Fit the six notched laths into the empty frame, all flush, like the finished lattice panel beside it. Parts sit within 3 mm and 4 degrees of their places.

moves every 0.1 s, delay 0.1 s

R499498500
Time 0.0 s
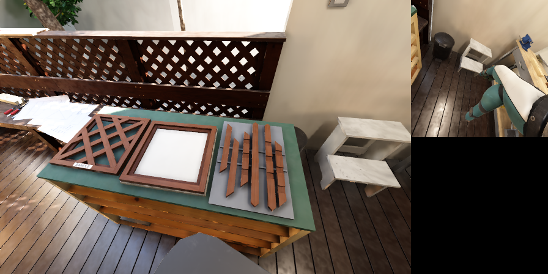C548 R663608277500600500552500585096t515488623i521606624m504606625r487607622l472604602e607597201 E531544

hold
Ri501500500r500489501l500498501
Ri502500500m501500500r500458494l502476507
Ri502500500m502500500r502437467l506446496
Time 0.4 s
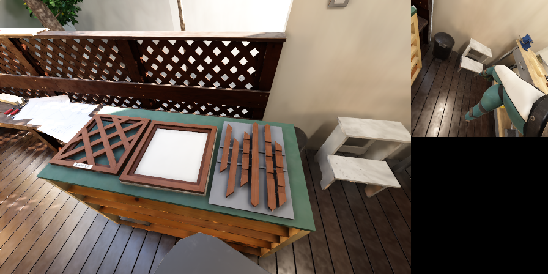C548 R663608277500600500552500585096t515488623i522605624m504606625r487590622l472597606e607597201 E531544

Rm502500500r503450448l507439468
Rl505462455
Rl501489465
Rl500500486
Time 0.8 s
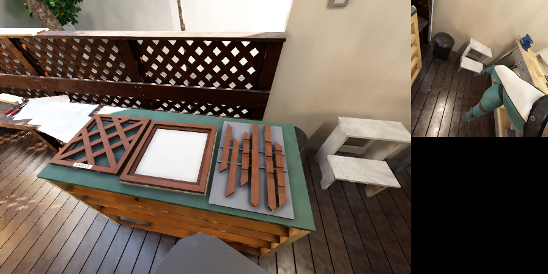C548 R663608277500600500552500585096t515488623i523606624m506606625r490540571l479538566e607597201 E531544

Rr500500495l501500495
R498495499l501501496
R498490499r500501497l500501497e499492499
R498482500e498486501
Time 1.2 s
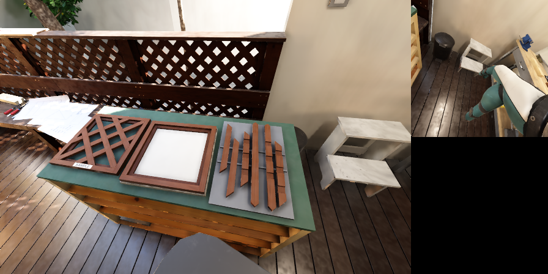C548 R663607277500600500552500585096t515488623i523606624m506606625r490540566l479539560e607598201 E531544

R499476500e497480503
R498473500e497478504
R498470500500500499500e498476504
R499474500e498478503
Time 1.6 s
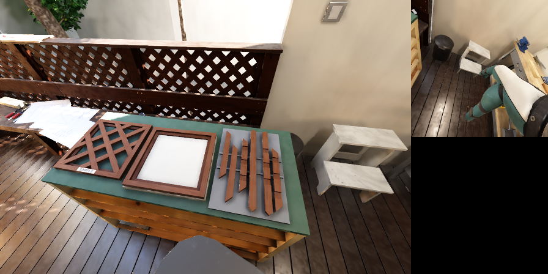C546 R665606280500600500552500585096t515488623i523606624m506606625r490540566l479539560e608598206 E531544

R499477500500500500500e498479503
R499480500e497480502
R499479500e497479501
R498477500e498478501
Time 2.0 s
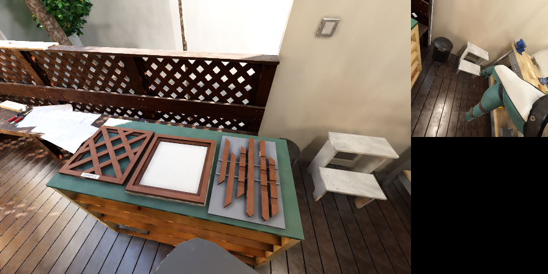C545 R667607283500600500553500585096t515488623i523606624m506606625r490540566l479539560e608600211 E531544

R498477500e498478501
R498479500e498479501
R499479500e498479501
R499479500e499479501
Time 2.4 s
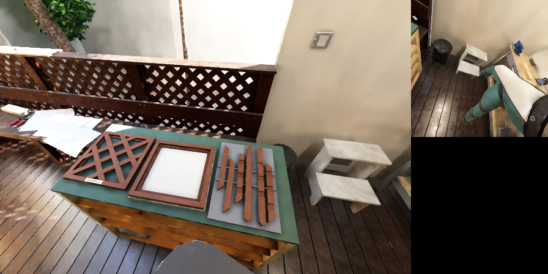C544 R668608284500600500552500585096t515488623i523606624m506606625r490540566l479539560e608599213 E531544

R499480500e499479500
R498483499e498480499
R498490499e498486498
R498496500500500500500e499493499
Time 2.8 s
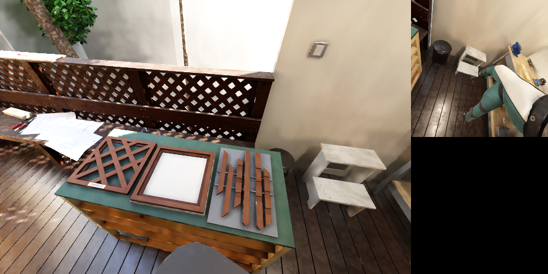C544 R669610285500600500553500585096t515488623i523606624m506606625r490540566l479539560e608600215 E531544

hold
hold
hold
hold
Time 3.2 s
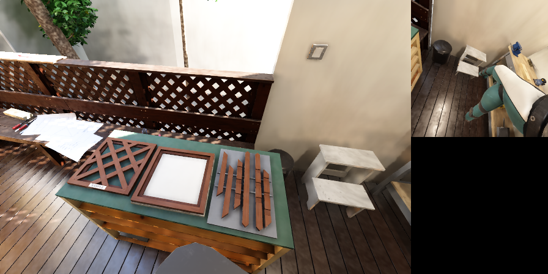C544 R668611286500600500553500585096t515488623i523606624m506606625r490540566l479539560e608601215 E531544

hold
B500501504
B499503512
B497506522
B496508531
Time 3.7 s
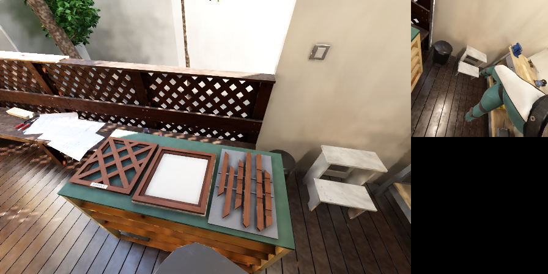C544 R668611286500600500553500585096t515488623i523606624m506606625r490540566l479539560e607601216 E531544

B496511539
B495513547
B494514554
B493516561
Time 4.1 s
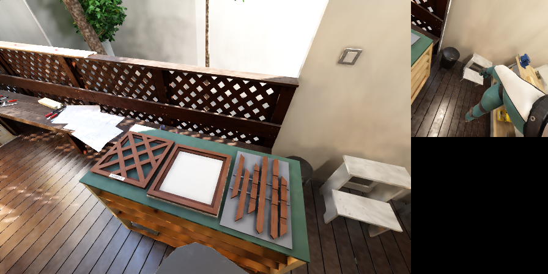C544 R668610286500600500553500585096t515488623i523606624m506606625r490540566l479539560e607601217 E531544

B492518566
B491519571
B491519575
B491520578
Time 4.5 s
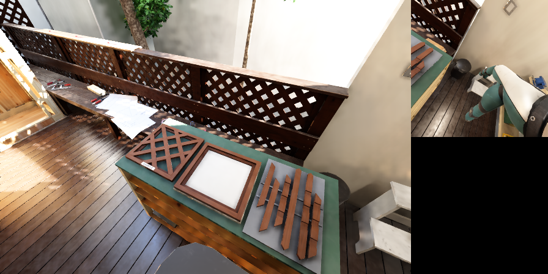C544 R668610286500600500553500585096t515488623i523606624m506606625r490540566l479539560e608601215 E531544

B491521580
B490521581
B490521580
B491521579
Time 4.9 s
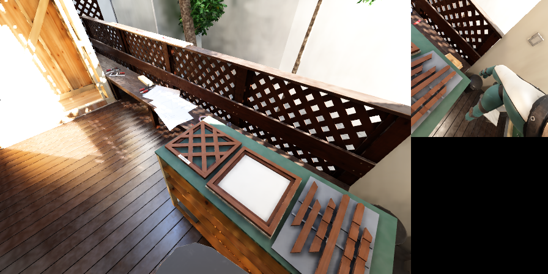C544 R668610285500600500553500585096t515488623i523606624m506606625r490540566l479539560e607601218 E531544

B491520576
B491518572
B492517567
B493516562
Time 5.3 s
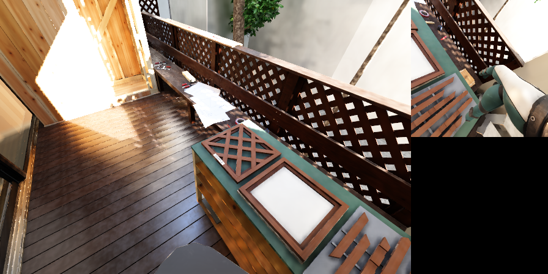C544 R669610285500600500553500585096t515488623i523606624m506606625r490540566l479539560e608601217 E531544

B494515554
B495513547
B496510539
B496508530
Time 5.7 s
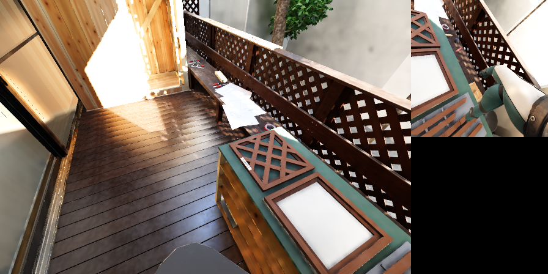C544 R669610285500600500553500585096t515488623i523606624m506606625r490540566l479539560e608601216 E531544

B497506521
B499503513
hold
hold
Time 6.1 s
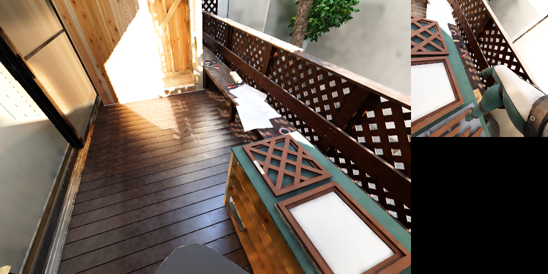C544 R669610285500600500553500585096t515488623i523606624m506606625r490540566l479539560e609601215 E531544

hold
hold
hold
E496500
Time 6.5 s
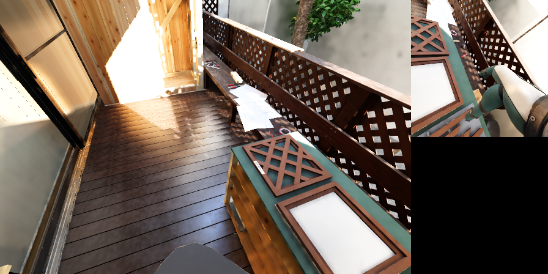C544 R668610286500600500553500585096t515488623i523606624m506606625r490540566l479539560e608601215 E531544

E479502
E451504
E419507
E390510
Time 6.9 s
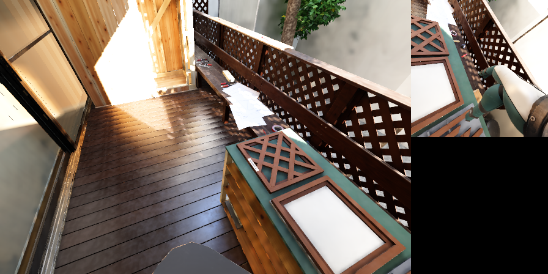C544 R661610306500600500542500591096t515488623i523606624m506606625r490540566l479539560e609600228 E524544

E367512
E352513
R499498499 E347513
E354512
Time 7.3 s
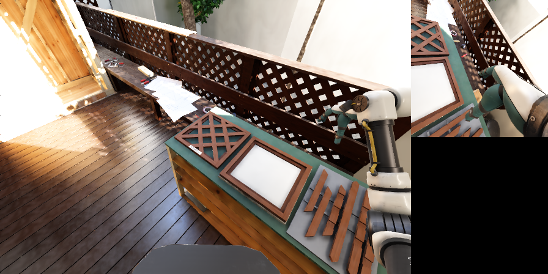C548 R581609389500600500477500597096t515488623i523606624m506606625r490540566l479539560e588599296 E486547

E370511
E395509
E427507
hold
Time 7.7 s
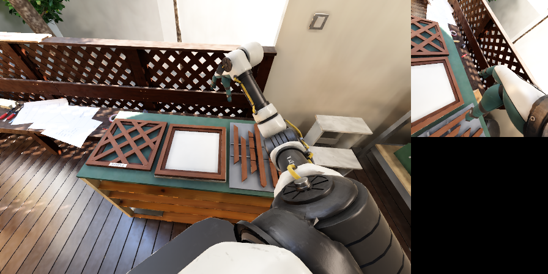C550 R501608409500600500436500577096t515488623i523606624m506606625r490540566l479539560e549599329 E460550

hold
hold
hold
hold
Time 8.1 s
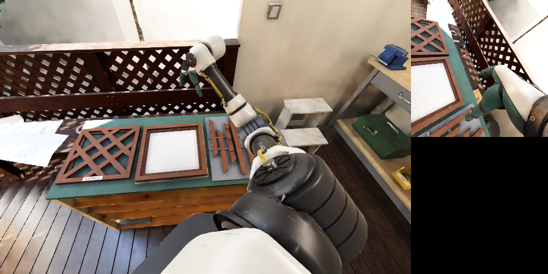C551 R485608409500600500429500570096t515488623i523606624m506606625r490540566l479539560e540598334 E454550

hold
hold
R507503501500496500500t500509501i500488501m500491500
R516510504500491500500t500512501i500485501m500488500
R527518507500485500500t500513501i501487500m500488500
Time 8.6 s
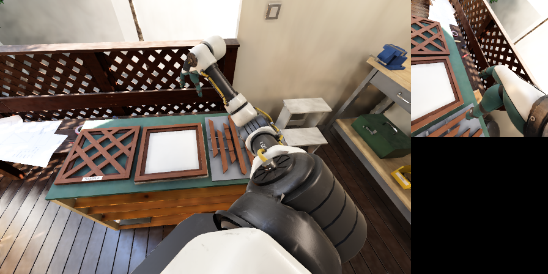C551 R488610410500600500425500566086t515496624i523594626m506599625r490540566l479539560e545597334 E454550

R534522509500481500500t500512500i501489500m500488500
R539526512500478500500t500513500i500488500m500488500
R540527512500478501500t500512500i500488500m500488500
R540527511501478500500t500512500i500488500m500488500
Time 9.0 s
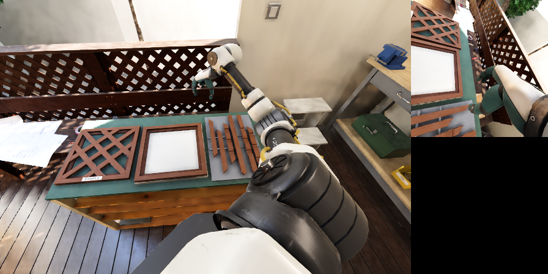C551 R503622415500600499409500541056t515511624i524580625m506584625r490540566l479539560e554590335 E454550

R540527509501478500500t500510500i500493500m500488500
R540528505500479499500t500509500i500495500m500493500
R541528499500481499500t500502500i500496500m500495500
R541528492500484498500t500503500m500497500
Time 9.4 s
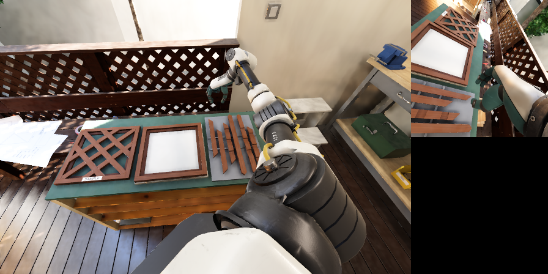C551 R521634418500600499401500512036t515521625i524571625m506573625r490540566l479539560e550586338 E454550

R541527486500487497500
R541526479501490497500t501509498i499496499m500495498r500500498l500500499
R539524475501494497500t500503499i500498499m500498499r500500499l501500500
R538522472501497497500t500499500i500501500m500501500
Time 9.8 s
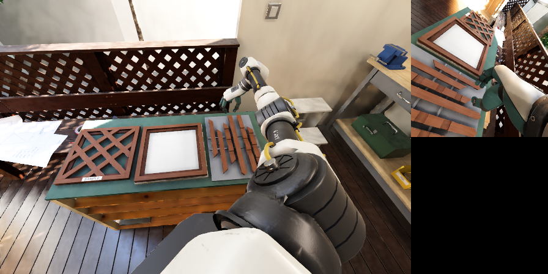C551 R538647411504600500400504497026t516527623i523567625m506568624r490540565l479539559e557586336 E454550

R535520470500498497500t499497501m500502501r500500501l500500501
R534520469500498496500
R534521469500498497500
R535522468500499497500
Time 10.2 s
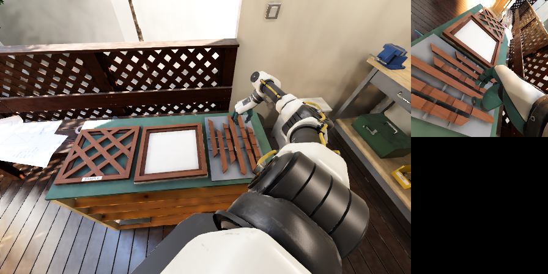C551 R552656399509600501401509494031t515524624i524570625m506570625r490540566l478539560e574582327 E454550

R535522468500499497500
R534522470500499497500
R531523473500499497500
R521523480500499498500
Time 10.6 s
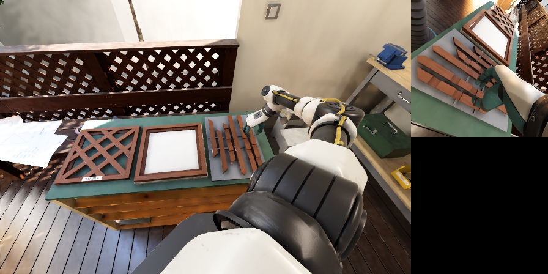C551 R567667388513599501401513493031t515524624i524570625m506570625r490540566l478539560e583576323 E454550

R509520489
R501512495
hold
R499498499500500499500
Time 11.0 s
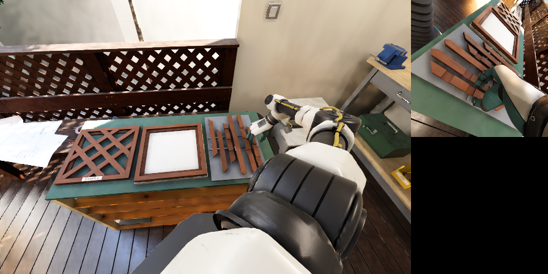C551 R569673385513599501401513492031t515524624i524570625m506570625r490540566l478539560e582581321 E454550

hold
hold
R498504498
R498510498
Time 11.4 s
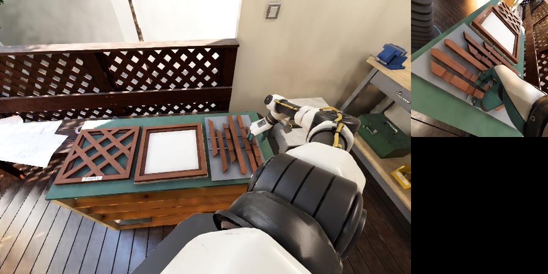C551 R570674385514599501401514492031t515524624i524570625m506570625r490540566l478539560e581582321 E454550

R498512498
R498510499
R499506498
R501501498
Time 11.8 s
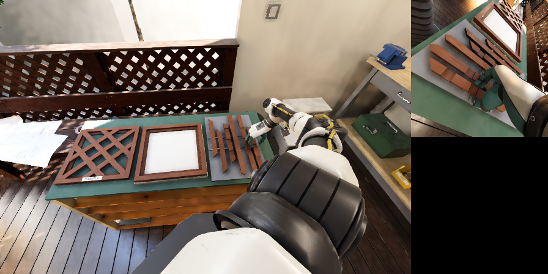C551 R569679385513599501401513492031t515524624i524570625m506569625r490540566l478539560e578588321 E454550

R504498499
R505497499
R505497498
R505496499
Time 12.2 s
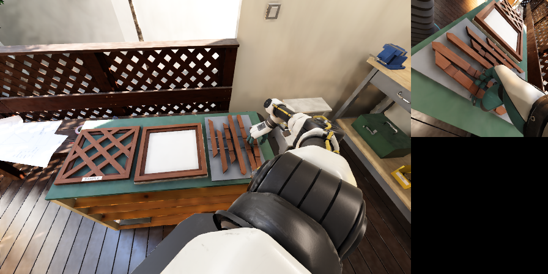C551 R572679385514599501401514492031t515524624i524570625m506570625r490540566l478539560e577589321 E454550

R503494499500500502500
R498491498500500504500
R486492497500500505500
R475495498499500506500
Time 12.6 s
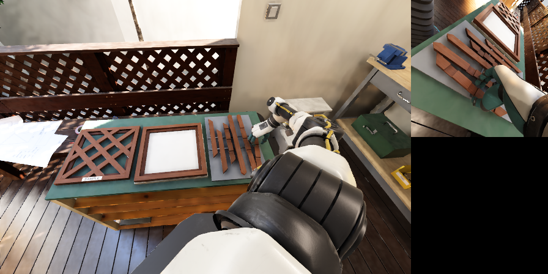C551 R570677386509600501401509492031t515524624i524570625m506570625r490540566l478539560e577588322 E454550

R468498498499500507500
R469498498499500507500
R481498497500500504500
R492498498
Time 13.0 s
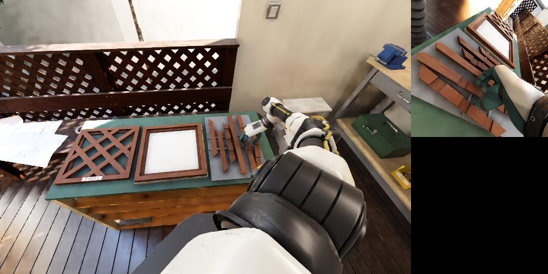C551 R559677385500600500400500492031t515524624i524570625m506570625r490540566l478539560e576590322 E454550

hold
hold
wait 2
R498497498
R498496497
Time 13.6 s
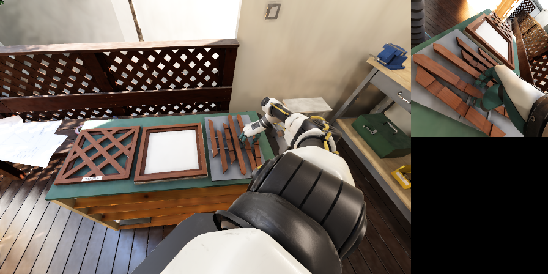C551 R559677386500600500400500492031t515524624i524570625m506570625r490540566l478539560e576590322 E454550

R498495496
hold
hold
hold
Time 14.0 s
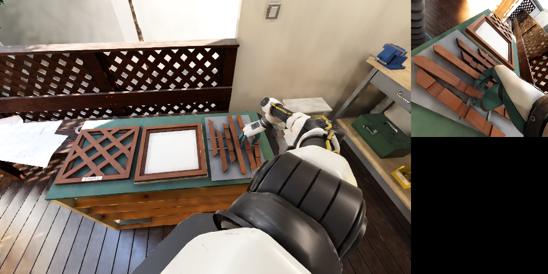C551 R559677385500600500400500492031t515524624i524570625m506570625r490540566l478539560e577588321 E454550

R499500499
R499502500
R499504499
R499507499
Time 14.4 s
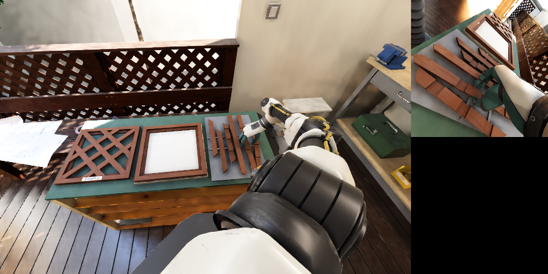C551 R559678385500600500400500492031t515524624i524570625m506570625r490540566l478539560e575590322 E454550

R499507498
R499505498
R499502498
hold
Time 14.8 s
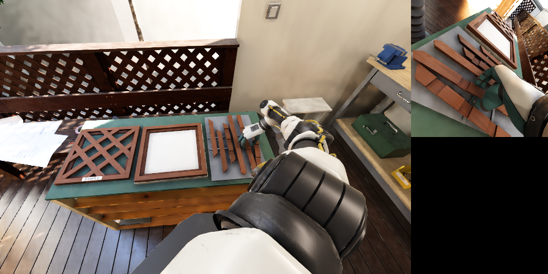C551 R559681385500600500400500492031t515524624i524570625m506570625r490540566l478539560e572593322 E454550

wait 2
Rt500505500i500496500m500495500
R499498498
Rt500505500i500496500m500495500
R499498498t500502500i500495500m500498500
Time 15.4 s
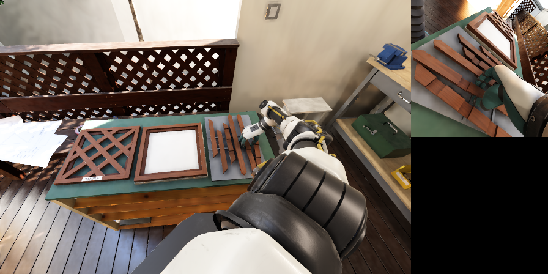C551 R559681385500600500400500492025t515527625i524566625m506566625r490540566l478539560e572593322 E454550

Rt500500499m500501500
Rt501505499i500499500m500498499
Rt501513497i499496499m500494498r500500497l501501498
Rt502521494i499493497m500491496
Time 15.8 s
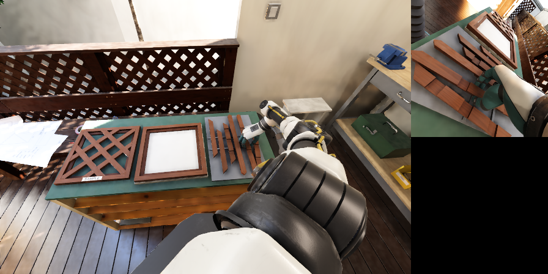C551 R559681385500600500400500492023t515527624i524565626m506565625r490540566l478539560e572593322 E454550

R499494498t502521494i499491497m500491497r500500497l501500497
R499486498i499490497m500490497r500500497l500500497
R496475499
R491466498500501500500i498490497m499489496r500500497l500500498
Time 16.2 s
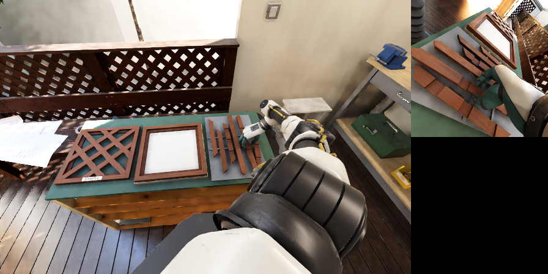C551 R559678385500600500400500492021t515529624i524565625m507565626r490540562l479540556e577589321 E454550

R477469495r500500497l501501498
R460480492500501500500
R448491492500502500500r500501497l500501498
R444496492
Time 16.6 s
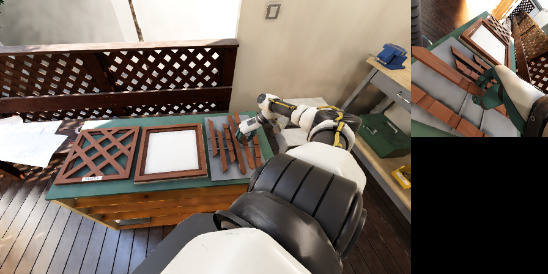C551 R547669384500600500400500493021t515529624i524565625m506565626r491540559l479541554e583580321 E454550

R443498492500502501500l500500498
R444498492501502501500r499501499l500501498
R445498493501503500500
R446499492500505500500
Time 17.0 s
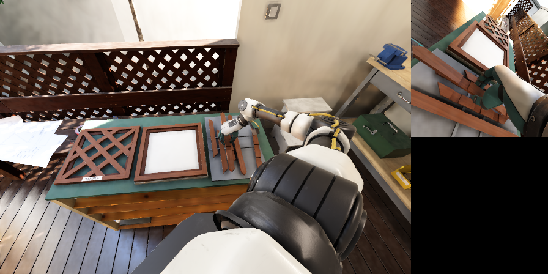C551 R521669381500600500400500497021t515529624i524565625m506565626r490542557l478542551e579590318 E454550

R444499492500507500500r500501499
R444499492500509500500
R445499493501512500500
R446499493501514500500
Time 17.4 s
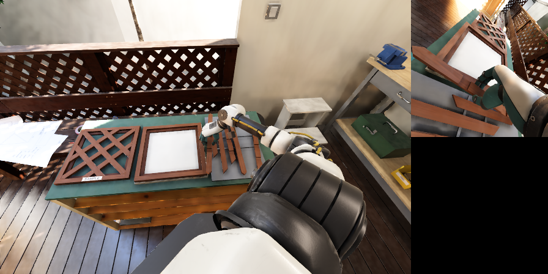C551 R501669378500600499400500507021t515529624i524565625m506565626r490543556l478542551e567608313 E454550

R446499492501516500500
R445499492500518500500
R444499492500520500500
R445499493501520500500
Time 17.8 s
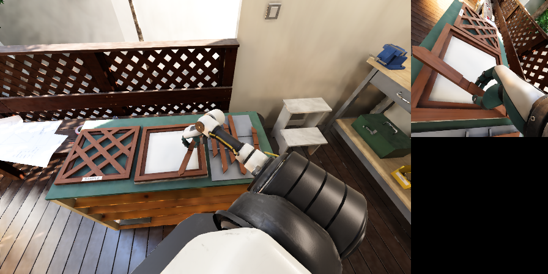C551 R478669375500600499405500531021t515529624i524565625m506565626r490543556l478542551e545623304 E454550

R446500492501520500500
R447500493501519499500
R456502494501516499500
R470506495501511499500
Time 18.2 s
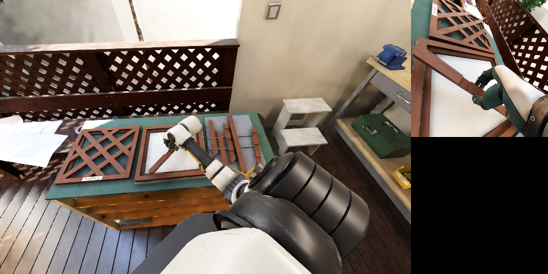C551 R456669373500600499417500556021t515529624i524565625m506565626r490543556l478542551e519629295 E454550

R484507497501506500500
R495503498501503500500
R500499499
hold
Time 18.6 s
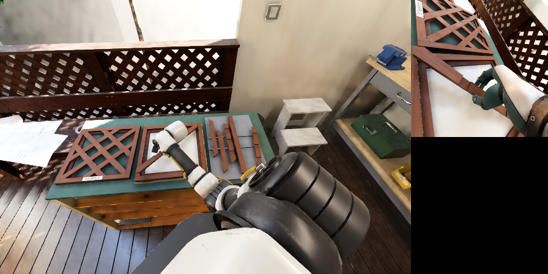C551 R450672372500600500423500563021t515529624i524565625m506565626r490543556l478542551e514629293 E454550

hold
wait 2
R501499499
R502499500
R501499500
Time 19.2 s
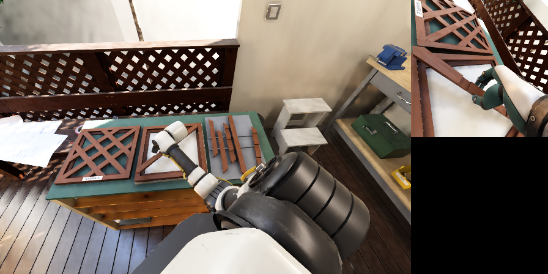C551 R450672372500600500423500563021t515529624i524565625m506565626r490543556l478542551e515629293 E454550

hold
hold
hold
R500502499501499499500t501519494m500489495
R500506500502498499500
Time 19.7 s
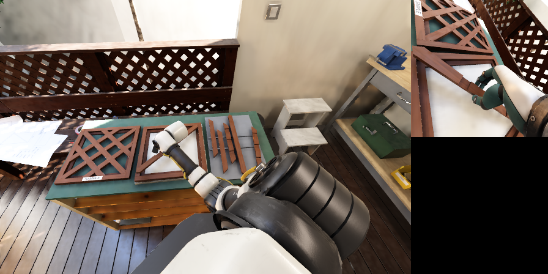C551 R450673373501600501422500562021t515529624i524565625m506564625r490543556l478542551e514629293 E454550

R500508500
R500508500
R502506501
R503502503
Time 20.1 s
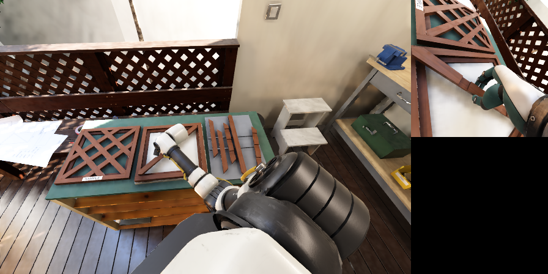C551 R451677373501600502421500562021t515529624i524565625m507564625r490543556l478542551e514629293 E454550

R502501502501500499500
R500502500
R500503499502500499500
R500502499502500498500
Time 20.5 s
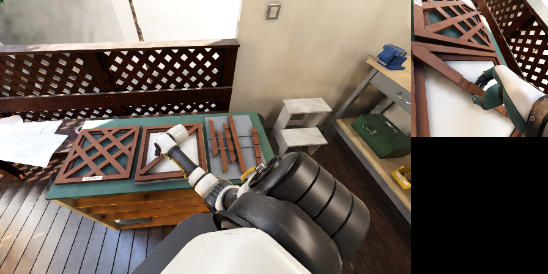C551 R451678374502600503421500562021t515529624i524565625m507564625r490543556l478542551e514629293 E454550

R500502498502500498500
R499502498
R499502498501500499500
R499501498
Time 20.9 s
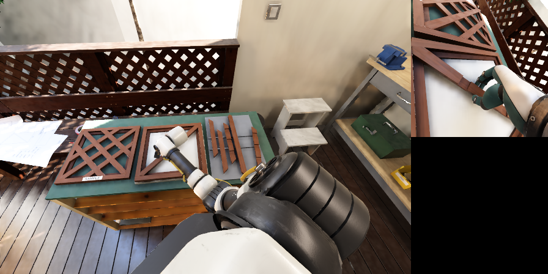C551 R451680374504600505421500562021t515529624i524565625m507564625r490543556l478542551e513629292 E454550

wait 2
Rt500515496i499493498m499492497
Rt500505499i500498500m500497499
Rt500499500i500501500m500501500
Rt500497500i500503500m500503500
Rt500496500i500504500m500504500
hold
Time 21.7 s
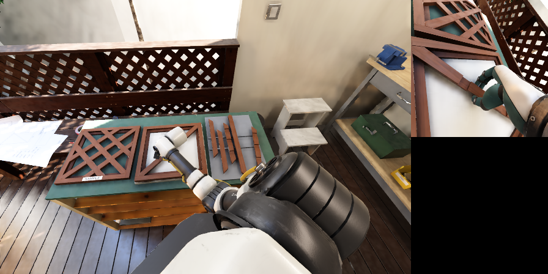C551 R451680374504600505421500562028t515525625i524568625m507568625r490543556l478542551e513629292 E454550

Rm500502500r500499502l500499501
Rm500501500r500497503l501497503
Rr500498506l501498505
Rr500499504l500499503
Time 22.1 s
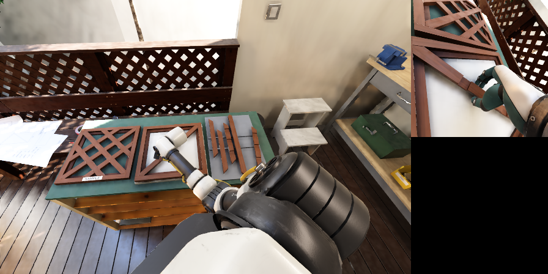C551 R451680374504600505421500562031t515524625i524569625m507569625r490540559l479539554e513629292 E454550

Rr500500503l500500502
R500496499r500500502l500500502
R500494499r500500502
R500489499r500500502l500500502
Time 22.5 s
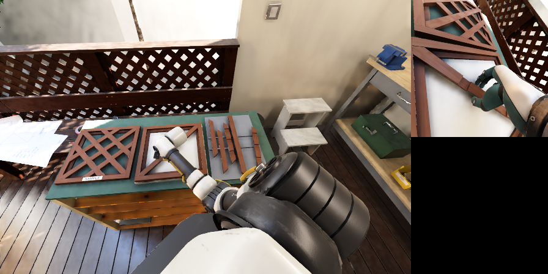C551 R451679374504600505421500562031t515524625i524569625m507569625r490540563l478539557e513629292 E454550

R500484499r500500502
R502478499500501500500r500500502l500500502
R507477499500505500500r500500502
R524482499500515501500l501500501
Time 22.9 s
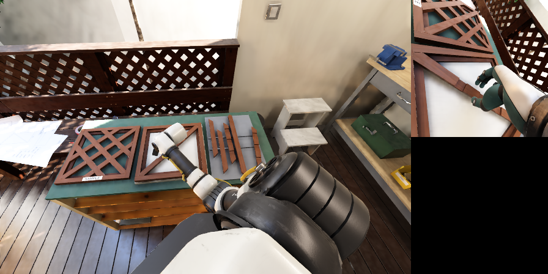C551 R452672374504600505423500564031t515524625i524569625m507569625r490540565l478539559e514629292 E454550

R542489499499525501500l501500501
R554495500499532501500
R556498500499534501500
R556500500499534501500
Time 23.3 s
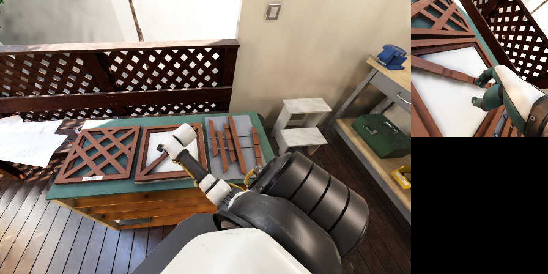C551 R472669374504600502456500590031t515524625i524569625m507570625r490540566l479539560e528632287 E454550

R556499500500535501500
R555500500500535501500
R556500500500534501500
R556500501500534501500
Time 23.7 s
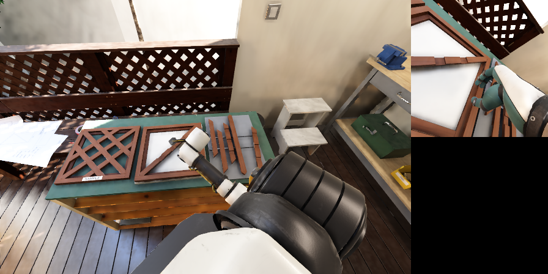C551 R496670374502600500506500600031t515524625i524569625m507570625r490540566l479539560e543631286 E454550

R555500501500534501500
R556500500500535500500
R556499500500535500500
R555499500500535501500
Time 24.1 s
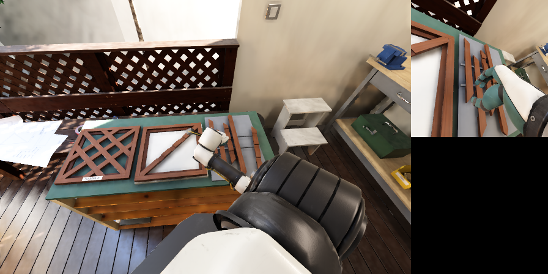C551 R520670374500600500553500585031t515524625i524569625m507570625r490540566l479539560e557626289 E454550

R556500500501535501500
R556500500501535500500
R556500500501535500500
R556499500501535500500
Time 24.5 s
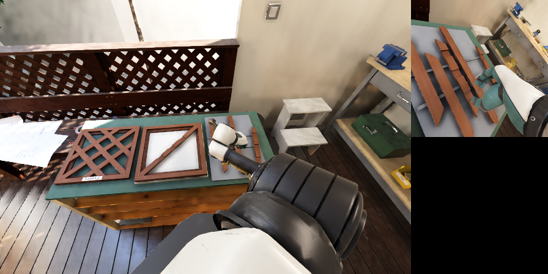C551 R543671374499600502587500548031t515524625i524569625m507570625r490540566l479539560e572615297 E454550

R556499500501534500500
R554501500501534500500
R549504500501532500500
R534510500501522500500
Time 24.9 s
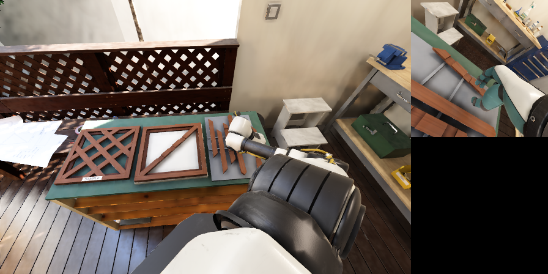C551 R566672374500600504600500502031t515524625i524569625m507570625r490540566l479539560e582600305 E454550

R517514500500511500500
R505511499
R500503499500501499500
hold
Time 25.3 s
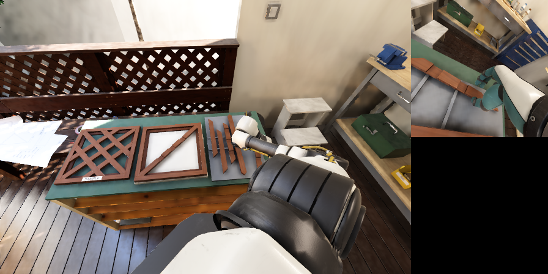C551 R571677374500600504600500492031t515524625i524569625m507570625r490540566l479539560e580603305 E454550

R499498500
hold
R499500500500499500500
R499503500500498500500
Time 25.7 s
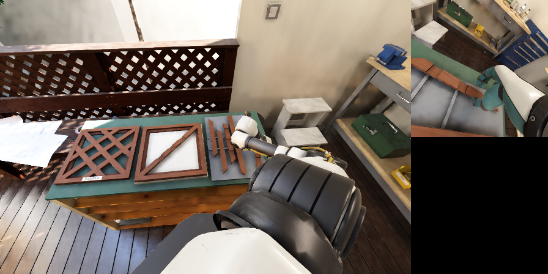C551 R571677374500600504600500492031t515524625i524569625m507570625r490540566l479539560e580603305 E454550

R499507499
R499509499
R499508500
R499506500
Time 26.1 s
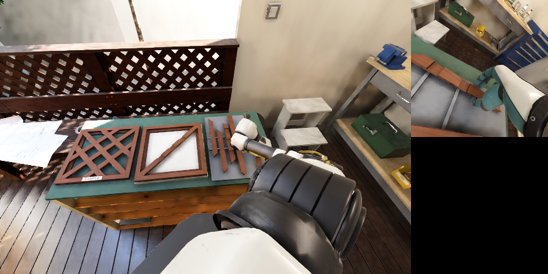C551 R571681374500600504600500493031t515524625i524569625m507570625r490540566l479539560e577607303 E454550

R499504499
R499502499
hold
hold
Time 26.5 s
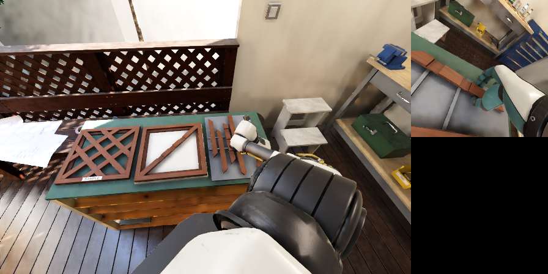C551 R571682374500600504600500493031t515524625i524569625m507570625r490540566l479539560e576608302 E454550

hold
hold
R499498500
R498498500
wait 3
Rt500506500i500495500m500495500
hold
Ri500495500m500494500
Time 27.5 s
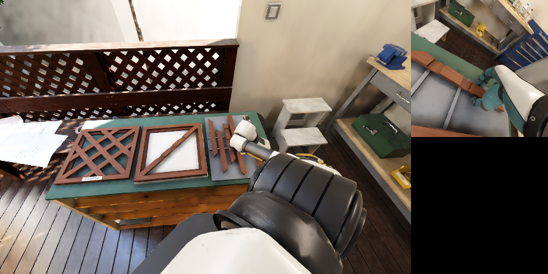C551 R571682374500600504600500493026t515526625i524567626m507567626r490540566l479539560e576608303 E454550

Rt500501500i500499500m500499500
Rt501508498i499496499m499496498r500500499l500500499
Rt501516495i499493498m499493497r500500497l500500497
Rt502521493i499490497m499491496
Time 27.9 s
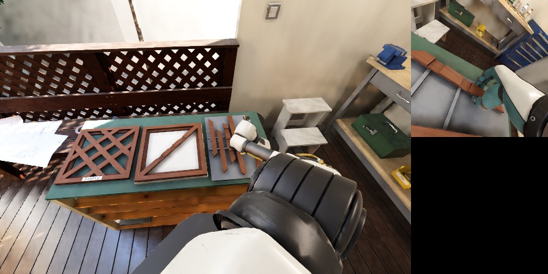C551 R571682374500600504600500493022t515528624i524565626m506565625r490540565l479539558e576608303 E454550

Rr500500497l501500497
R499494500i498489497m500490496r500500497l501501498
R499487500r500500497l501501498
R494479501500497500500r500500497l500500498
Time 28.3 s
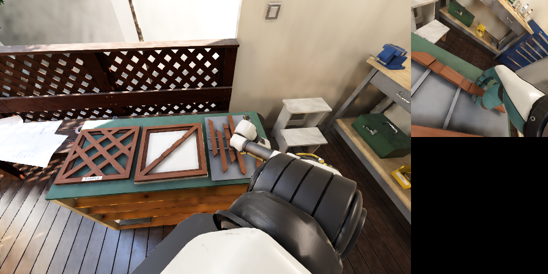C551 R571680374500600504600500494021t515529624i523565626m506565625r490540561l479540555e577607303 E454550

R486474502500492500500
R474477504500484500500r500500497l500500498
R460485508499477500500
R451493509499473500500
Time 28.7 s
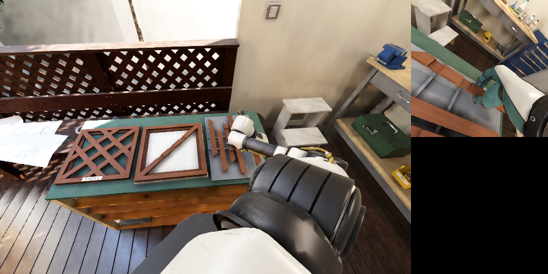C551 R560672376499600504599500515021t515529624i523565626m506565625r491540558l479540553e578605304 E454550

R448497510500471500500t501520494r499501499l500501499
R448499510500470500500
R449499510500470500500
R449499510500470500500r500501499l500501499
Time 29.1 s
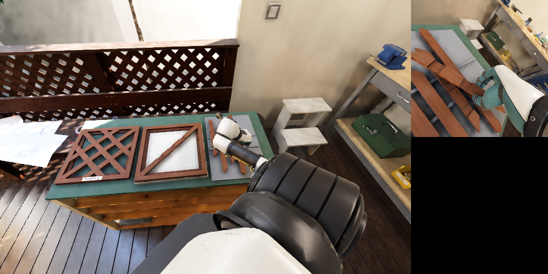C551 R539671381498600502584500554021t515529624i523565626m506565625r490540557l478541552e565618299 E454550

R449499510500470500500
R450499510500471499500
R450499510500471499500r500502499
R449499509500471500500
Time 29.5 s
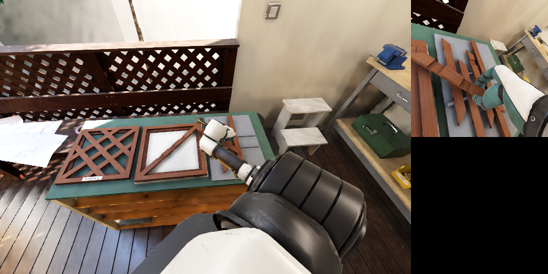C551 R518672385499600501554500584021t515529624i523565626m506565625r490542556l478542551e552625297 E454550

R449499509500470500500
R450499509500471500500
R450499510500470500500
R450498510500471500500
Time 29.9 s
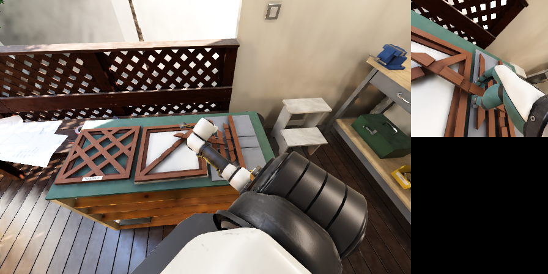C551 R497672390499600500513500599021t515529624i523565626m506565625r490543556l478542551e539627298 E454550

R450498509501471500500
R450498509501471501500
R450499509500470500500
R450498509500470500500
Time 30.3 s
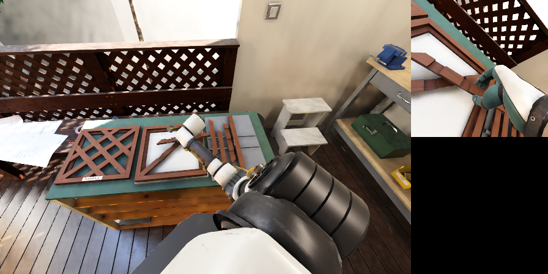C551 R476672394500600500471500596021t515529624i523565626m506565625r490543556l478542551e526626303 E454550

R450498509500471500500
R451498509500471500500
R452498509501472500500
R460501507501476501500
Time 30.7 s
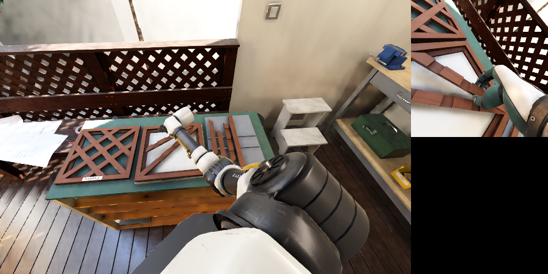C551 R455672399500600500434501575021t515529624i523565626m506565625r490543556l478542551e510619312 E454550

R473505504501483501500
R487505501500491500500
R495502499
hold
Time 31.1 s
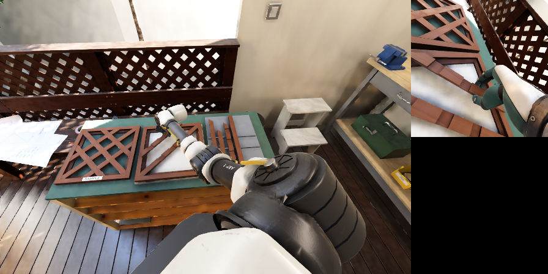C551 R448674400500600500423500563021t515529624i523565626m506565625r490543556l478542551e503613316 E454550

hold
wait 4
R501498498
hold
hold
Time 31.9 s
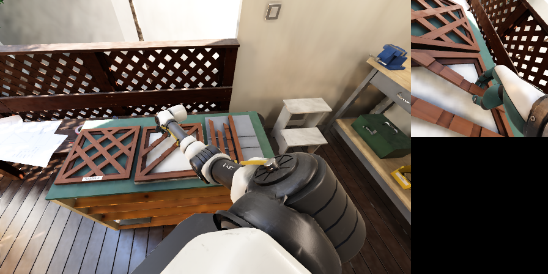C551 R448674400500600500423500564021t515529624i523565626m506565625r490543556l478542551e503613316 E454550

hold
R501502499499499501500
R502506498498499502500
R501507498
R500507498
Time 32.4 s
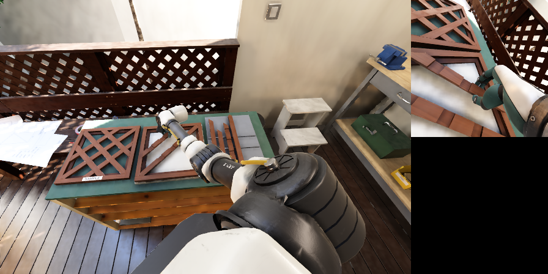C551 R448676400498600498422500563021t515529624i523565626m506565625r490543556l478542551e504612317 E454550

R499506499
R500505499
R499502499
R498500500
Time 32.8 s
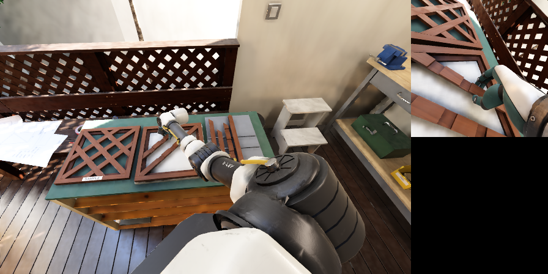C551 R448680400498600498422500563021t515529624i523565626m506565625r490543556l478542551e502611318 E454550

R498500500
R499500499
hold
hold
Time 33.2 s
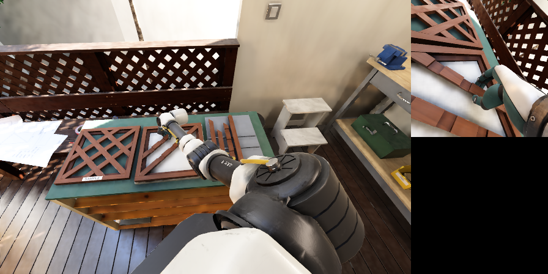C551 R448680401498600498422500563021t515529624i523565626m506565625r490543556l478542551e501610318 E454550

Rt501510498i500494499m500495499
Rt501500500i500499500m500499500
Rt500498500i500502500m500502500
Rt500496500i499504500m500504500
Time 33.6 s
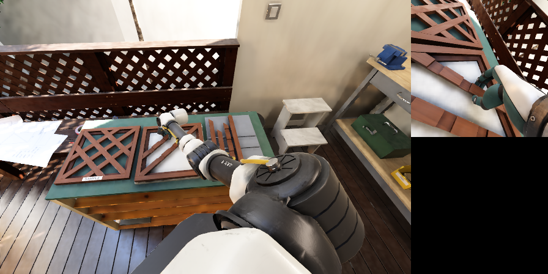C551 R447680401498600498422500563024t515527625i523566626m506566625r490543556l478542551e501610318 E454550

Ri500504500m500504500
Ri500504500
Ri500502500r500499502l500500503
Rr500498506l501498505
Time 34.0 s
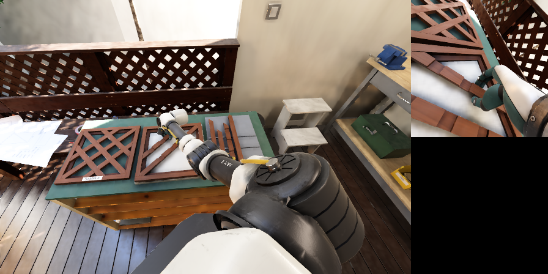C551 R448681401498600498422500563031t515524625i523570626m506569625r490543556l478542552e501610318 E454550

Rr500499505l500499503
Ri501500500r500497504l501498504
R500496499r500498503l500499504
R500495499r500499503l501499503
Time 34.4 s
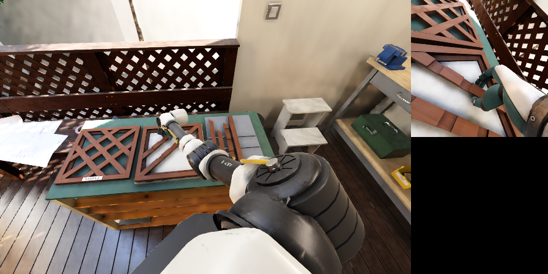C551 R447680401498600498422500563031t515524625i524570626m506570625r490539563l479539557e501610318 E454550

R501491499r500500502l500500502
R501486498
R501481498r500501501
R502477498r500501501
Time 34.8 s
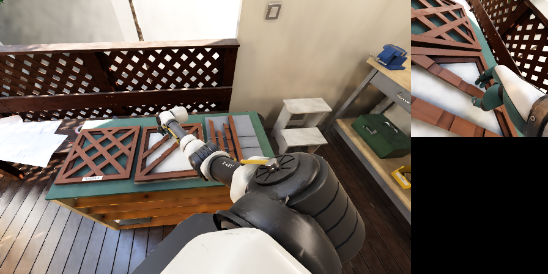C551 R448676400498600498422500563031t515524625i524570626m506570625r490539565l478539559e503612317 E454550

R512478497500497500500r500501501
R529484494501493501500r500500501
R544490491501489502500
R552495489501487502500
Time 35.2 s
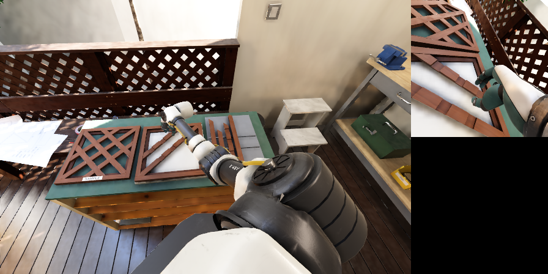C551 R459669399497600499417498556031t515524625i524570626m506570625r490540566l478539559e517617316 E454550

R552497489502487502500
R552499489502487502500
R552499489501487502500
R552498490501487502500
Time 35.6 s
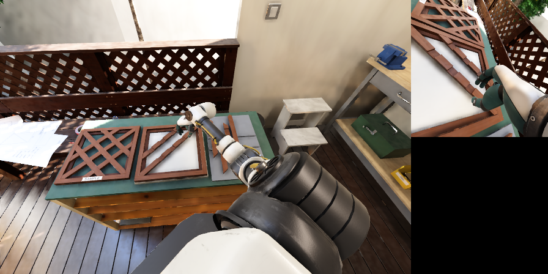C551 R480669394495600501408495539031t515524625i524570626m506570625r490540566l478539559e542617316 E454550

R552498490501487502500
R552499490500487502500
R552499490500487503500
R552499490500487503500
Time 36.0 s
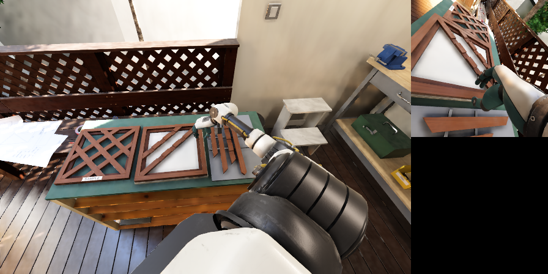C551 R501669390491600501403491520031t515524625i524570626m506570625r490540566l478539559e564606317 E454550

R553499490500487502500
R552498490500487502500
R550499490500488503500
R548501490500488503500
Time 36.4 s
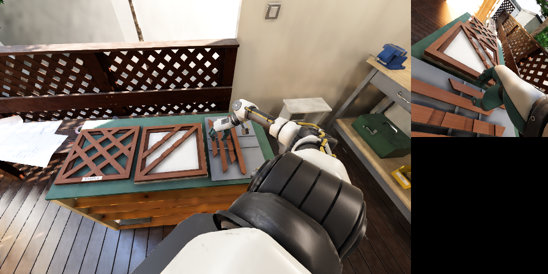C551 R526670386487599500401487500031t515524625i524570626m506570625r490540566l478539559e577592320 E454550

R537507492500490502500
R521513495500494501500
R507513497
R501506498
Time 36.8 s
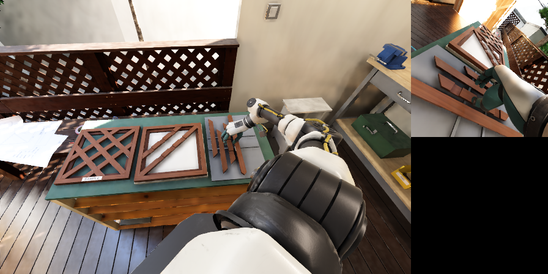C551 R534674384486599499401486493031t515524625i524570626m506570625r490540566l478539559e575593320 E454550

R499500498
hold
hold
R499501499
R499504499
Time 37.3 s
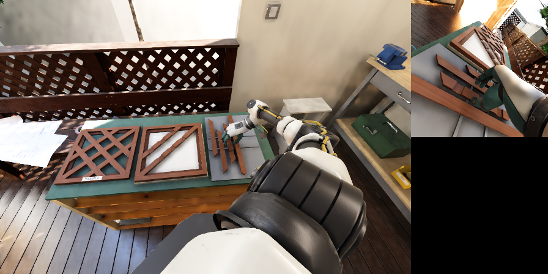C551 R534675384486599499401486493031t515524625i524570626m506570625r490540566l478539559e575593320 E454550

R499508498
R499509498
R500505499
R501500500
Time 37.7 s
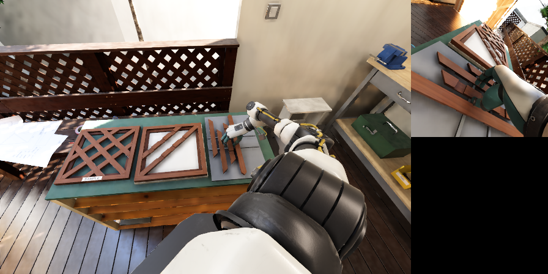C551 R534679384486599499401486493031t515524625i524570626m506570625r490540566l478539559e572596320 E454550

R504498499
R505498499
R506498499
R505498499
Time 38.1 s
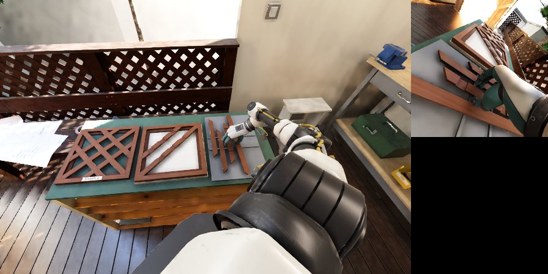C551 R537679384486599499401486493031t515524625i524570626m506570625r490540566l478539559e572596320 E454550

R503495499500500498500
R499492498500500495500
R494493497501500491500
R490496496501500489500
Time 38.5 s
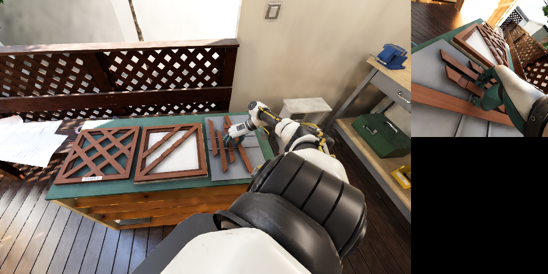C551 R537678384493600499401493493031t515524625i524570626m506570625r490540566l478539559e575594319 E454550

R492497497501500492500
hold
hold
hold
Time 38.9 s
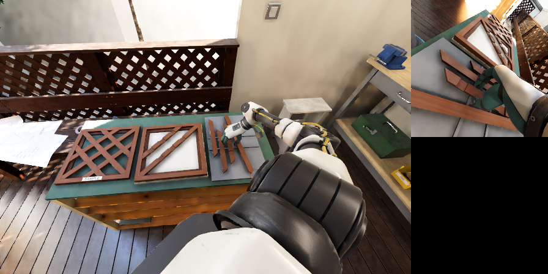C551 R536677384500600500400500492031t515524625i524570626m506570625r490540566l478539559e576594319 E454550

R498500499
R497501500500501500500
R498504500
R499506499
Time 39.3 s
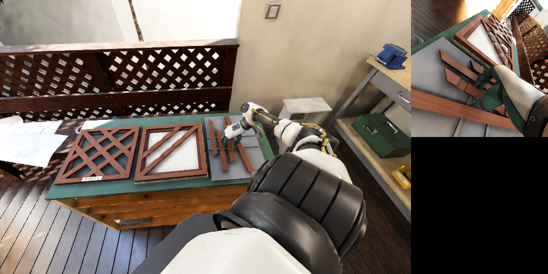C551 R535678384500600500400500493031t515524625i524570626m506570625r490540566l478539559e575595319 E454550

R499507499
R499505499
R499503499
hold
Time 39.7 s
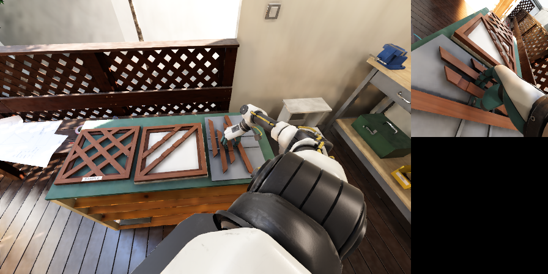C551 R535681384500600500400499493031t515524625i524570626m506570625r490540566l478539559e572598318 E454550

R500500498
hold
hold
Rt501506500i500493500m500495500
hold
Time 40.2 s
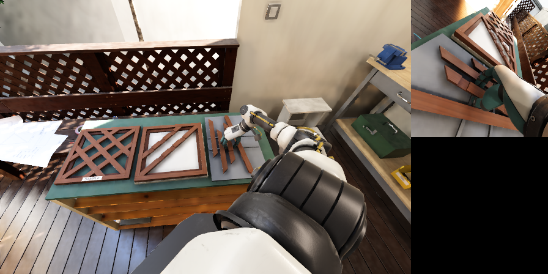C551 R535681384500600500400500493027t515526625i524568626m506567626r490540566l478539559e572598319 E454550

Ri500493500m500494500
Rt500501499i499492499m500494499
Rt501508498i499495498m500497498r500500499
Rt501517495i498492497m499495497r500500497l501500498
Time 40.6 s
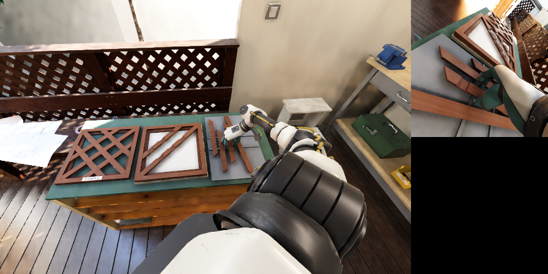C551 R535681384499600500400499493023t515526625i524563626m507563625r490540566l478539559e573598319 E454550

Rt502524493i498491497m499493497
Rr500500497l501500497
R499496499t503521494i499490497m500492497r500500497
R499489499r500500497l500500498
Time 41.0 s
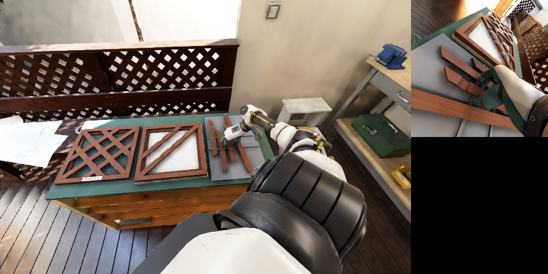C551 R535681384500600500400500493021t514528624i524564626m506564625r490540562l479539556e573598319 E454550

R495480498500502500500r500500497l500500498
R487473496501504500500
R475476491500508500500t502520494r500501497l500501498
R461485486500512500500
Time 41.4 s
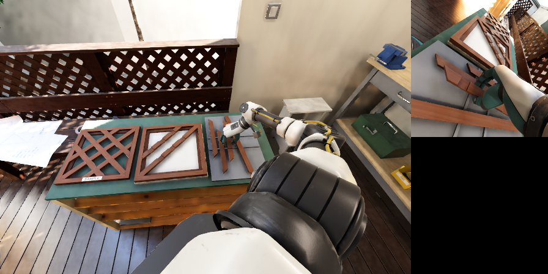C551 R528672382500600500400500502021t515528624i524564626m506564625r491540558l479540553e580589318 E454550

R452493482500514500500l500501498
R449497482500515500500
R448499483500516500500r499501499l500501498
R448499483500516500500
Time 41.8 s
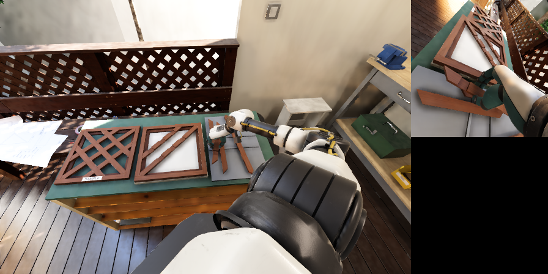C551 R510672375500600500402500521021t515528624i524564626m506564625r490541557l478541552e579598312 E454550

R448499483500516500500
R450499484501516500500r500502499
R450499484501516500500
R450499484501515500500
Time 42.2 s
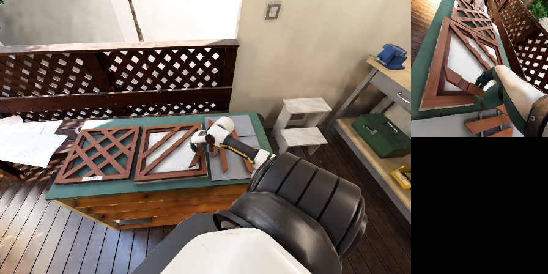C551 R488672369500600500410500543021t515528624i524564626m506564625r490543556l478542551e562619300 E454550

R450499484500515500500
R452499484500515500500
R459502486501512499500
R473506490501508499500
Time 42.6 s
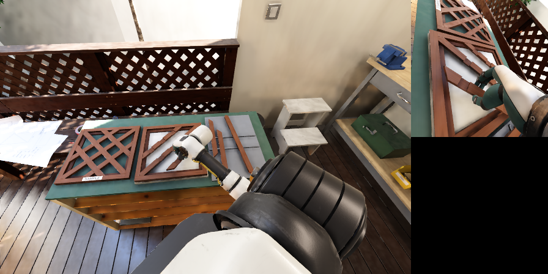C551 R469672363500600500420500560021t515528624i524564626m506564625r490543556l478542551e537631287 E454550

R485507495
R495504498500502500500
hold
hold
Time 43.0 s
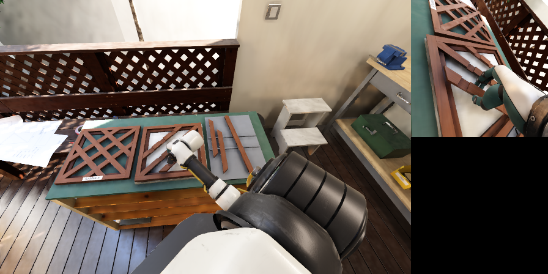C551 R465674362500600500423500564021t515528624i524564626m506564625r490543556l478542551e532633284 E454550

hold
hold
R499501499501501499500
R500504500502501499500
R500507500502501499500
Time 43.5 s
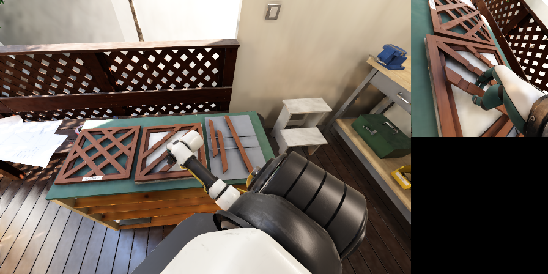C551 R465675362501600500423500564021t515528624i524564626m506564625r490543556l478542551e531633283 E454550

R500508499
R500507499
R501505499
R501502498
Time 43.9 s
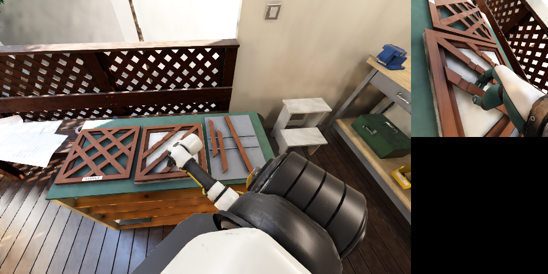C551 R466679362501600502424500565021t515528624i524564626m506564625r490543556l478542551e531633282 E454550

R501501497
R501501498
R500501499
hold
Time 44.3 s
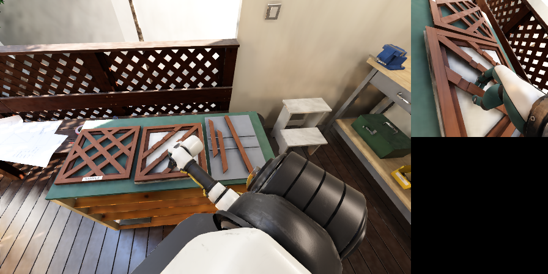C551 R466680361501600502424500565021t515528624i524564626m506564625r490543556l478542551e531633282 E454550

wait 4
R499500499
hold
hold
Rt503516496i499492498m499493498
Rt501505499i500497499m500498499
Rt500499500i500501500m500501500
Rt500497500i500503500m500503500
Rt500496500i500505500m500505500
hold
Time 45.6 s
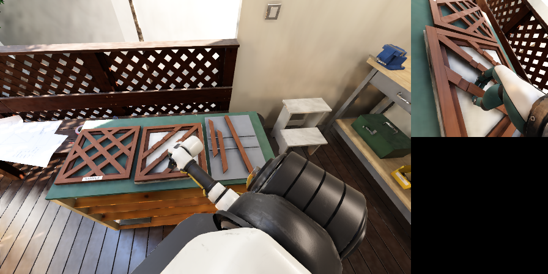C551 R466680361501600502424500565026t514525624i524566626m506566625r490543556l478542551e531633281 E454550

Ri500504500m500502500r500499502l500499501
Rt501500500r500497503l501497503
Ri499501500r500499505l501498505
R499498500r500499503
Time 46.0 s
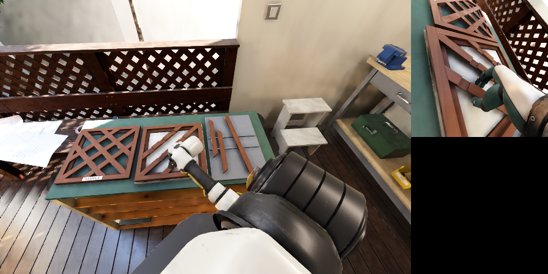C551 R466680361501600502424500565032t515523624i524570626m506569625r490541559l479539554e531633281 E454550

R499497500r500500502
R499496499r500500502l500501503
R500494499i500499500r500500502l500500504
R500490499r500500502
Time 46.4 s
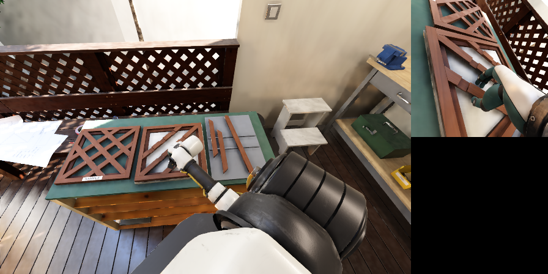C551 R466679361501600502424500565031t515524624i523570626m506569625r490541562l479540558e531633282 E454550

R500484499r500500502
R500479500500501500500r500500502
R504477501500504500500r500500502
R517482505500513500500
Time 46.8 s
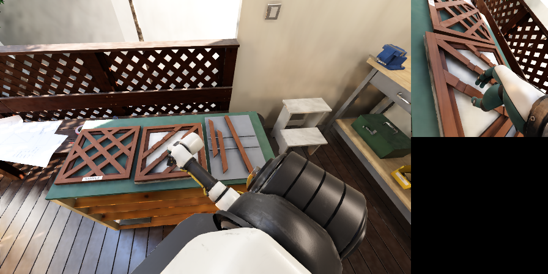C551 R466673362501600502424500566031t515524624i523570626m506569625r490541565l479539560e532633282 E454550

R531489509500524500500r500499501
R540495511499531500500
R542497512500533500500
R542499513500533500500
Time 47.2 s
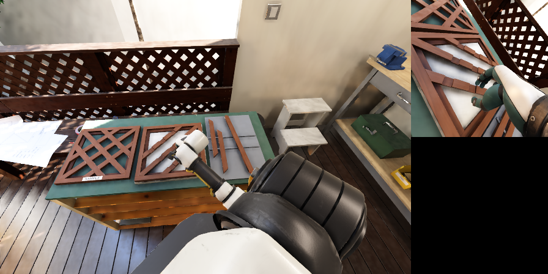C551 R480669366501600500452500588031t515524624i523569626m506569625r490540566l479539560e541632282 E454550

R543500513500534500500
R543500513500534500500
R542500513500534500500
R542500512500533499500
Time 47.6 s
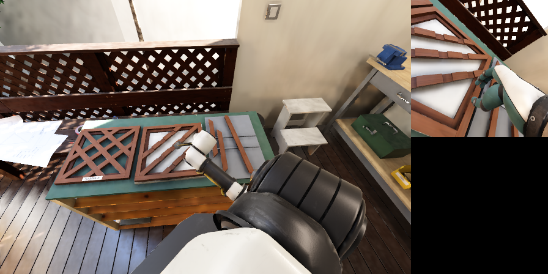C551 R498669371500600500499500600031t515524624i523569626m506569625r490540566l479539560e550629285 E454550

R542500513500534499500
R542500513500534500500
R542500513500534500500
R542500512500533499500
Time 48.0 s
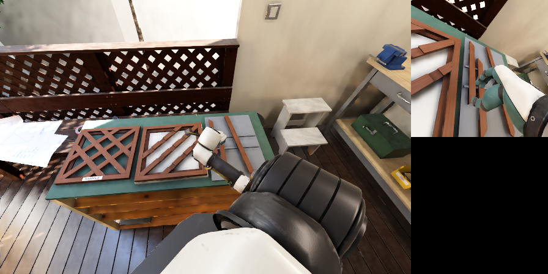C551 R516670376500600500546500589031t515524624i523569626m506569625r490540566l479539560e555626291 E454550

R543499513500533499500
R542499513500533500500
R542499513500534500500
R540501512501532500500
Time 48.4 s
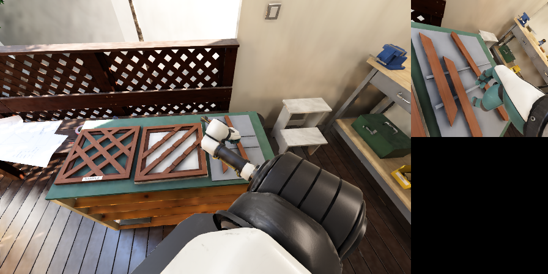C551 R534671382500600500582501557031t515524624i523569626m506569625r490540566l479539560e559620301 E454550

R537504511501529499500
R525510507500520499500
R512514503500510500500
R503511500500504500500
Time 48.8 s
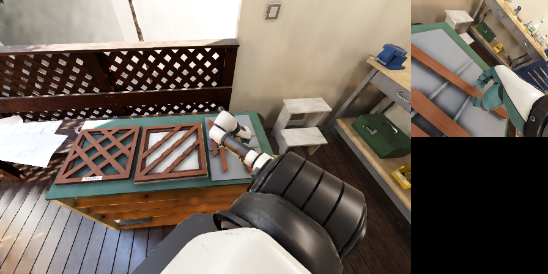C551 R548674386500600500597500524031t515524624i523569626m506569625r490540566l479539560e558618306 E454550

hold
hold
hold
R500502499
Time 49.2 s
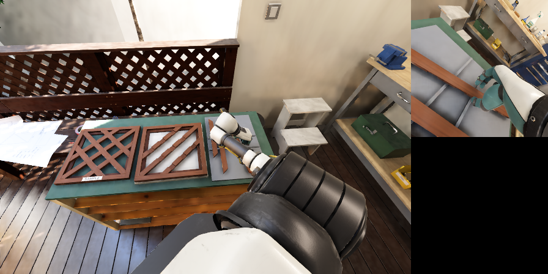C551 R548676386500600500597500522031t515524624i523569626m506569625r490540566l479539560e557618306 E454550

R500505498
R499507499
R499508499
R499507499
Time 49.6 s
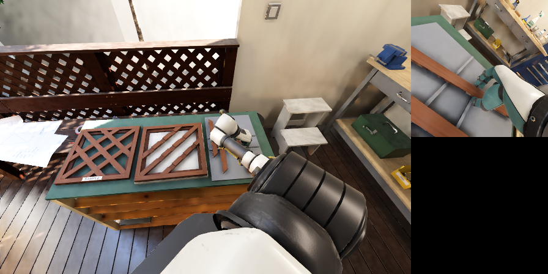C551 R548680386500600500597500522031t515524624i523569626m506569625r490540566l479539560e555619306 E454550

R500505499
R500503500
R499501500
R499500499
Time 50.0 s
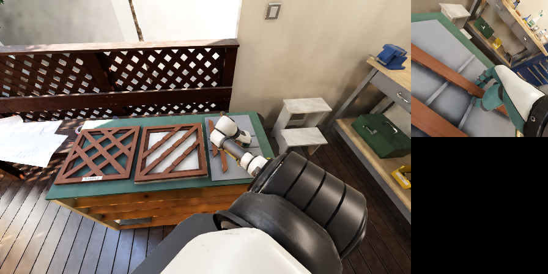C551 R548682386500600500597500523031t515524624i523569626m506569625r490540566l479539560e554620306 E454550

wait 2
Rt500505500i500494500m500495500
hold
Ri500494500m500495500
Rt501506500i500494500m500495500
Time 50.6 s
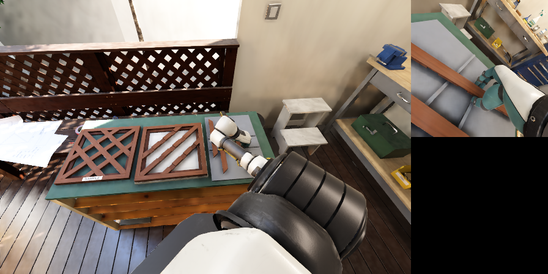C551 R548681386500600500597500523025t514525625i523565626m506565625r490540566l479539560e554620306 E454550

Rt501501500i500499500m500495500
Rt501506498i500497498m500499499
Rt502514496i499493497m500496497r500501498l500500498
Rt502522494i499490497m500493497r500500497l501500497
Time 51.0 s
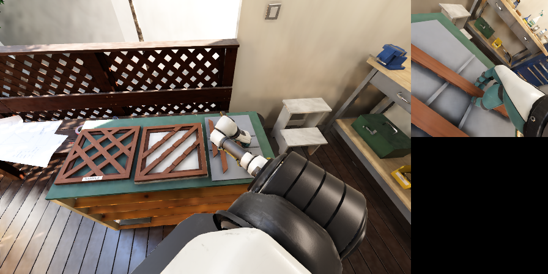C551 R548681386500600500597500523023t514525625i524563625m506563625r490540566l479539560e554620306 E454550

R500496499t502522494m499492497r500500497
R500488499i498490497m499492497r500500497l501501497
R497478499i498489496m499491496r500500497
R492468498500499500500r500500497l500500498
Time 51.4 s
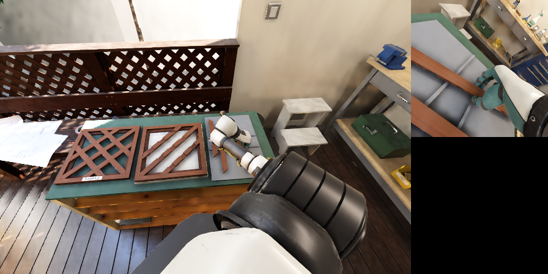C551 R548677385500600500597500523021t514527624i524563626m506563625r490540561l479540555e556619306 E454550

R479470496500495500500r500500497l500500498
R462480494500491500500
R450491492500489500500i498489497r500501497l500501498
R446497492500488500500
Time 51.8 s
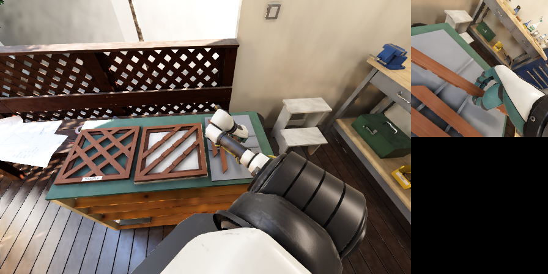C551 R534669384500600500594500533021t514527624i524563625m506563625r491540558l479540553e550622305 E454550

R445499492500488500500
R446500492500488500500r499501499l500501499
R446500492500488500500
R447500491500488500500
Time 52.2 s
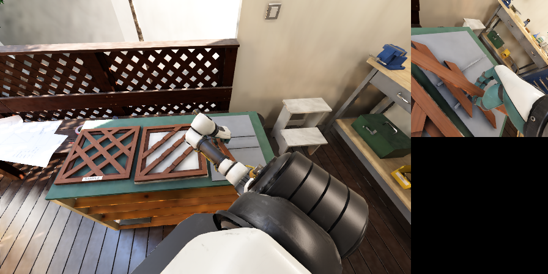C551 R514669381500600500588500547021t514527624i523563626m506563625r490541557l478541552e531628299 E454550

R447499491500488500500r500502499l500500499
R446499491501488500500
R446499492501488500500
R446500491500488500500
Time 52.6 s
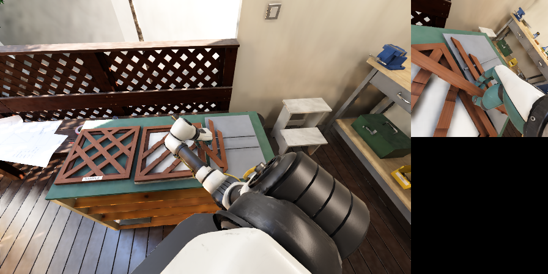C551 R492670378501600500579500562021t514527624i523563626m506563625r490543556l478542551e514628294 E454550

R447499491500488501500
R449499492500489501500
R458502493501491501500
R471506495501493500500
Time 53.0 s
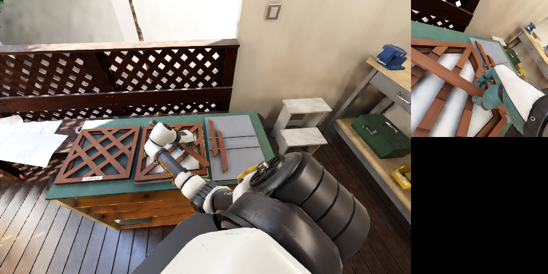C551 R468670375500600500566500575021t514527624i523563626m506563625r490543556l478542551e500625291 E454550

R485507496500496500500
hold
hold
hold
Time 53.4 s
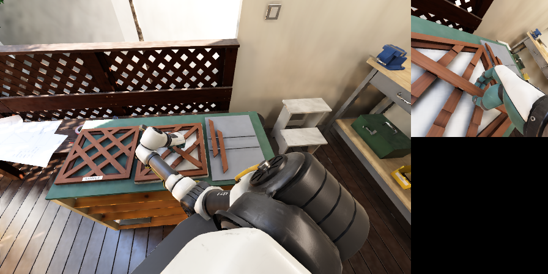C551 R465673374500600500563500577021t514527624i523563626m506563625r490543556l478541551e497625291 E454550

R500498499
R500499499501500501500
R502501500502499502500
R504503500502499502500
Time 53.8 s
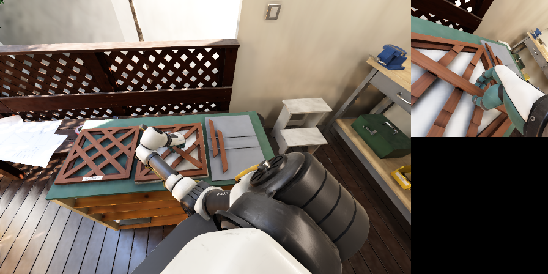C551 R465673374500600500563500577021t514527624i523563626m506563625r490543556l478541551e498625290 E454550

R503504499501500502500
R501505499
R499503500
R497501501501500500500
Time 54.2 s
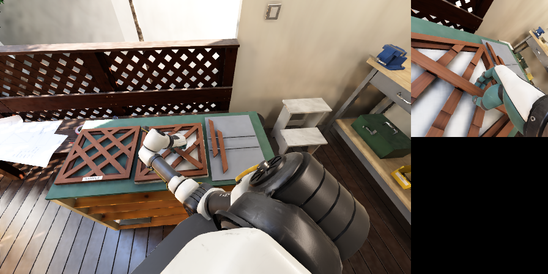C551 R465676375497600501563501578021t514527624i523563626m506563625r490543556l478541551e499626290 E454550

R498500500
R499501498
hold
R499500499
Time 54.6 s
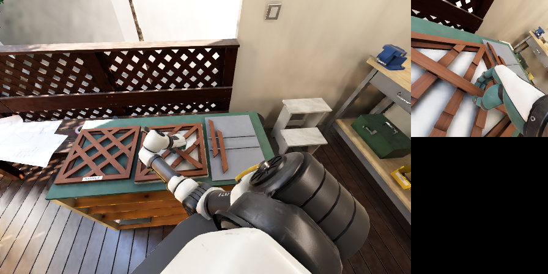C551 R465677375497600502563500578021t514527624i523563626m506563625r490543556l478542551e499625290 E454550

hold
R499499501501500501500
R501499501
R502499500
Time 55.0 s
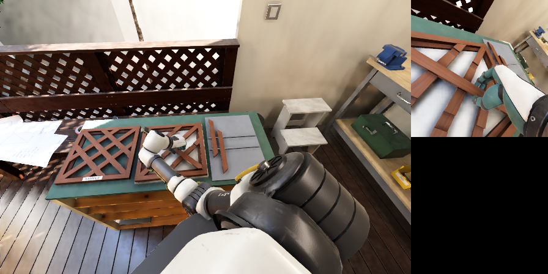C551 R464677376497600503563500578021t514527624i523563626m506563625r490543556l478542551e499625290 E454550

R502499499
R501499497
R500499496
R499499496
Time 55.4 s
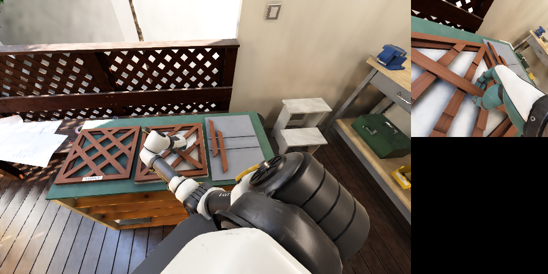C551 R465677375497600503563500578021t514527624i523563626m506563625r490543556l478541551e499626290 E454550

R499499498
R498500499501500501500
R498499501
R499499501
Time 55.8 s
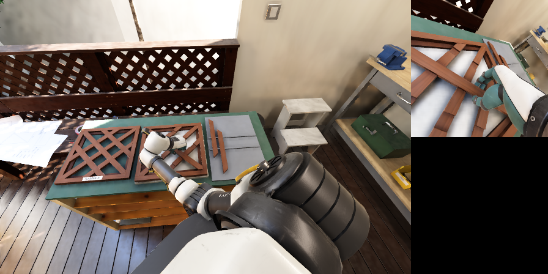C551 R464678375496600503563500578021t514527624i523563626m506563625r490543556l478542551e499626290 E454550

R500499501
hold
hold
hold
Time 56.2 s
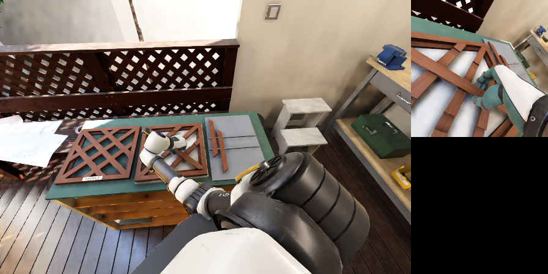C551 R464678376496600503563500578021t514527624i523563626m506563625r490543556l478542551e499626290 E454550

R501499500m500492497
R502500500
R502500499
R502500498
R501500497
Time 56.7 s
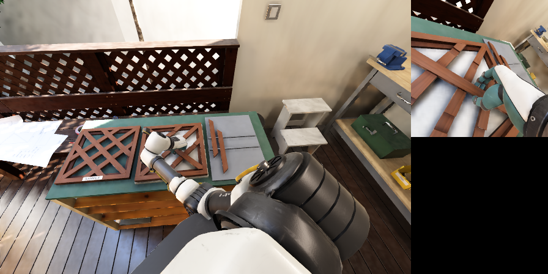C551 R465678376496600504563500578021t514527624i523563626m506563625r490543556l478542551e500626290 E454550

R500499496
R499499497
R498499498
R498499499501500501500
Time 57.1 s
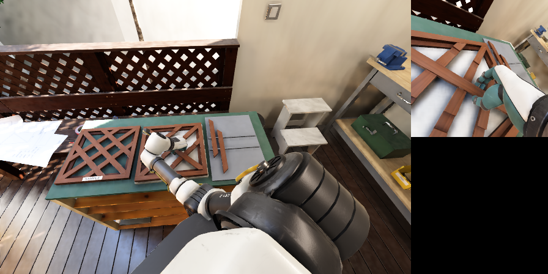C551 R465679375496600504563500578021t514527624i523563626m506563625r490543556l478541551e500626289 E454550

R498499500
R499499501
R501499501
R502499501
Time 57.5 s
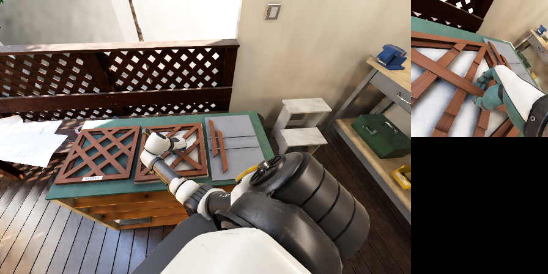C551 R464679376495600504563500578021t514527624i523563626m506563625r490543556l478541551e500626290 E454550

R502499499
R501499498
R500500498501500501500
R500501498
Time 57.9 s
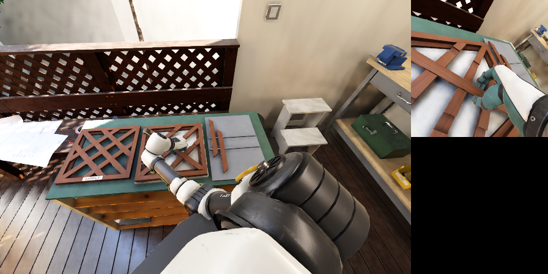C551 R465679376495600505563500578021t514527624i523563626m506563625r490543556l478541551e500626289 E454550

R500501498
hold
hold
Rt502516495i499491497m500494498
Rt501505499i500497499m500498499
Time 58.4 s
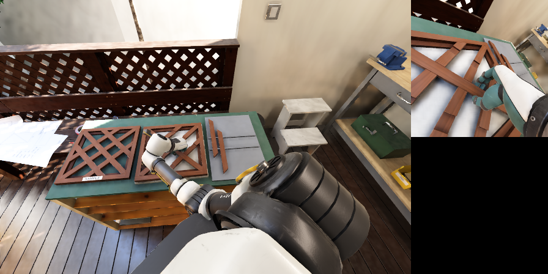C551 R465680375494600505563500578024t514525625i524564626m507564625r490543556l478541551e500626289 E454550

Rt500499500i500501500m500501500
Rt500497500i500503500m500503500
Rt500495500i499505500m500505500
Ri500507500m500505500r500498504l500499504
Rt501499500i500504500r500499503l500499503
Rt501501500r500498507l501498505
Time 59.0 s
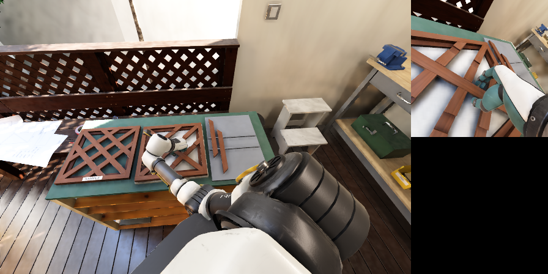C551 R465680375494600505563500578033t514522624i523570626m507569625r490542559l478541553e500626289 E454550

Rr500499504l500500503
Rt500501500r500500504l500500503
R500497499t500501500r500500502l500500503
R500496499r500500502l501500502
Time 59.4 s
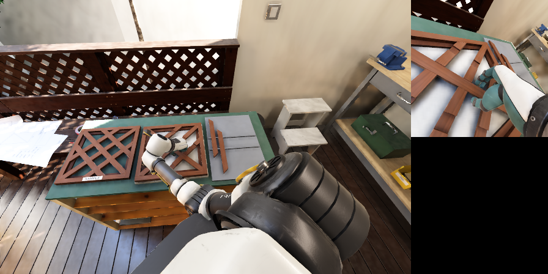C551 R465680375494600505563500578032t515523624i523570626m507570625r490541564l478540557e500626289 E454550

R500494499r500500502
R500489499r500500502l501500501
R500483499r500499501
R500480499l500499501
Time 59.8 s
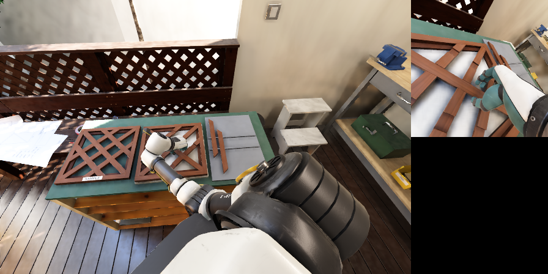C551 R465675375494600505563500578031t515524624i523570626m507570625r490541566l479540559e501627289 E454550

R504479500499502500500
R517482506498508500500
R532486512497515500500
R542493516496520501500
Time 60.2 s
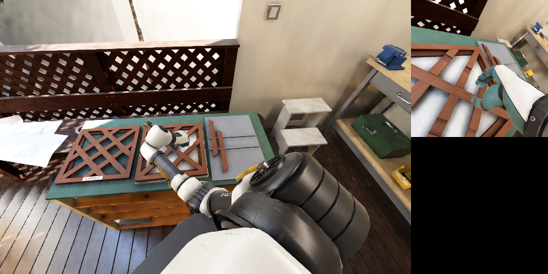C551 R472670378494600503571502570031t515524624i523570626m507570625r490540566l478539560e503626293 E454550

R546496517496523502500
R547498517496523502500
R548498517496523502500
R546498516497522502500
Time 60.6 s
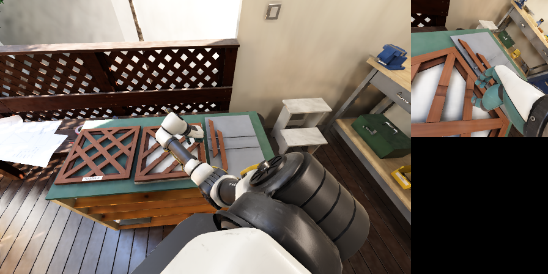C551 R491669385491600500590508543031t515524624i523570626m507570625r490540566l478539560e513624304 E454550

R546499516497522502500
R545501516497521503500
R541504514497519503500
R527510508498513502500
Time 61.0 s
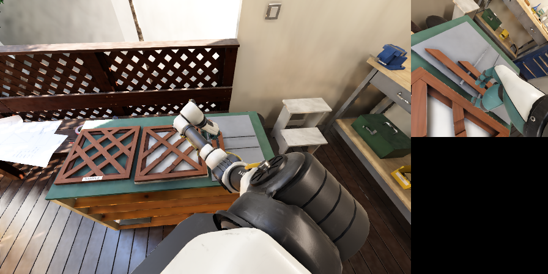C551 R511671392486599499598514511031t515524624i523570626m507570625r490540566l478539560e523619314 E454550

R513513503500506500500
R503509500
hold
R499498499500500500500
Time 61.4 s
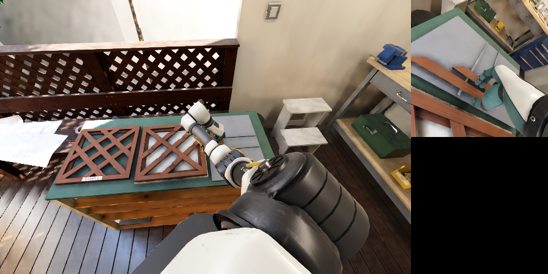C551 R513675393487599499599513508031t515524624i523570626m507570625r490540566l478539560e523618315 E454550

hold
hold
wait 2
R500497498
hold
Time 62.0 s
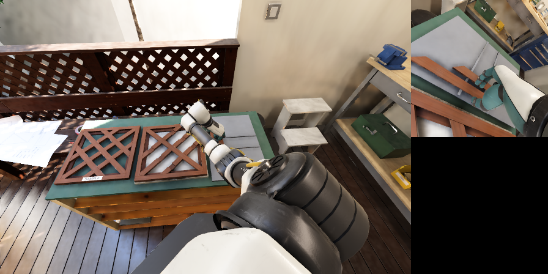C551 R513675393486599499599514508031t515524624i523570626m507570625r490540566l478539560e523618315 E454550

R501498499
hold
R500498499
hold
R500499500
R500502503
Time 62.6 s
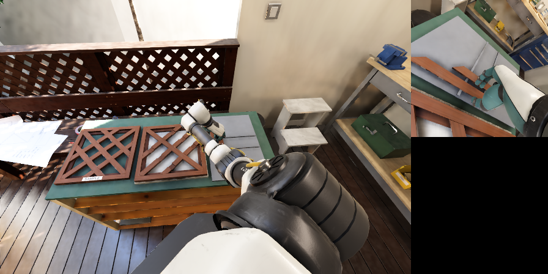C551 R513675393486599499599514508031t515524624i523570626m507570625r490540566l478539560e523618316 E454550

R500507503
R499513501
R500513499
R502506499
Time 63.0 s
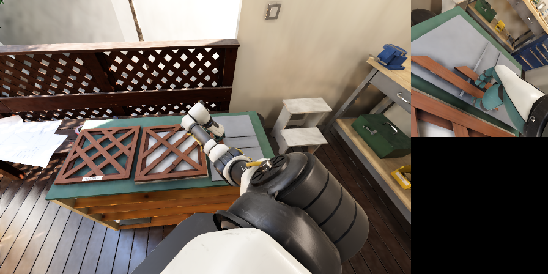C551 R513680394486599499599514508031t515524624i523570626m507570625r490540566l478539560e521617316 E454550

R504499499
R505497499
R504495499500500499500
R502489499500500497500
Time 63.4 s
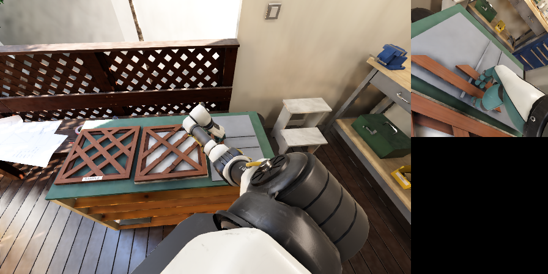C551 R515680394486599499599514508031t515524624i523570626m507570625r490540566l478539560e522617316 E454550

R498489498500500494500
R494497497500500490500
R494502497500500490500
R496501498500500494500
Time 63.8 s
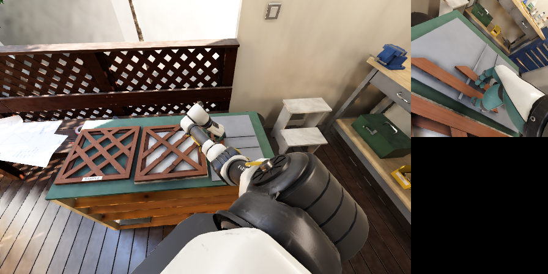C551 R514678394497600498600503508031t515524624i523570626m507570625r490540566l478539560e516616317 E454550

hold
hold
hold
hold
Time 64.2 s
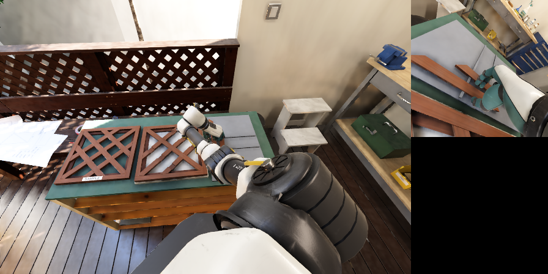C551 R514679394500600498600500508031t515524624i523570626m507570625r490540566l478539560e515616317 E454550

R500499498
R500501498501500500500
R500504498
R500507499
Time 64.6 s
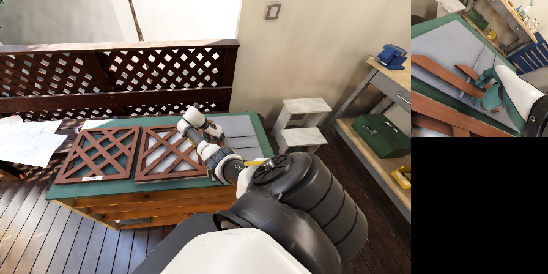C551 R514680394500600499600500508031t515524624i523570626m507570625r490540566l478539560e515616317 E454550

R500507499
R500505499
R500503498m500501501
hold
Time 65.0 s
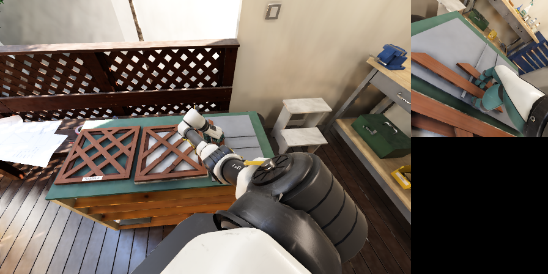C551 R514682394500600499600500508030t515524624i523570626m506568624r490540566l478539560e513615318 E454550

hold
R501502498m500503502
Rm500504502
hold
Rm500505502
Rt500505500i500494500m500497501
Rm500496501
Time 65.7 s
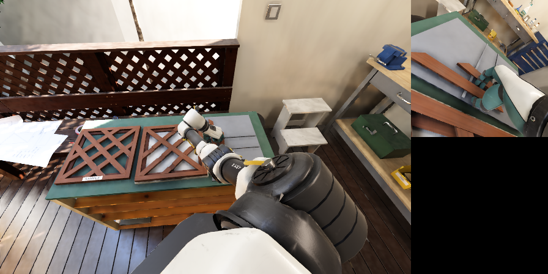C551 R514682395501600499600499508028t515525624i523569626m506567625r490540566l478539560e513615318 E454550

Rt500505500i500493500m500495500
Rt500500499i500493500m500501500
Rt500505499i500497499m500498499
Rt501513497i499495498m500495498r500500498l501500498
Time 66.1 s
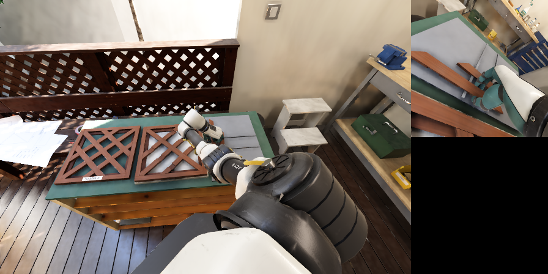C551 R514683394500600499600500508023t515525624i524563626m506563625r490540566l478539560e513615318 E454550

Rt502521494i499493497m500492497r500500497
Rt502522494i499491497m499491497r500500497l501500497
R500496498i499490497m499490497r500500497
R500489498r500500497l501500497
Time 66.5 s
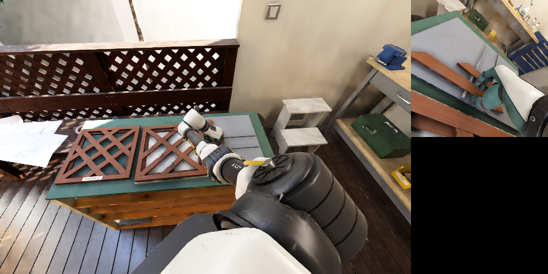C551 R514682394500600499600500508021t515528624i524564626m506563625r490540562l479539556e513615318 E454550

R495480497500497500500m500490496r500500497
R487473496500491500500r500500497l500500498
R474475495501484500500r500501497l500500498
R462484494501477500500
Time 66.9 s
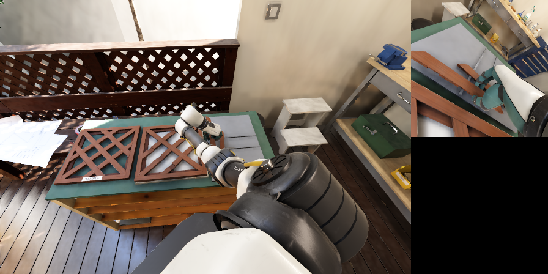C551 R508674393500600499598500520021t515528624i524563626m507563625r490540559l479539554e515618314 E454550

R454493493500472500500l500501498
R453496492500470500500r499501498
R454497493501471500500
R456498493501472501500
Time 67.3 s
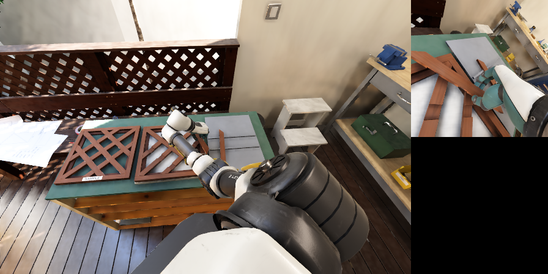C551 R489672391501600500581500558021t515528624i524563626m507563625r490541557l479540552e508622306 E454550

R464501494500477501500r500502499l500501499
R475505495500484500500
R485506497501490500500
R494503498
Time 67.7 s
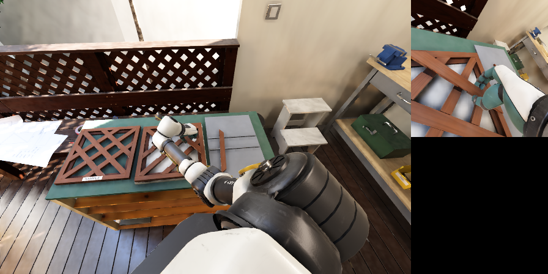C551 R477674390501600500564500577021t515528624i524563626m507563625r490543556l478541551e505623302 E454550

hold
hold
R501501501496500503500
R501504502494499505500
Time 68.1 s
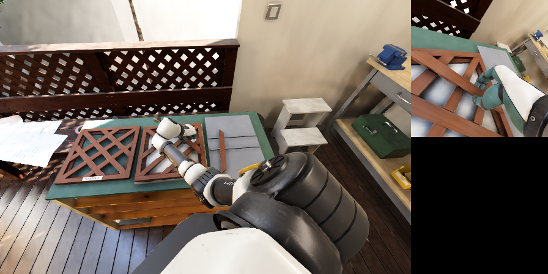C551 R477675390499600498563502578021t515528624i524563626m507563625r490543556l478541551e505623302 E454550

R501505502495499504500
R501505500496499503500
R500502500
R499501500
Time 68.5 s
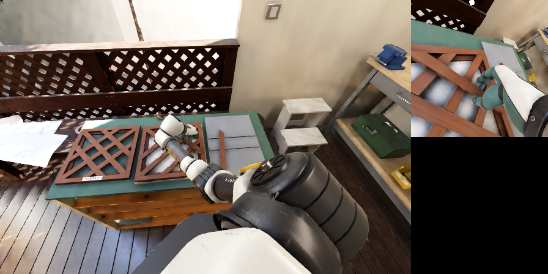C551 R477677390494600492562510578021t515528624i524563626m507563625r490543556l478541551e506622305 E454550

R498501500
R498501500
R499502499
R501500499
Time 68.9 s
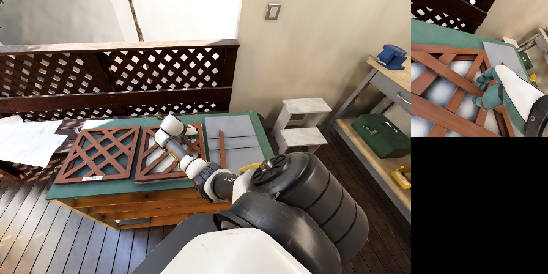C551 R477678391494600492562510578021t515527624i524563626m507563625r490543556l478541551e505621305 E454550

R501499497
R502500497
R501500499
R500499500
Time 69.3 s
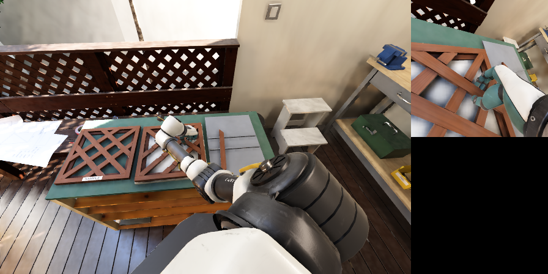C551 R477679390494600492562510578021t515527624i524563626m507563625r490543556l478541551e506622305 E454550

hold
Rt503521493l500501500
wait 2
R499499499
R499500500
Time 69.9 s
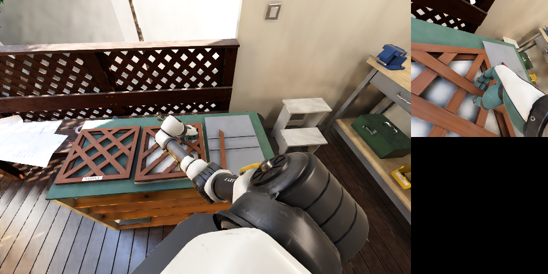C551 R477679391494600492562510578021t516528624i524563626m507563625r490543556l478542551e505621305 E454550

hold
R501500500
hold
R502500500
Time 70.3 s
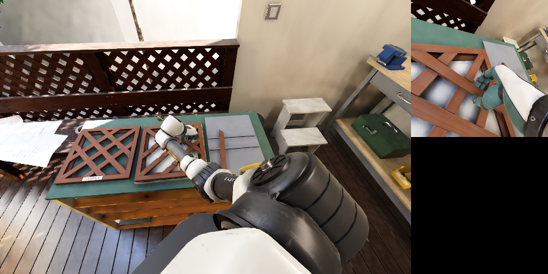C551 R477679391494600492562510578021t516527624i524563626m507563625r490543556l478542551e505621306 E454550

R502500500501500499500
R501501500502500498500
R500501498503500497500
R499499497504500497500
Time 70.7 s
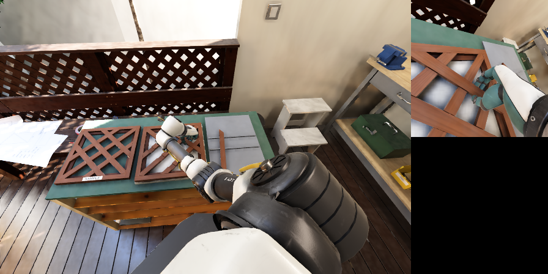C551 R477679391496600494562507578021t516527624i524563626m507563625r490543556l478542551e505621305 E454550

R498499497505501497500
R498499497504500497500
R499500498502500498500
Rt502521494i498489497
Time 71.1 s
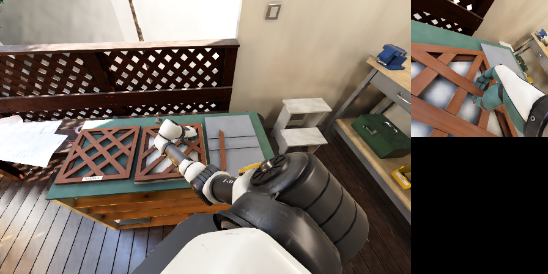C551 R477680391501600499562500579021t516527624i524563626m507563625r490543556l478542551e504622303 E454550

R500500499
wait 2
Rt501511497i499495498m500496498
Rt500501500i500501500m500500501
Rt500498500i500502500m500502500
Rt500496500i500504500m500504500
Rt500495500i500507500m500506500r500499502l500499501
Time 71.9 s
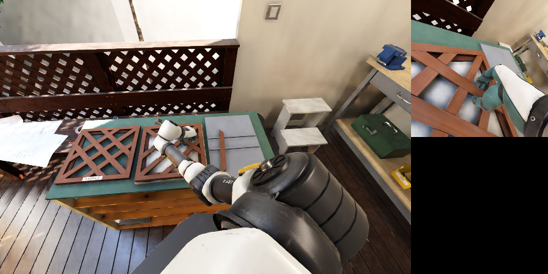C551 R477680391501600499562500578025t516525625i524565626m507565625r490543556l478542551e503622303 E454550

Rt500497500i500505500m500505500r500497503l501498505
Rt499500500r500498506l500499503
Rt500502500r500499504l501499505
Ri500499500l501499504
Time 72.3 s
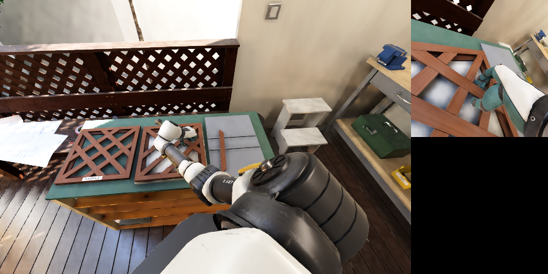C551 R477680391501600499562500578033t515523624i524571626m507570625r490540561l478540555e504622303 E454550

Rt500501500r500500502
R500496499r500500502l500499502
R500495499r500500502l500500502
R501491499r500500502
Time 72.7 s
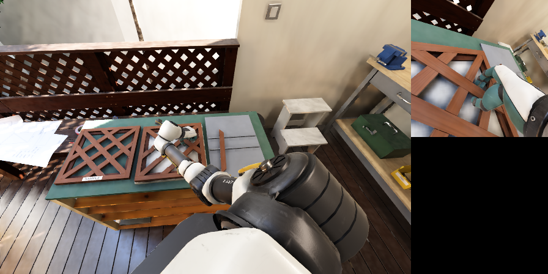C551 R477680391501600499562500578031t515524624i524570626m507570625r490540563l479539559e504622303 E454550

R501486499r500500502
R501480499r500500502
R502477499500502500500
R514479499500508500500
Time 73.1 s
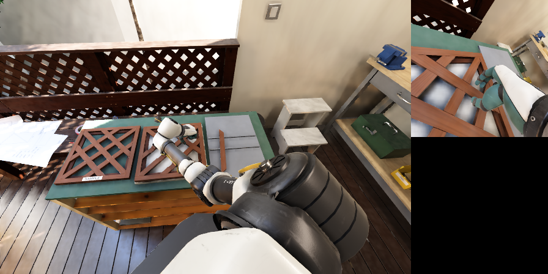C551 R477674391501600499562500578031t515524624i524570626m507570625r490540566l478539560e505622303 E454550

R533486499501518500500
R549494498501526500500
R555499498500529500500
R556501499500530500500
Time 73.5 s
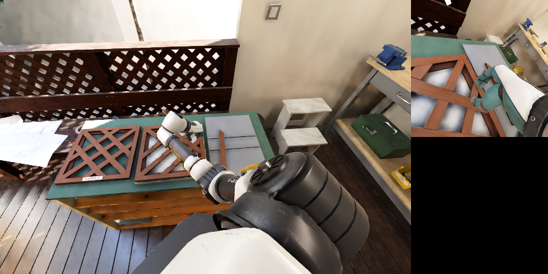C551 R495670391500600500585500553031t515524624i524570626m507570625r490540566l479539560e513623306 E454550

R555502499500530500500
R555503499500530500500
R553504498500529500500
R543509498500523499500
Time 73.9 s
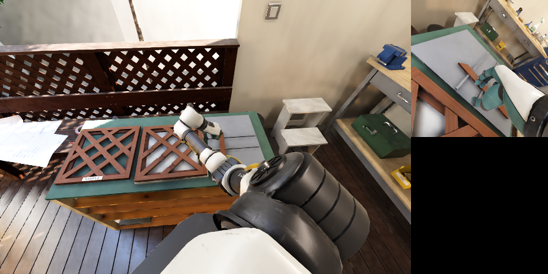C551 R515672390500600500598500518031t515524624i524570626m507570625r490540566l479539560e525621312 E454550

R526514499500514499500
R510514499500506500500
R502506499500502500500
hold
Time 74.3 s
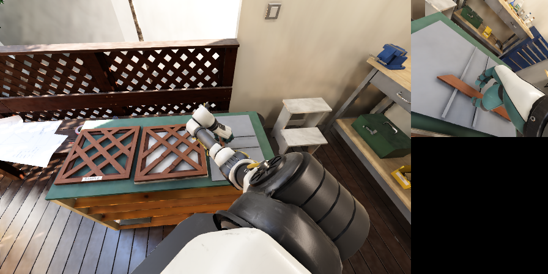C551 R525677390500600500600500499031t515524624i524570626m507570625r490540566l479539560e526619314 E454550

hold
hold
R499502498501500500500
R499506498
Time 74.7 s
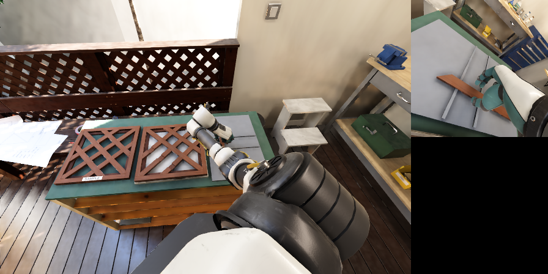C551 R525678390500600501600500499031t515524624i524570626m507570625r490540566l479539560e526619314 E454550

R499509498
R499508499
R500507499
R500505499
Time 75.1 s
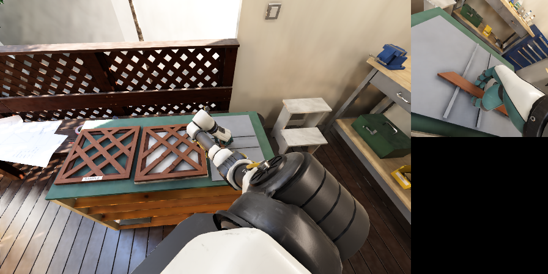C551 R525682390500600501600500499031t515524624i524570626m507570625r490540566l479539560e525620314 E454550

R500503499
hold
R500499499
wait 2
Rt500505500i500494500m500495500
hold
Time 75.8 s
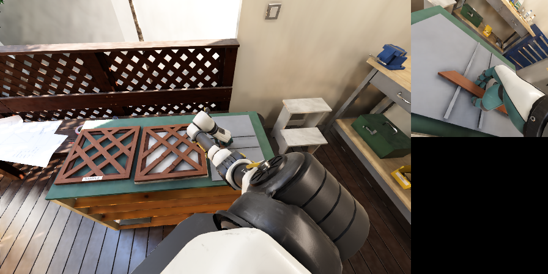C551 R525683390500600501600500499031t515524624i524569626m507570625r490540566l479539560e524619314 E454550

Rt500505500i500493500m500495500
Rt500501500m500495500
Rm500499500
Rt501510497i499494498m499497498r500500499l500500499
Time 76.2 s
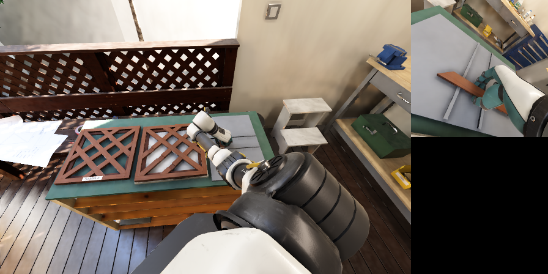C551 R525683390500600501600500499024t515526625i524564626m507565626r490540566l479539560e524619314 E454550

Rt502518495i498492497m499494497r500500497l501500497
Rt502522493i498489496m499492496
R499495498r500500497
R500487498m500491497r500500497l501500498
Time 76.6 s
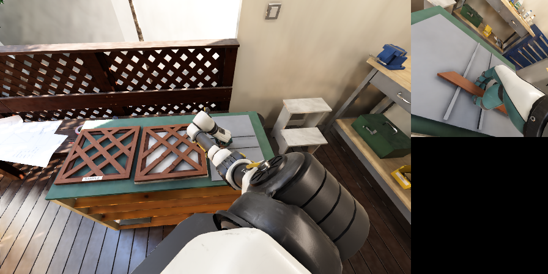C551 R525683390500600501600500499021t515528624i524564626m506564625r490540563l479539557e524620314 E454550

R498478498500497500500l500500498
R494472497500490500500r500500497l500500498
R488475494500481500500r500500497l500500498
R484485492500474500500
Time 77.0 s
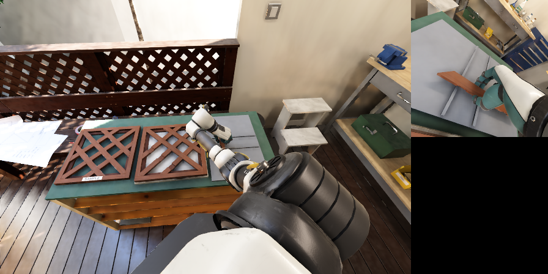C551 R523675389500600501600500508021t515528624i524564626m507564625r490540560l479539555e529622310 E454550

R481495490500470500500r500501497l500501498
R481498491500470500500
R481498491500470500500
R481498491500469500500r499501499l500501499
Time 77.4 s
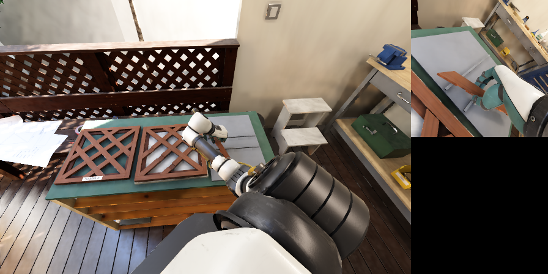C551 R515673386500600501587500549021t515528624i524564626m507564625r490541557l479540552e533627301 E454550

R480499491500468500500
R480499491500469500500
R480498491500470500500r500502499l500501499
R481498491500470501500
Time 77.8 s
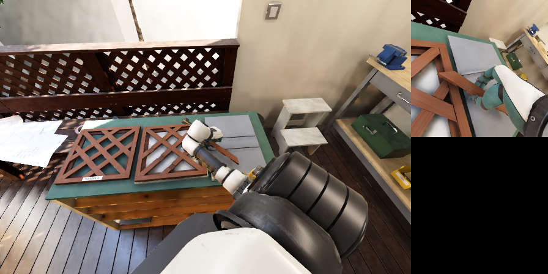C551 R507673383500600500557500582021t515528624i524564626m507564625r490542556l478541552e538629294 E454550

R481498491500469501500
R481498491500469500500
R480498491500469500500
R480499491500469500500
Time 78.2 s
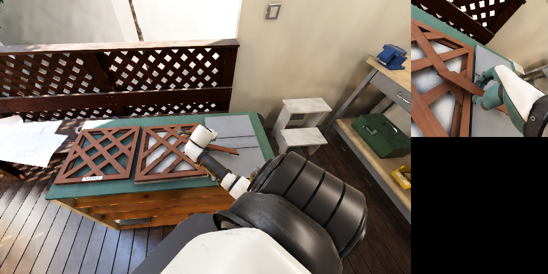C551 R498672379500600500510500600021t515528624i524564626m507564625r490543556l478542551e543630289 E454550

R481499491500469500500
R480498491500469501500
R480498491500469501500
R481498491500469500500
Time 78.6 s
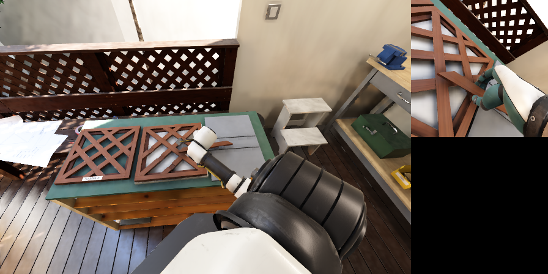C551 R491672376499600500470500595021t515528624i524564626m507564625r490543556l478542551e548629289 E454550

R481498491500469500500
R480498492500469500500
R480498492500469500500
R480499491500469500500
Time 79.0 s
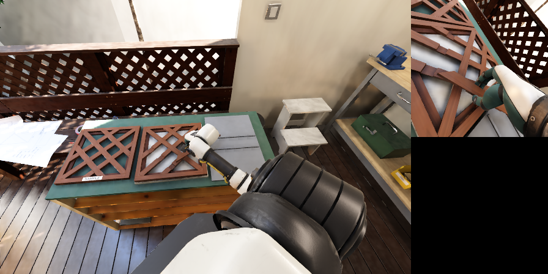C551 R482672373500600500432500573021t515528624i524564626m507564625r490543556l478542551e549627293 E454550

R481498491500469500500
R481498492500469500500
R480498492500469501500
R480498491500469501500
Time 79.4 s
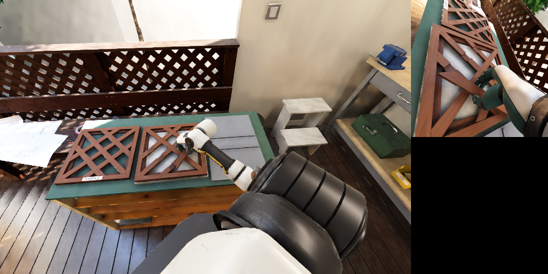C551 R475672369500600500407500536021t515528624i524564626m507564625r490543556l478542551e544626300 E454550

R480498491500469500500
R480498491500469500500
R480498491500469500500
R481498491500469500500
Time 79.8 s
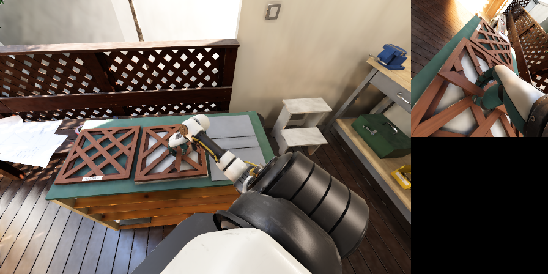C551 R466672366500600500400500491021t515528624i524564626m507564625r490543556l478542551e533624306 E454550

R481498491500469500500
R481498491500469500500
R481498491501470500500
R481497491501470500500
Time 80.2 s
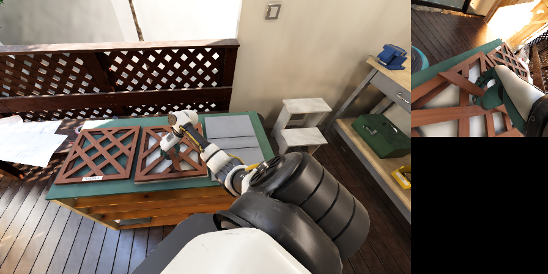C551 R458672362500600499414500449021t515528624i524564626m507564625r490543556l478542551e517621311 E454550

R484500492500474500500
R489505494500482500500
R495506496500490500500
R498502497
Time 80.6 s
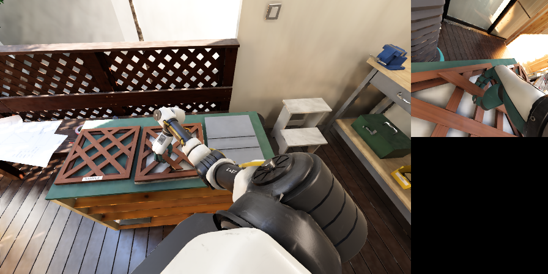C551 R453674360500600499435499424021t515528624i524564626m507564625r490543556l478542551e505616314 E454550

R500499499
hold
hold
hold
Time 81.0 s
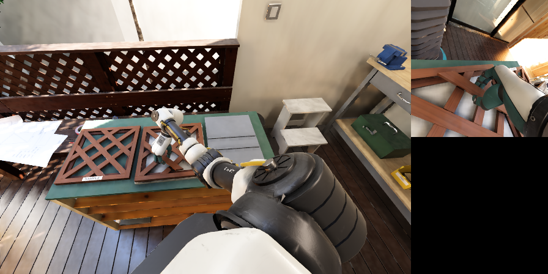C551 R452675360500600499437499423021t515528624i524564626m507564625r490543556l478542551e504615314 E454550

R500502498505501499500
R499506497508502498500
R500507496507501498500
R499505498505500498500
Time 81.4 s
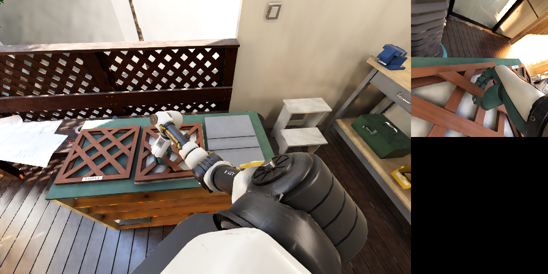C551 R452677359502600507435507424021t515528624i524564626m507564625r490543556l478542551e505618310 E454550

R499503499
R498501500
hold
R499500500
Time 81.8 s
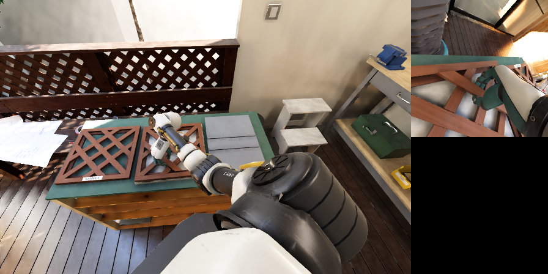C551 R452678360503600509436509424021t515529624i524564626m507565625r490543556l478542551e504618310 E454550

R499501500
R500501499
R501500498m499490496
R502499497
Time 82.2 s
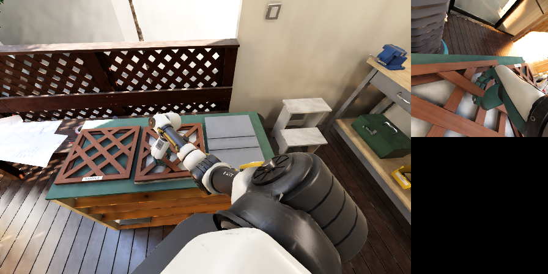C551 R452679360503600509436509424021t515529624i524564626m506565625r490543556l478542551e504618310 E454550

R501499498
R500499499
hold
R499499499
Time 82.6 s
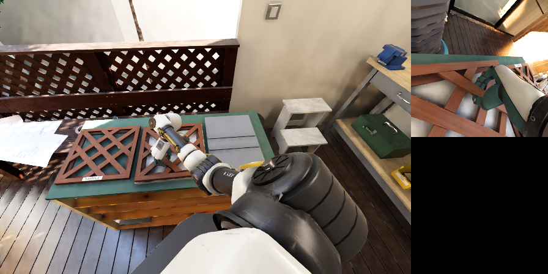C551 R452679360503600509436509424021t515529624i524564626m506564625r490543556l478542551e504618310 E454550

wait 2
R500498499
hold
R499499499
hold
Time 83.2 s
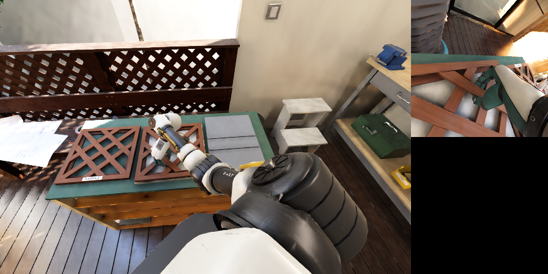C551 R452679360503600509436509424021t515529624i524564626m506564625r490543556l478542551e504618310 E454550

R499500498
R499500497
hold
R499500497
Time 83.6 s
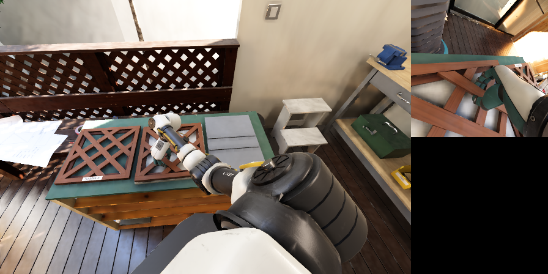C551 R451679360503600509436509424021t515528624i524564626m506564625r490543556l478542551e503618310 E454550

R499500497498500501500
R500500497497500502500
R501500500497500503500
R502500500497500503500
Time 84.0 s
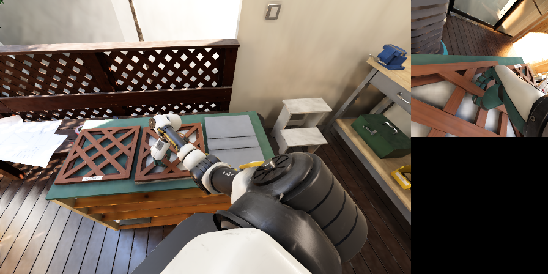C551 R451680359501600507436506424021t515528624i524564626m506564625r490543556l478542551e504617311 E454550

R502499501496500503500
R501499500497501503500
R500500499
R500500499500500500500
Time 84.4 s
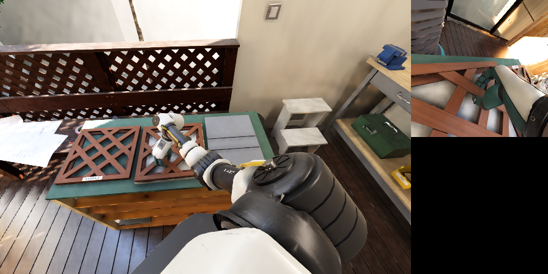C551 R452680359497600502435500424021t515528624i524564626m506564625r490543556l478542551e505616313 E454550

hold
hold
Rt501515496i499492498m500493497
Rt500505499i500497499m500497499
Rt500499500i500501500m500501500
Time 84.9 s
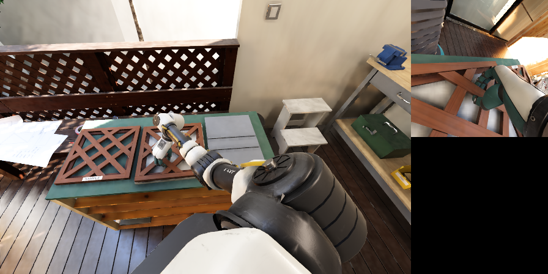C551 R451680360497600502435500424022t515527624i524564626m506565625r490543556l478542551e504616313 E454550

Rt500497500i500503500m500503500
Rt500496500i500504500m500504500
hold
R500498498t500499500i500503500m500502500r500499502l500499501
Rr500496504l501498505
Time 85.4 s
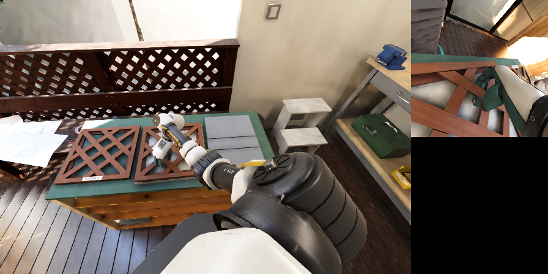C551 R452681359498600502435500424030t514524624i524568626m506569625r490543556l478542551e504616313 E454550

Rm500501500r500499505l500499503
Rr500499503l501498505
Rr500501504l501499504
R500496499
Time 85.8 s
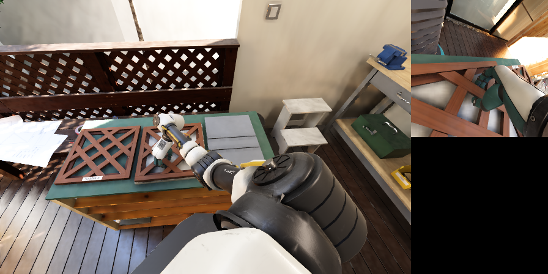C551 R452681359498600502435500424031t514524624i524570626m506570625r490541561l479539557e504616313 E454550

R500494499r500501503
R501489499r500500502l500500502
R500483499
R500480499r500499501
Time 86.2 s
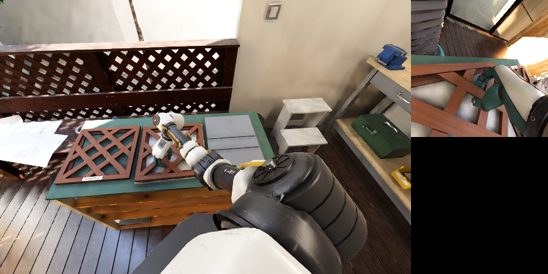C551 R452678359498600502435500424031t514524624i524570626m506570625r490541564l479539559e506617312 E454550

R500477499r500499501
R501469498
R500461499499500499500
R500457499
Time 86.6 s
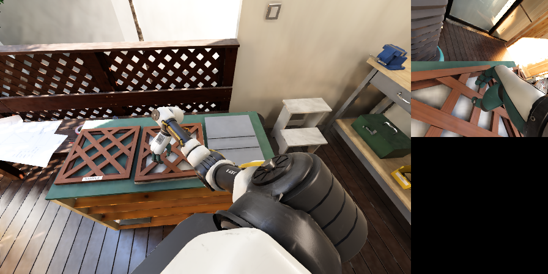C551 R452667359498600502435500424031t514524624i524570626m506570625r490540566l479539560e508617313 E454550

R499457499499500498500
R500466498498500498500
R500475499
R500486499
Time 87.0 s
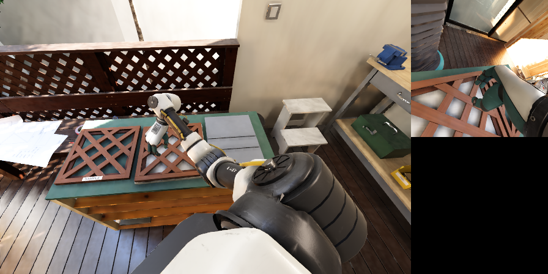C551 R452652359500600500435500424031t514524624i524570626m506570625r490540566l479539560e508615316 E454550

hold
hold
hold
hold
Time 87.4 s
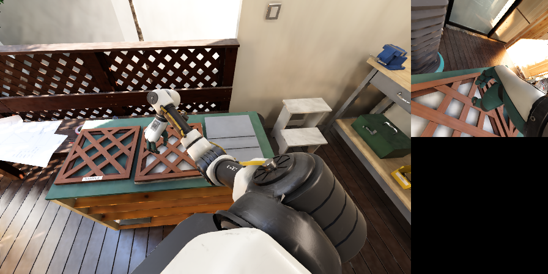C551 R452650359500600500435500424031t514524624i524570626m506570625r490540566l479539560e507615316 E454550

hold
R500499498
hold
hold
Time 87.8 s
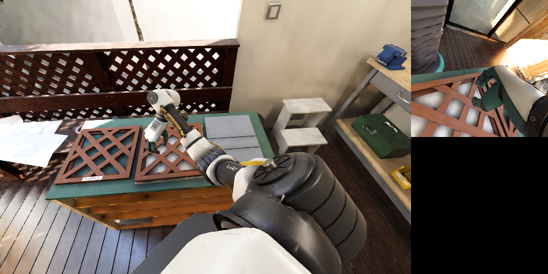C551 R452650359500600500435500424031t514524624i524570626m506570625r490540566l479539560e508615316 E454550

hold
hold
hold
hold
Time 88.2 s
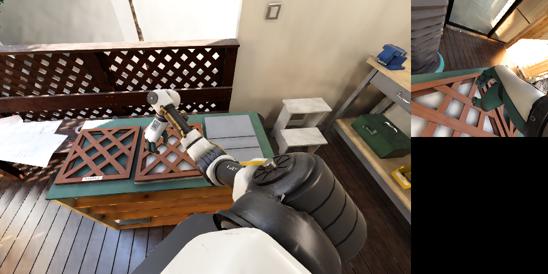C551 R452650359500600500435500424031t514524624i524570626m506570625r490540566l479539560e507615316 E454550

done
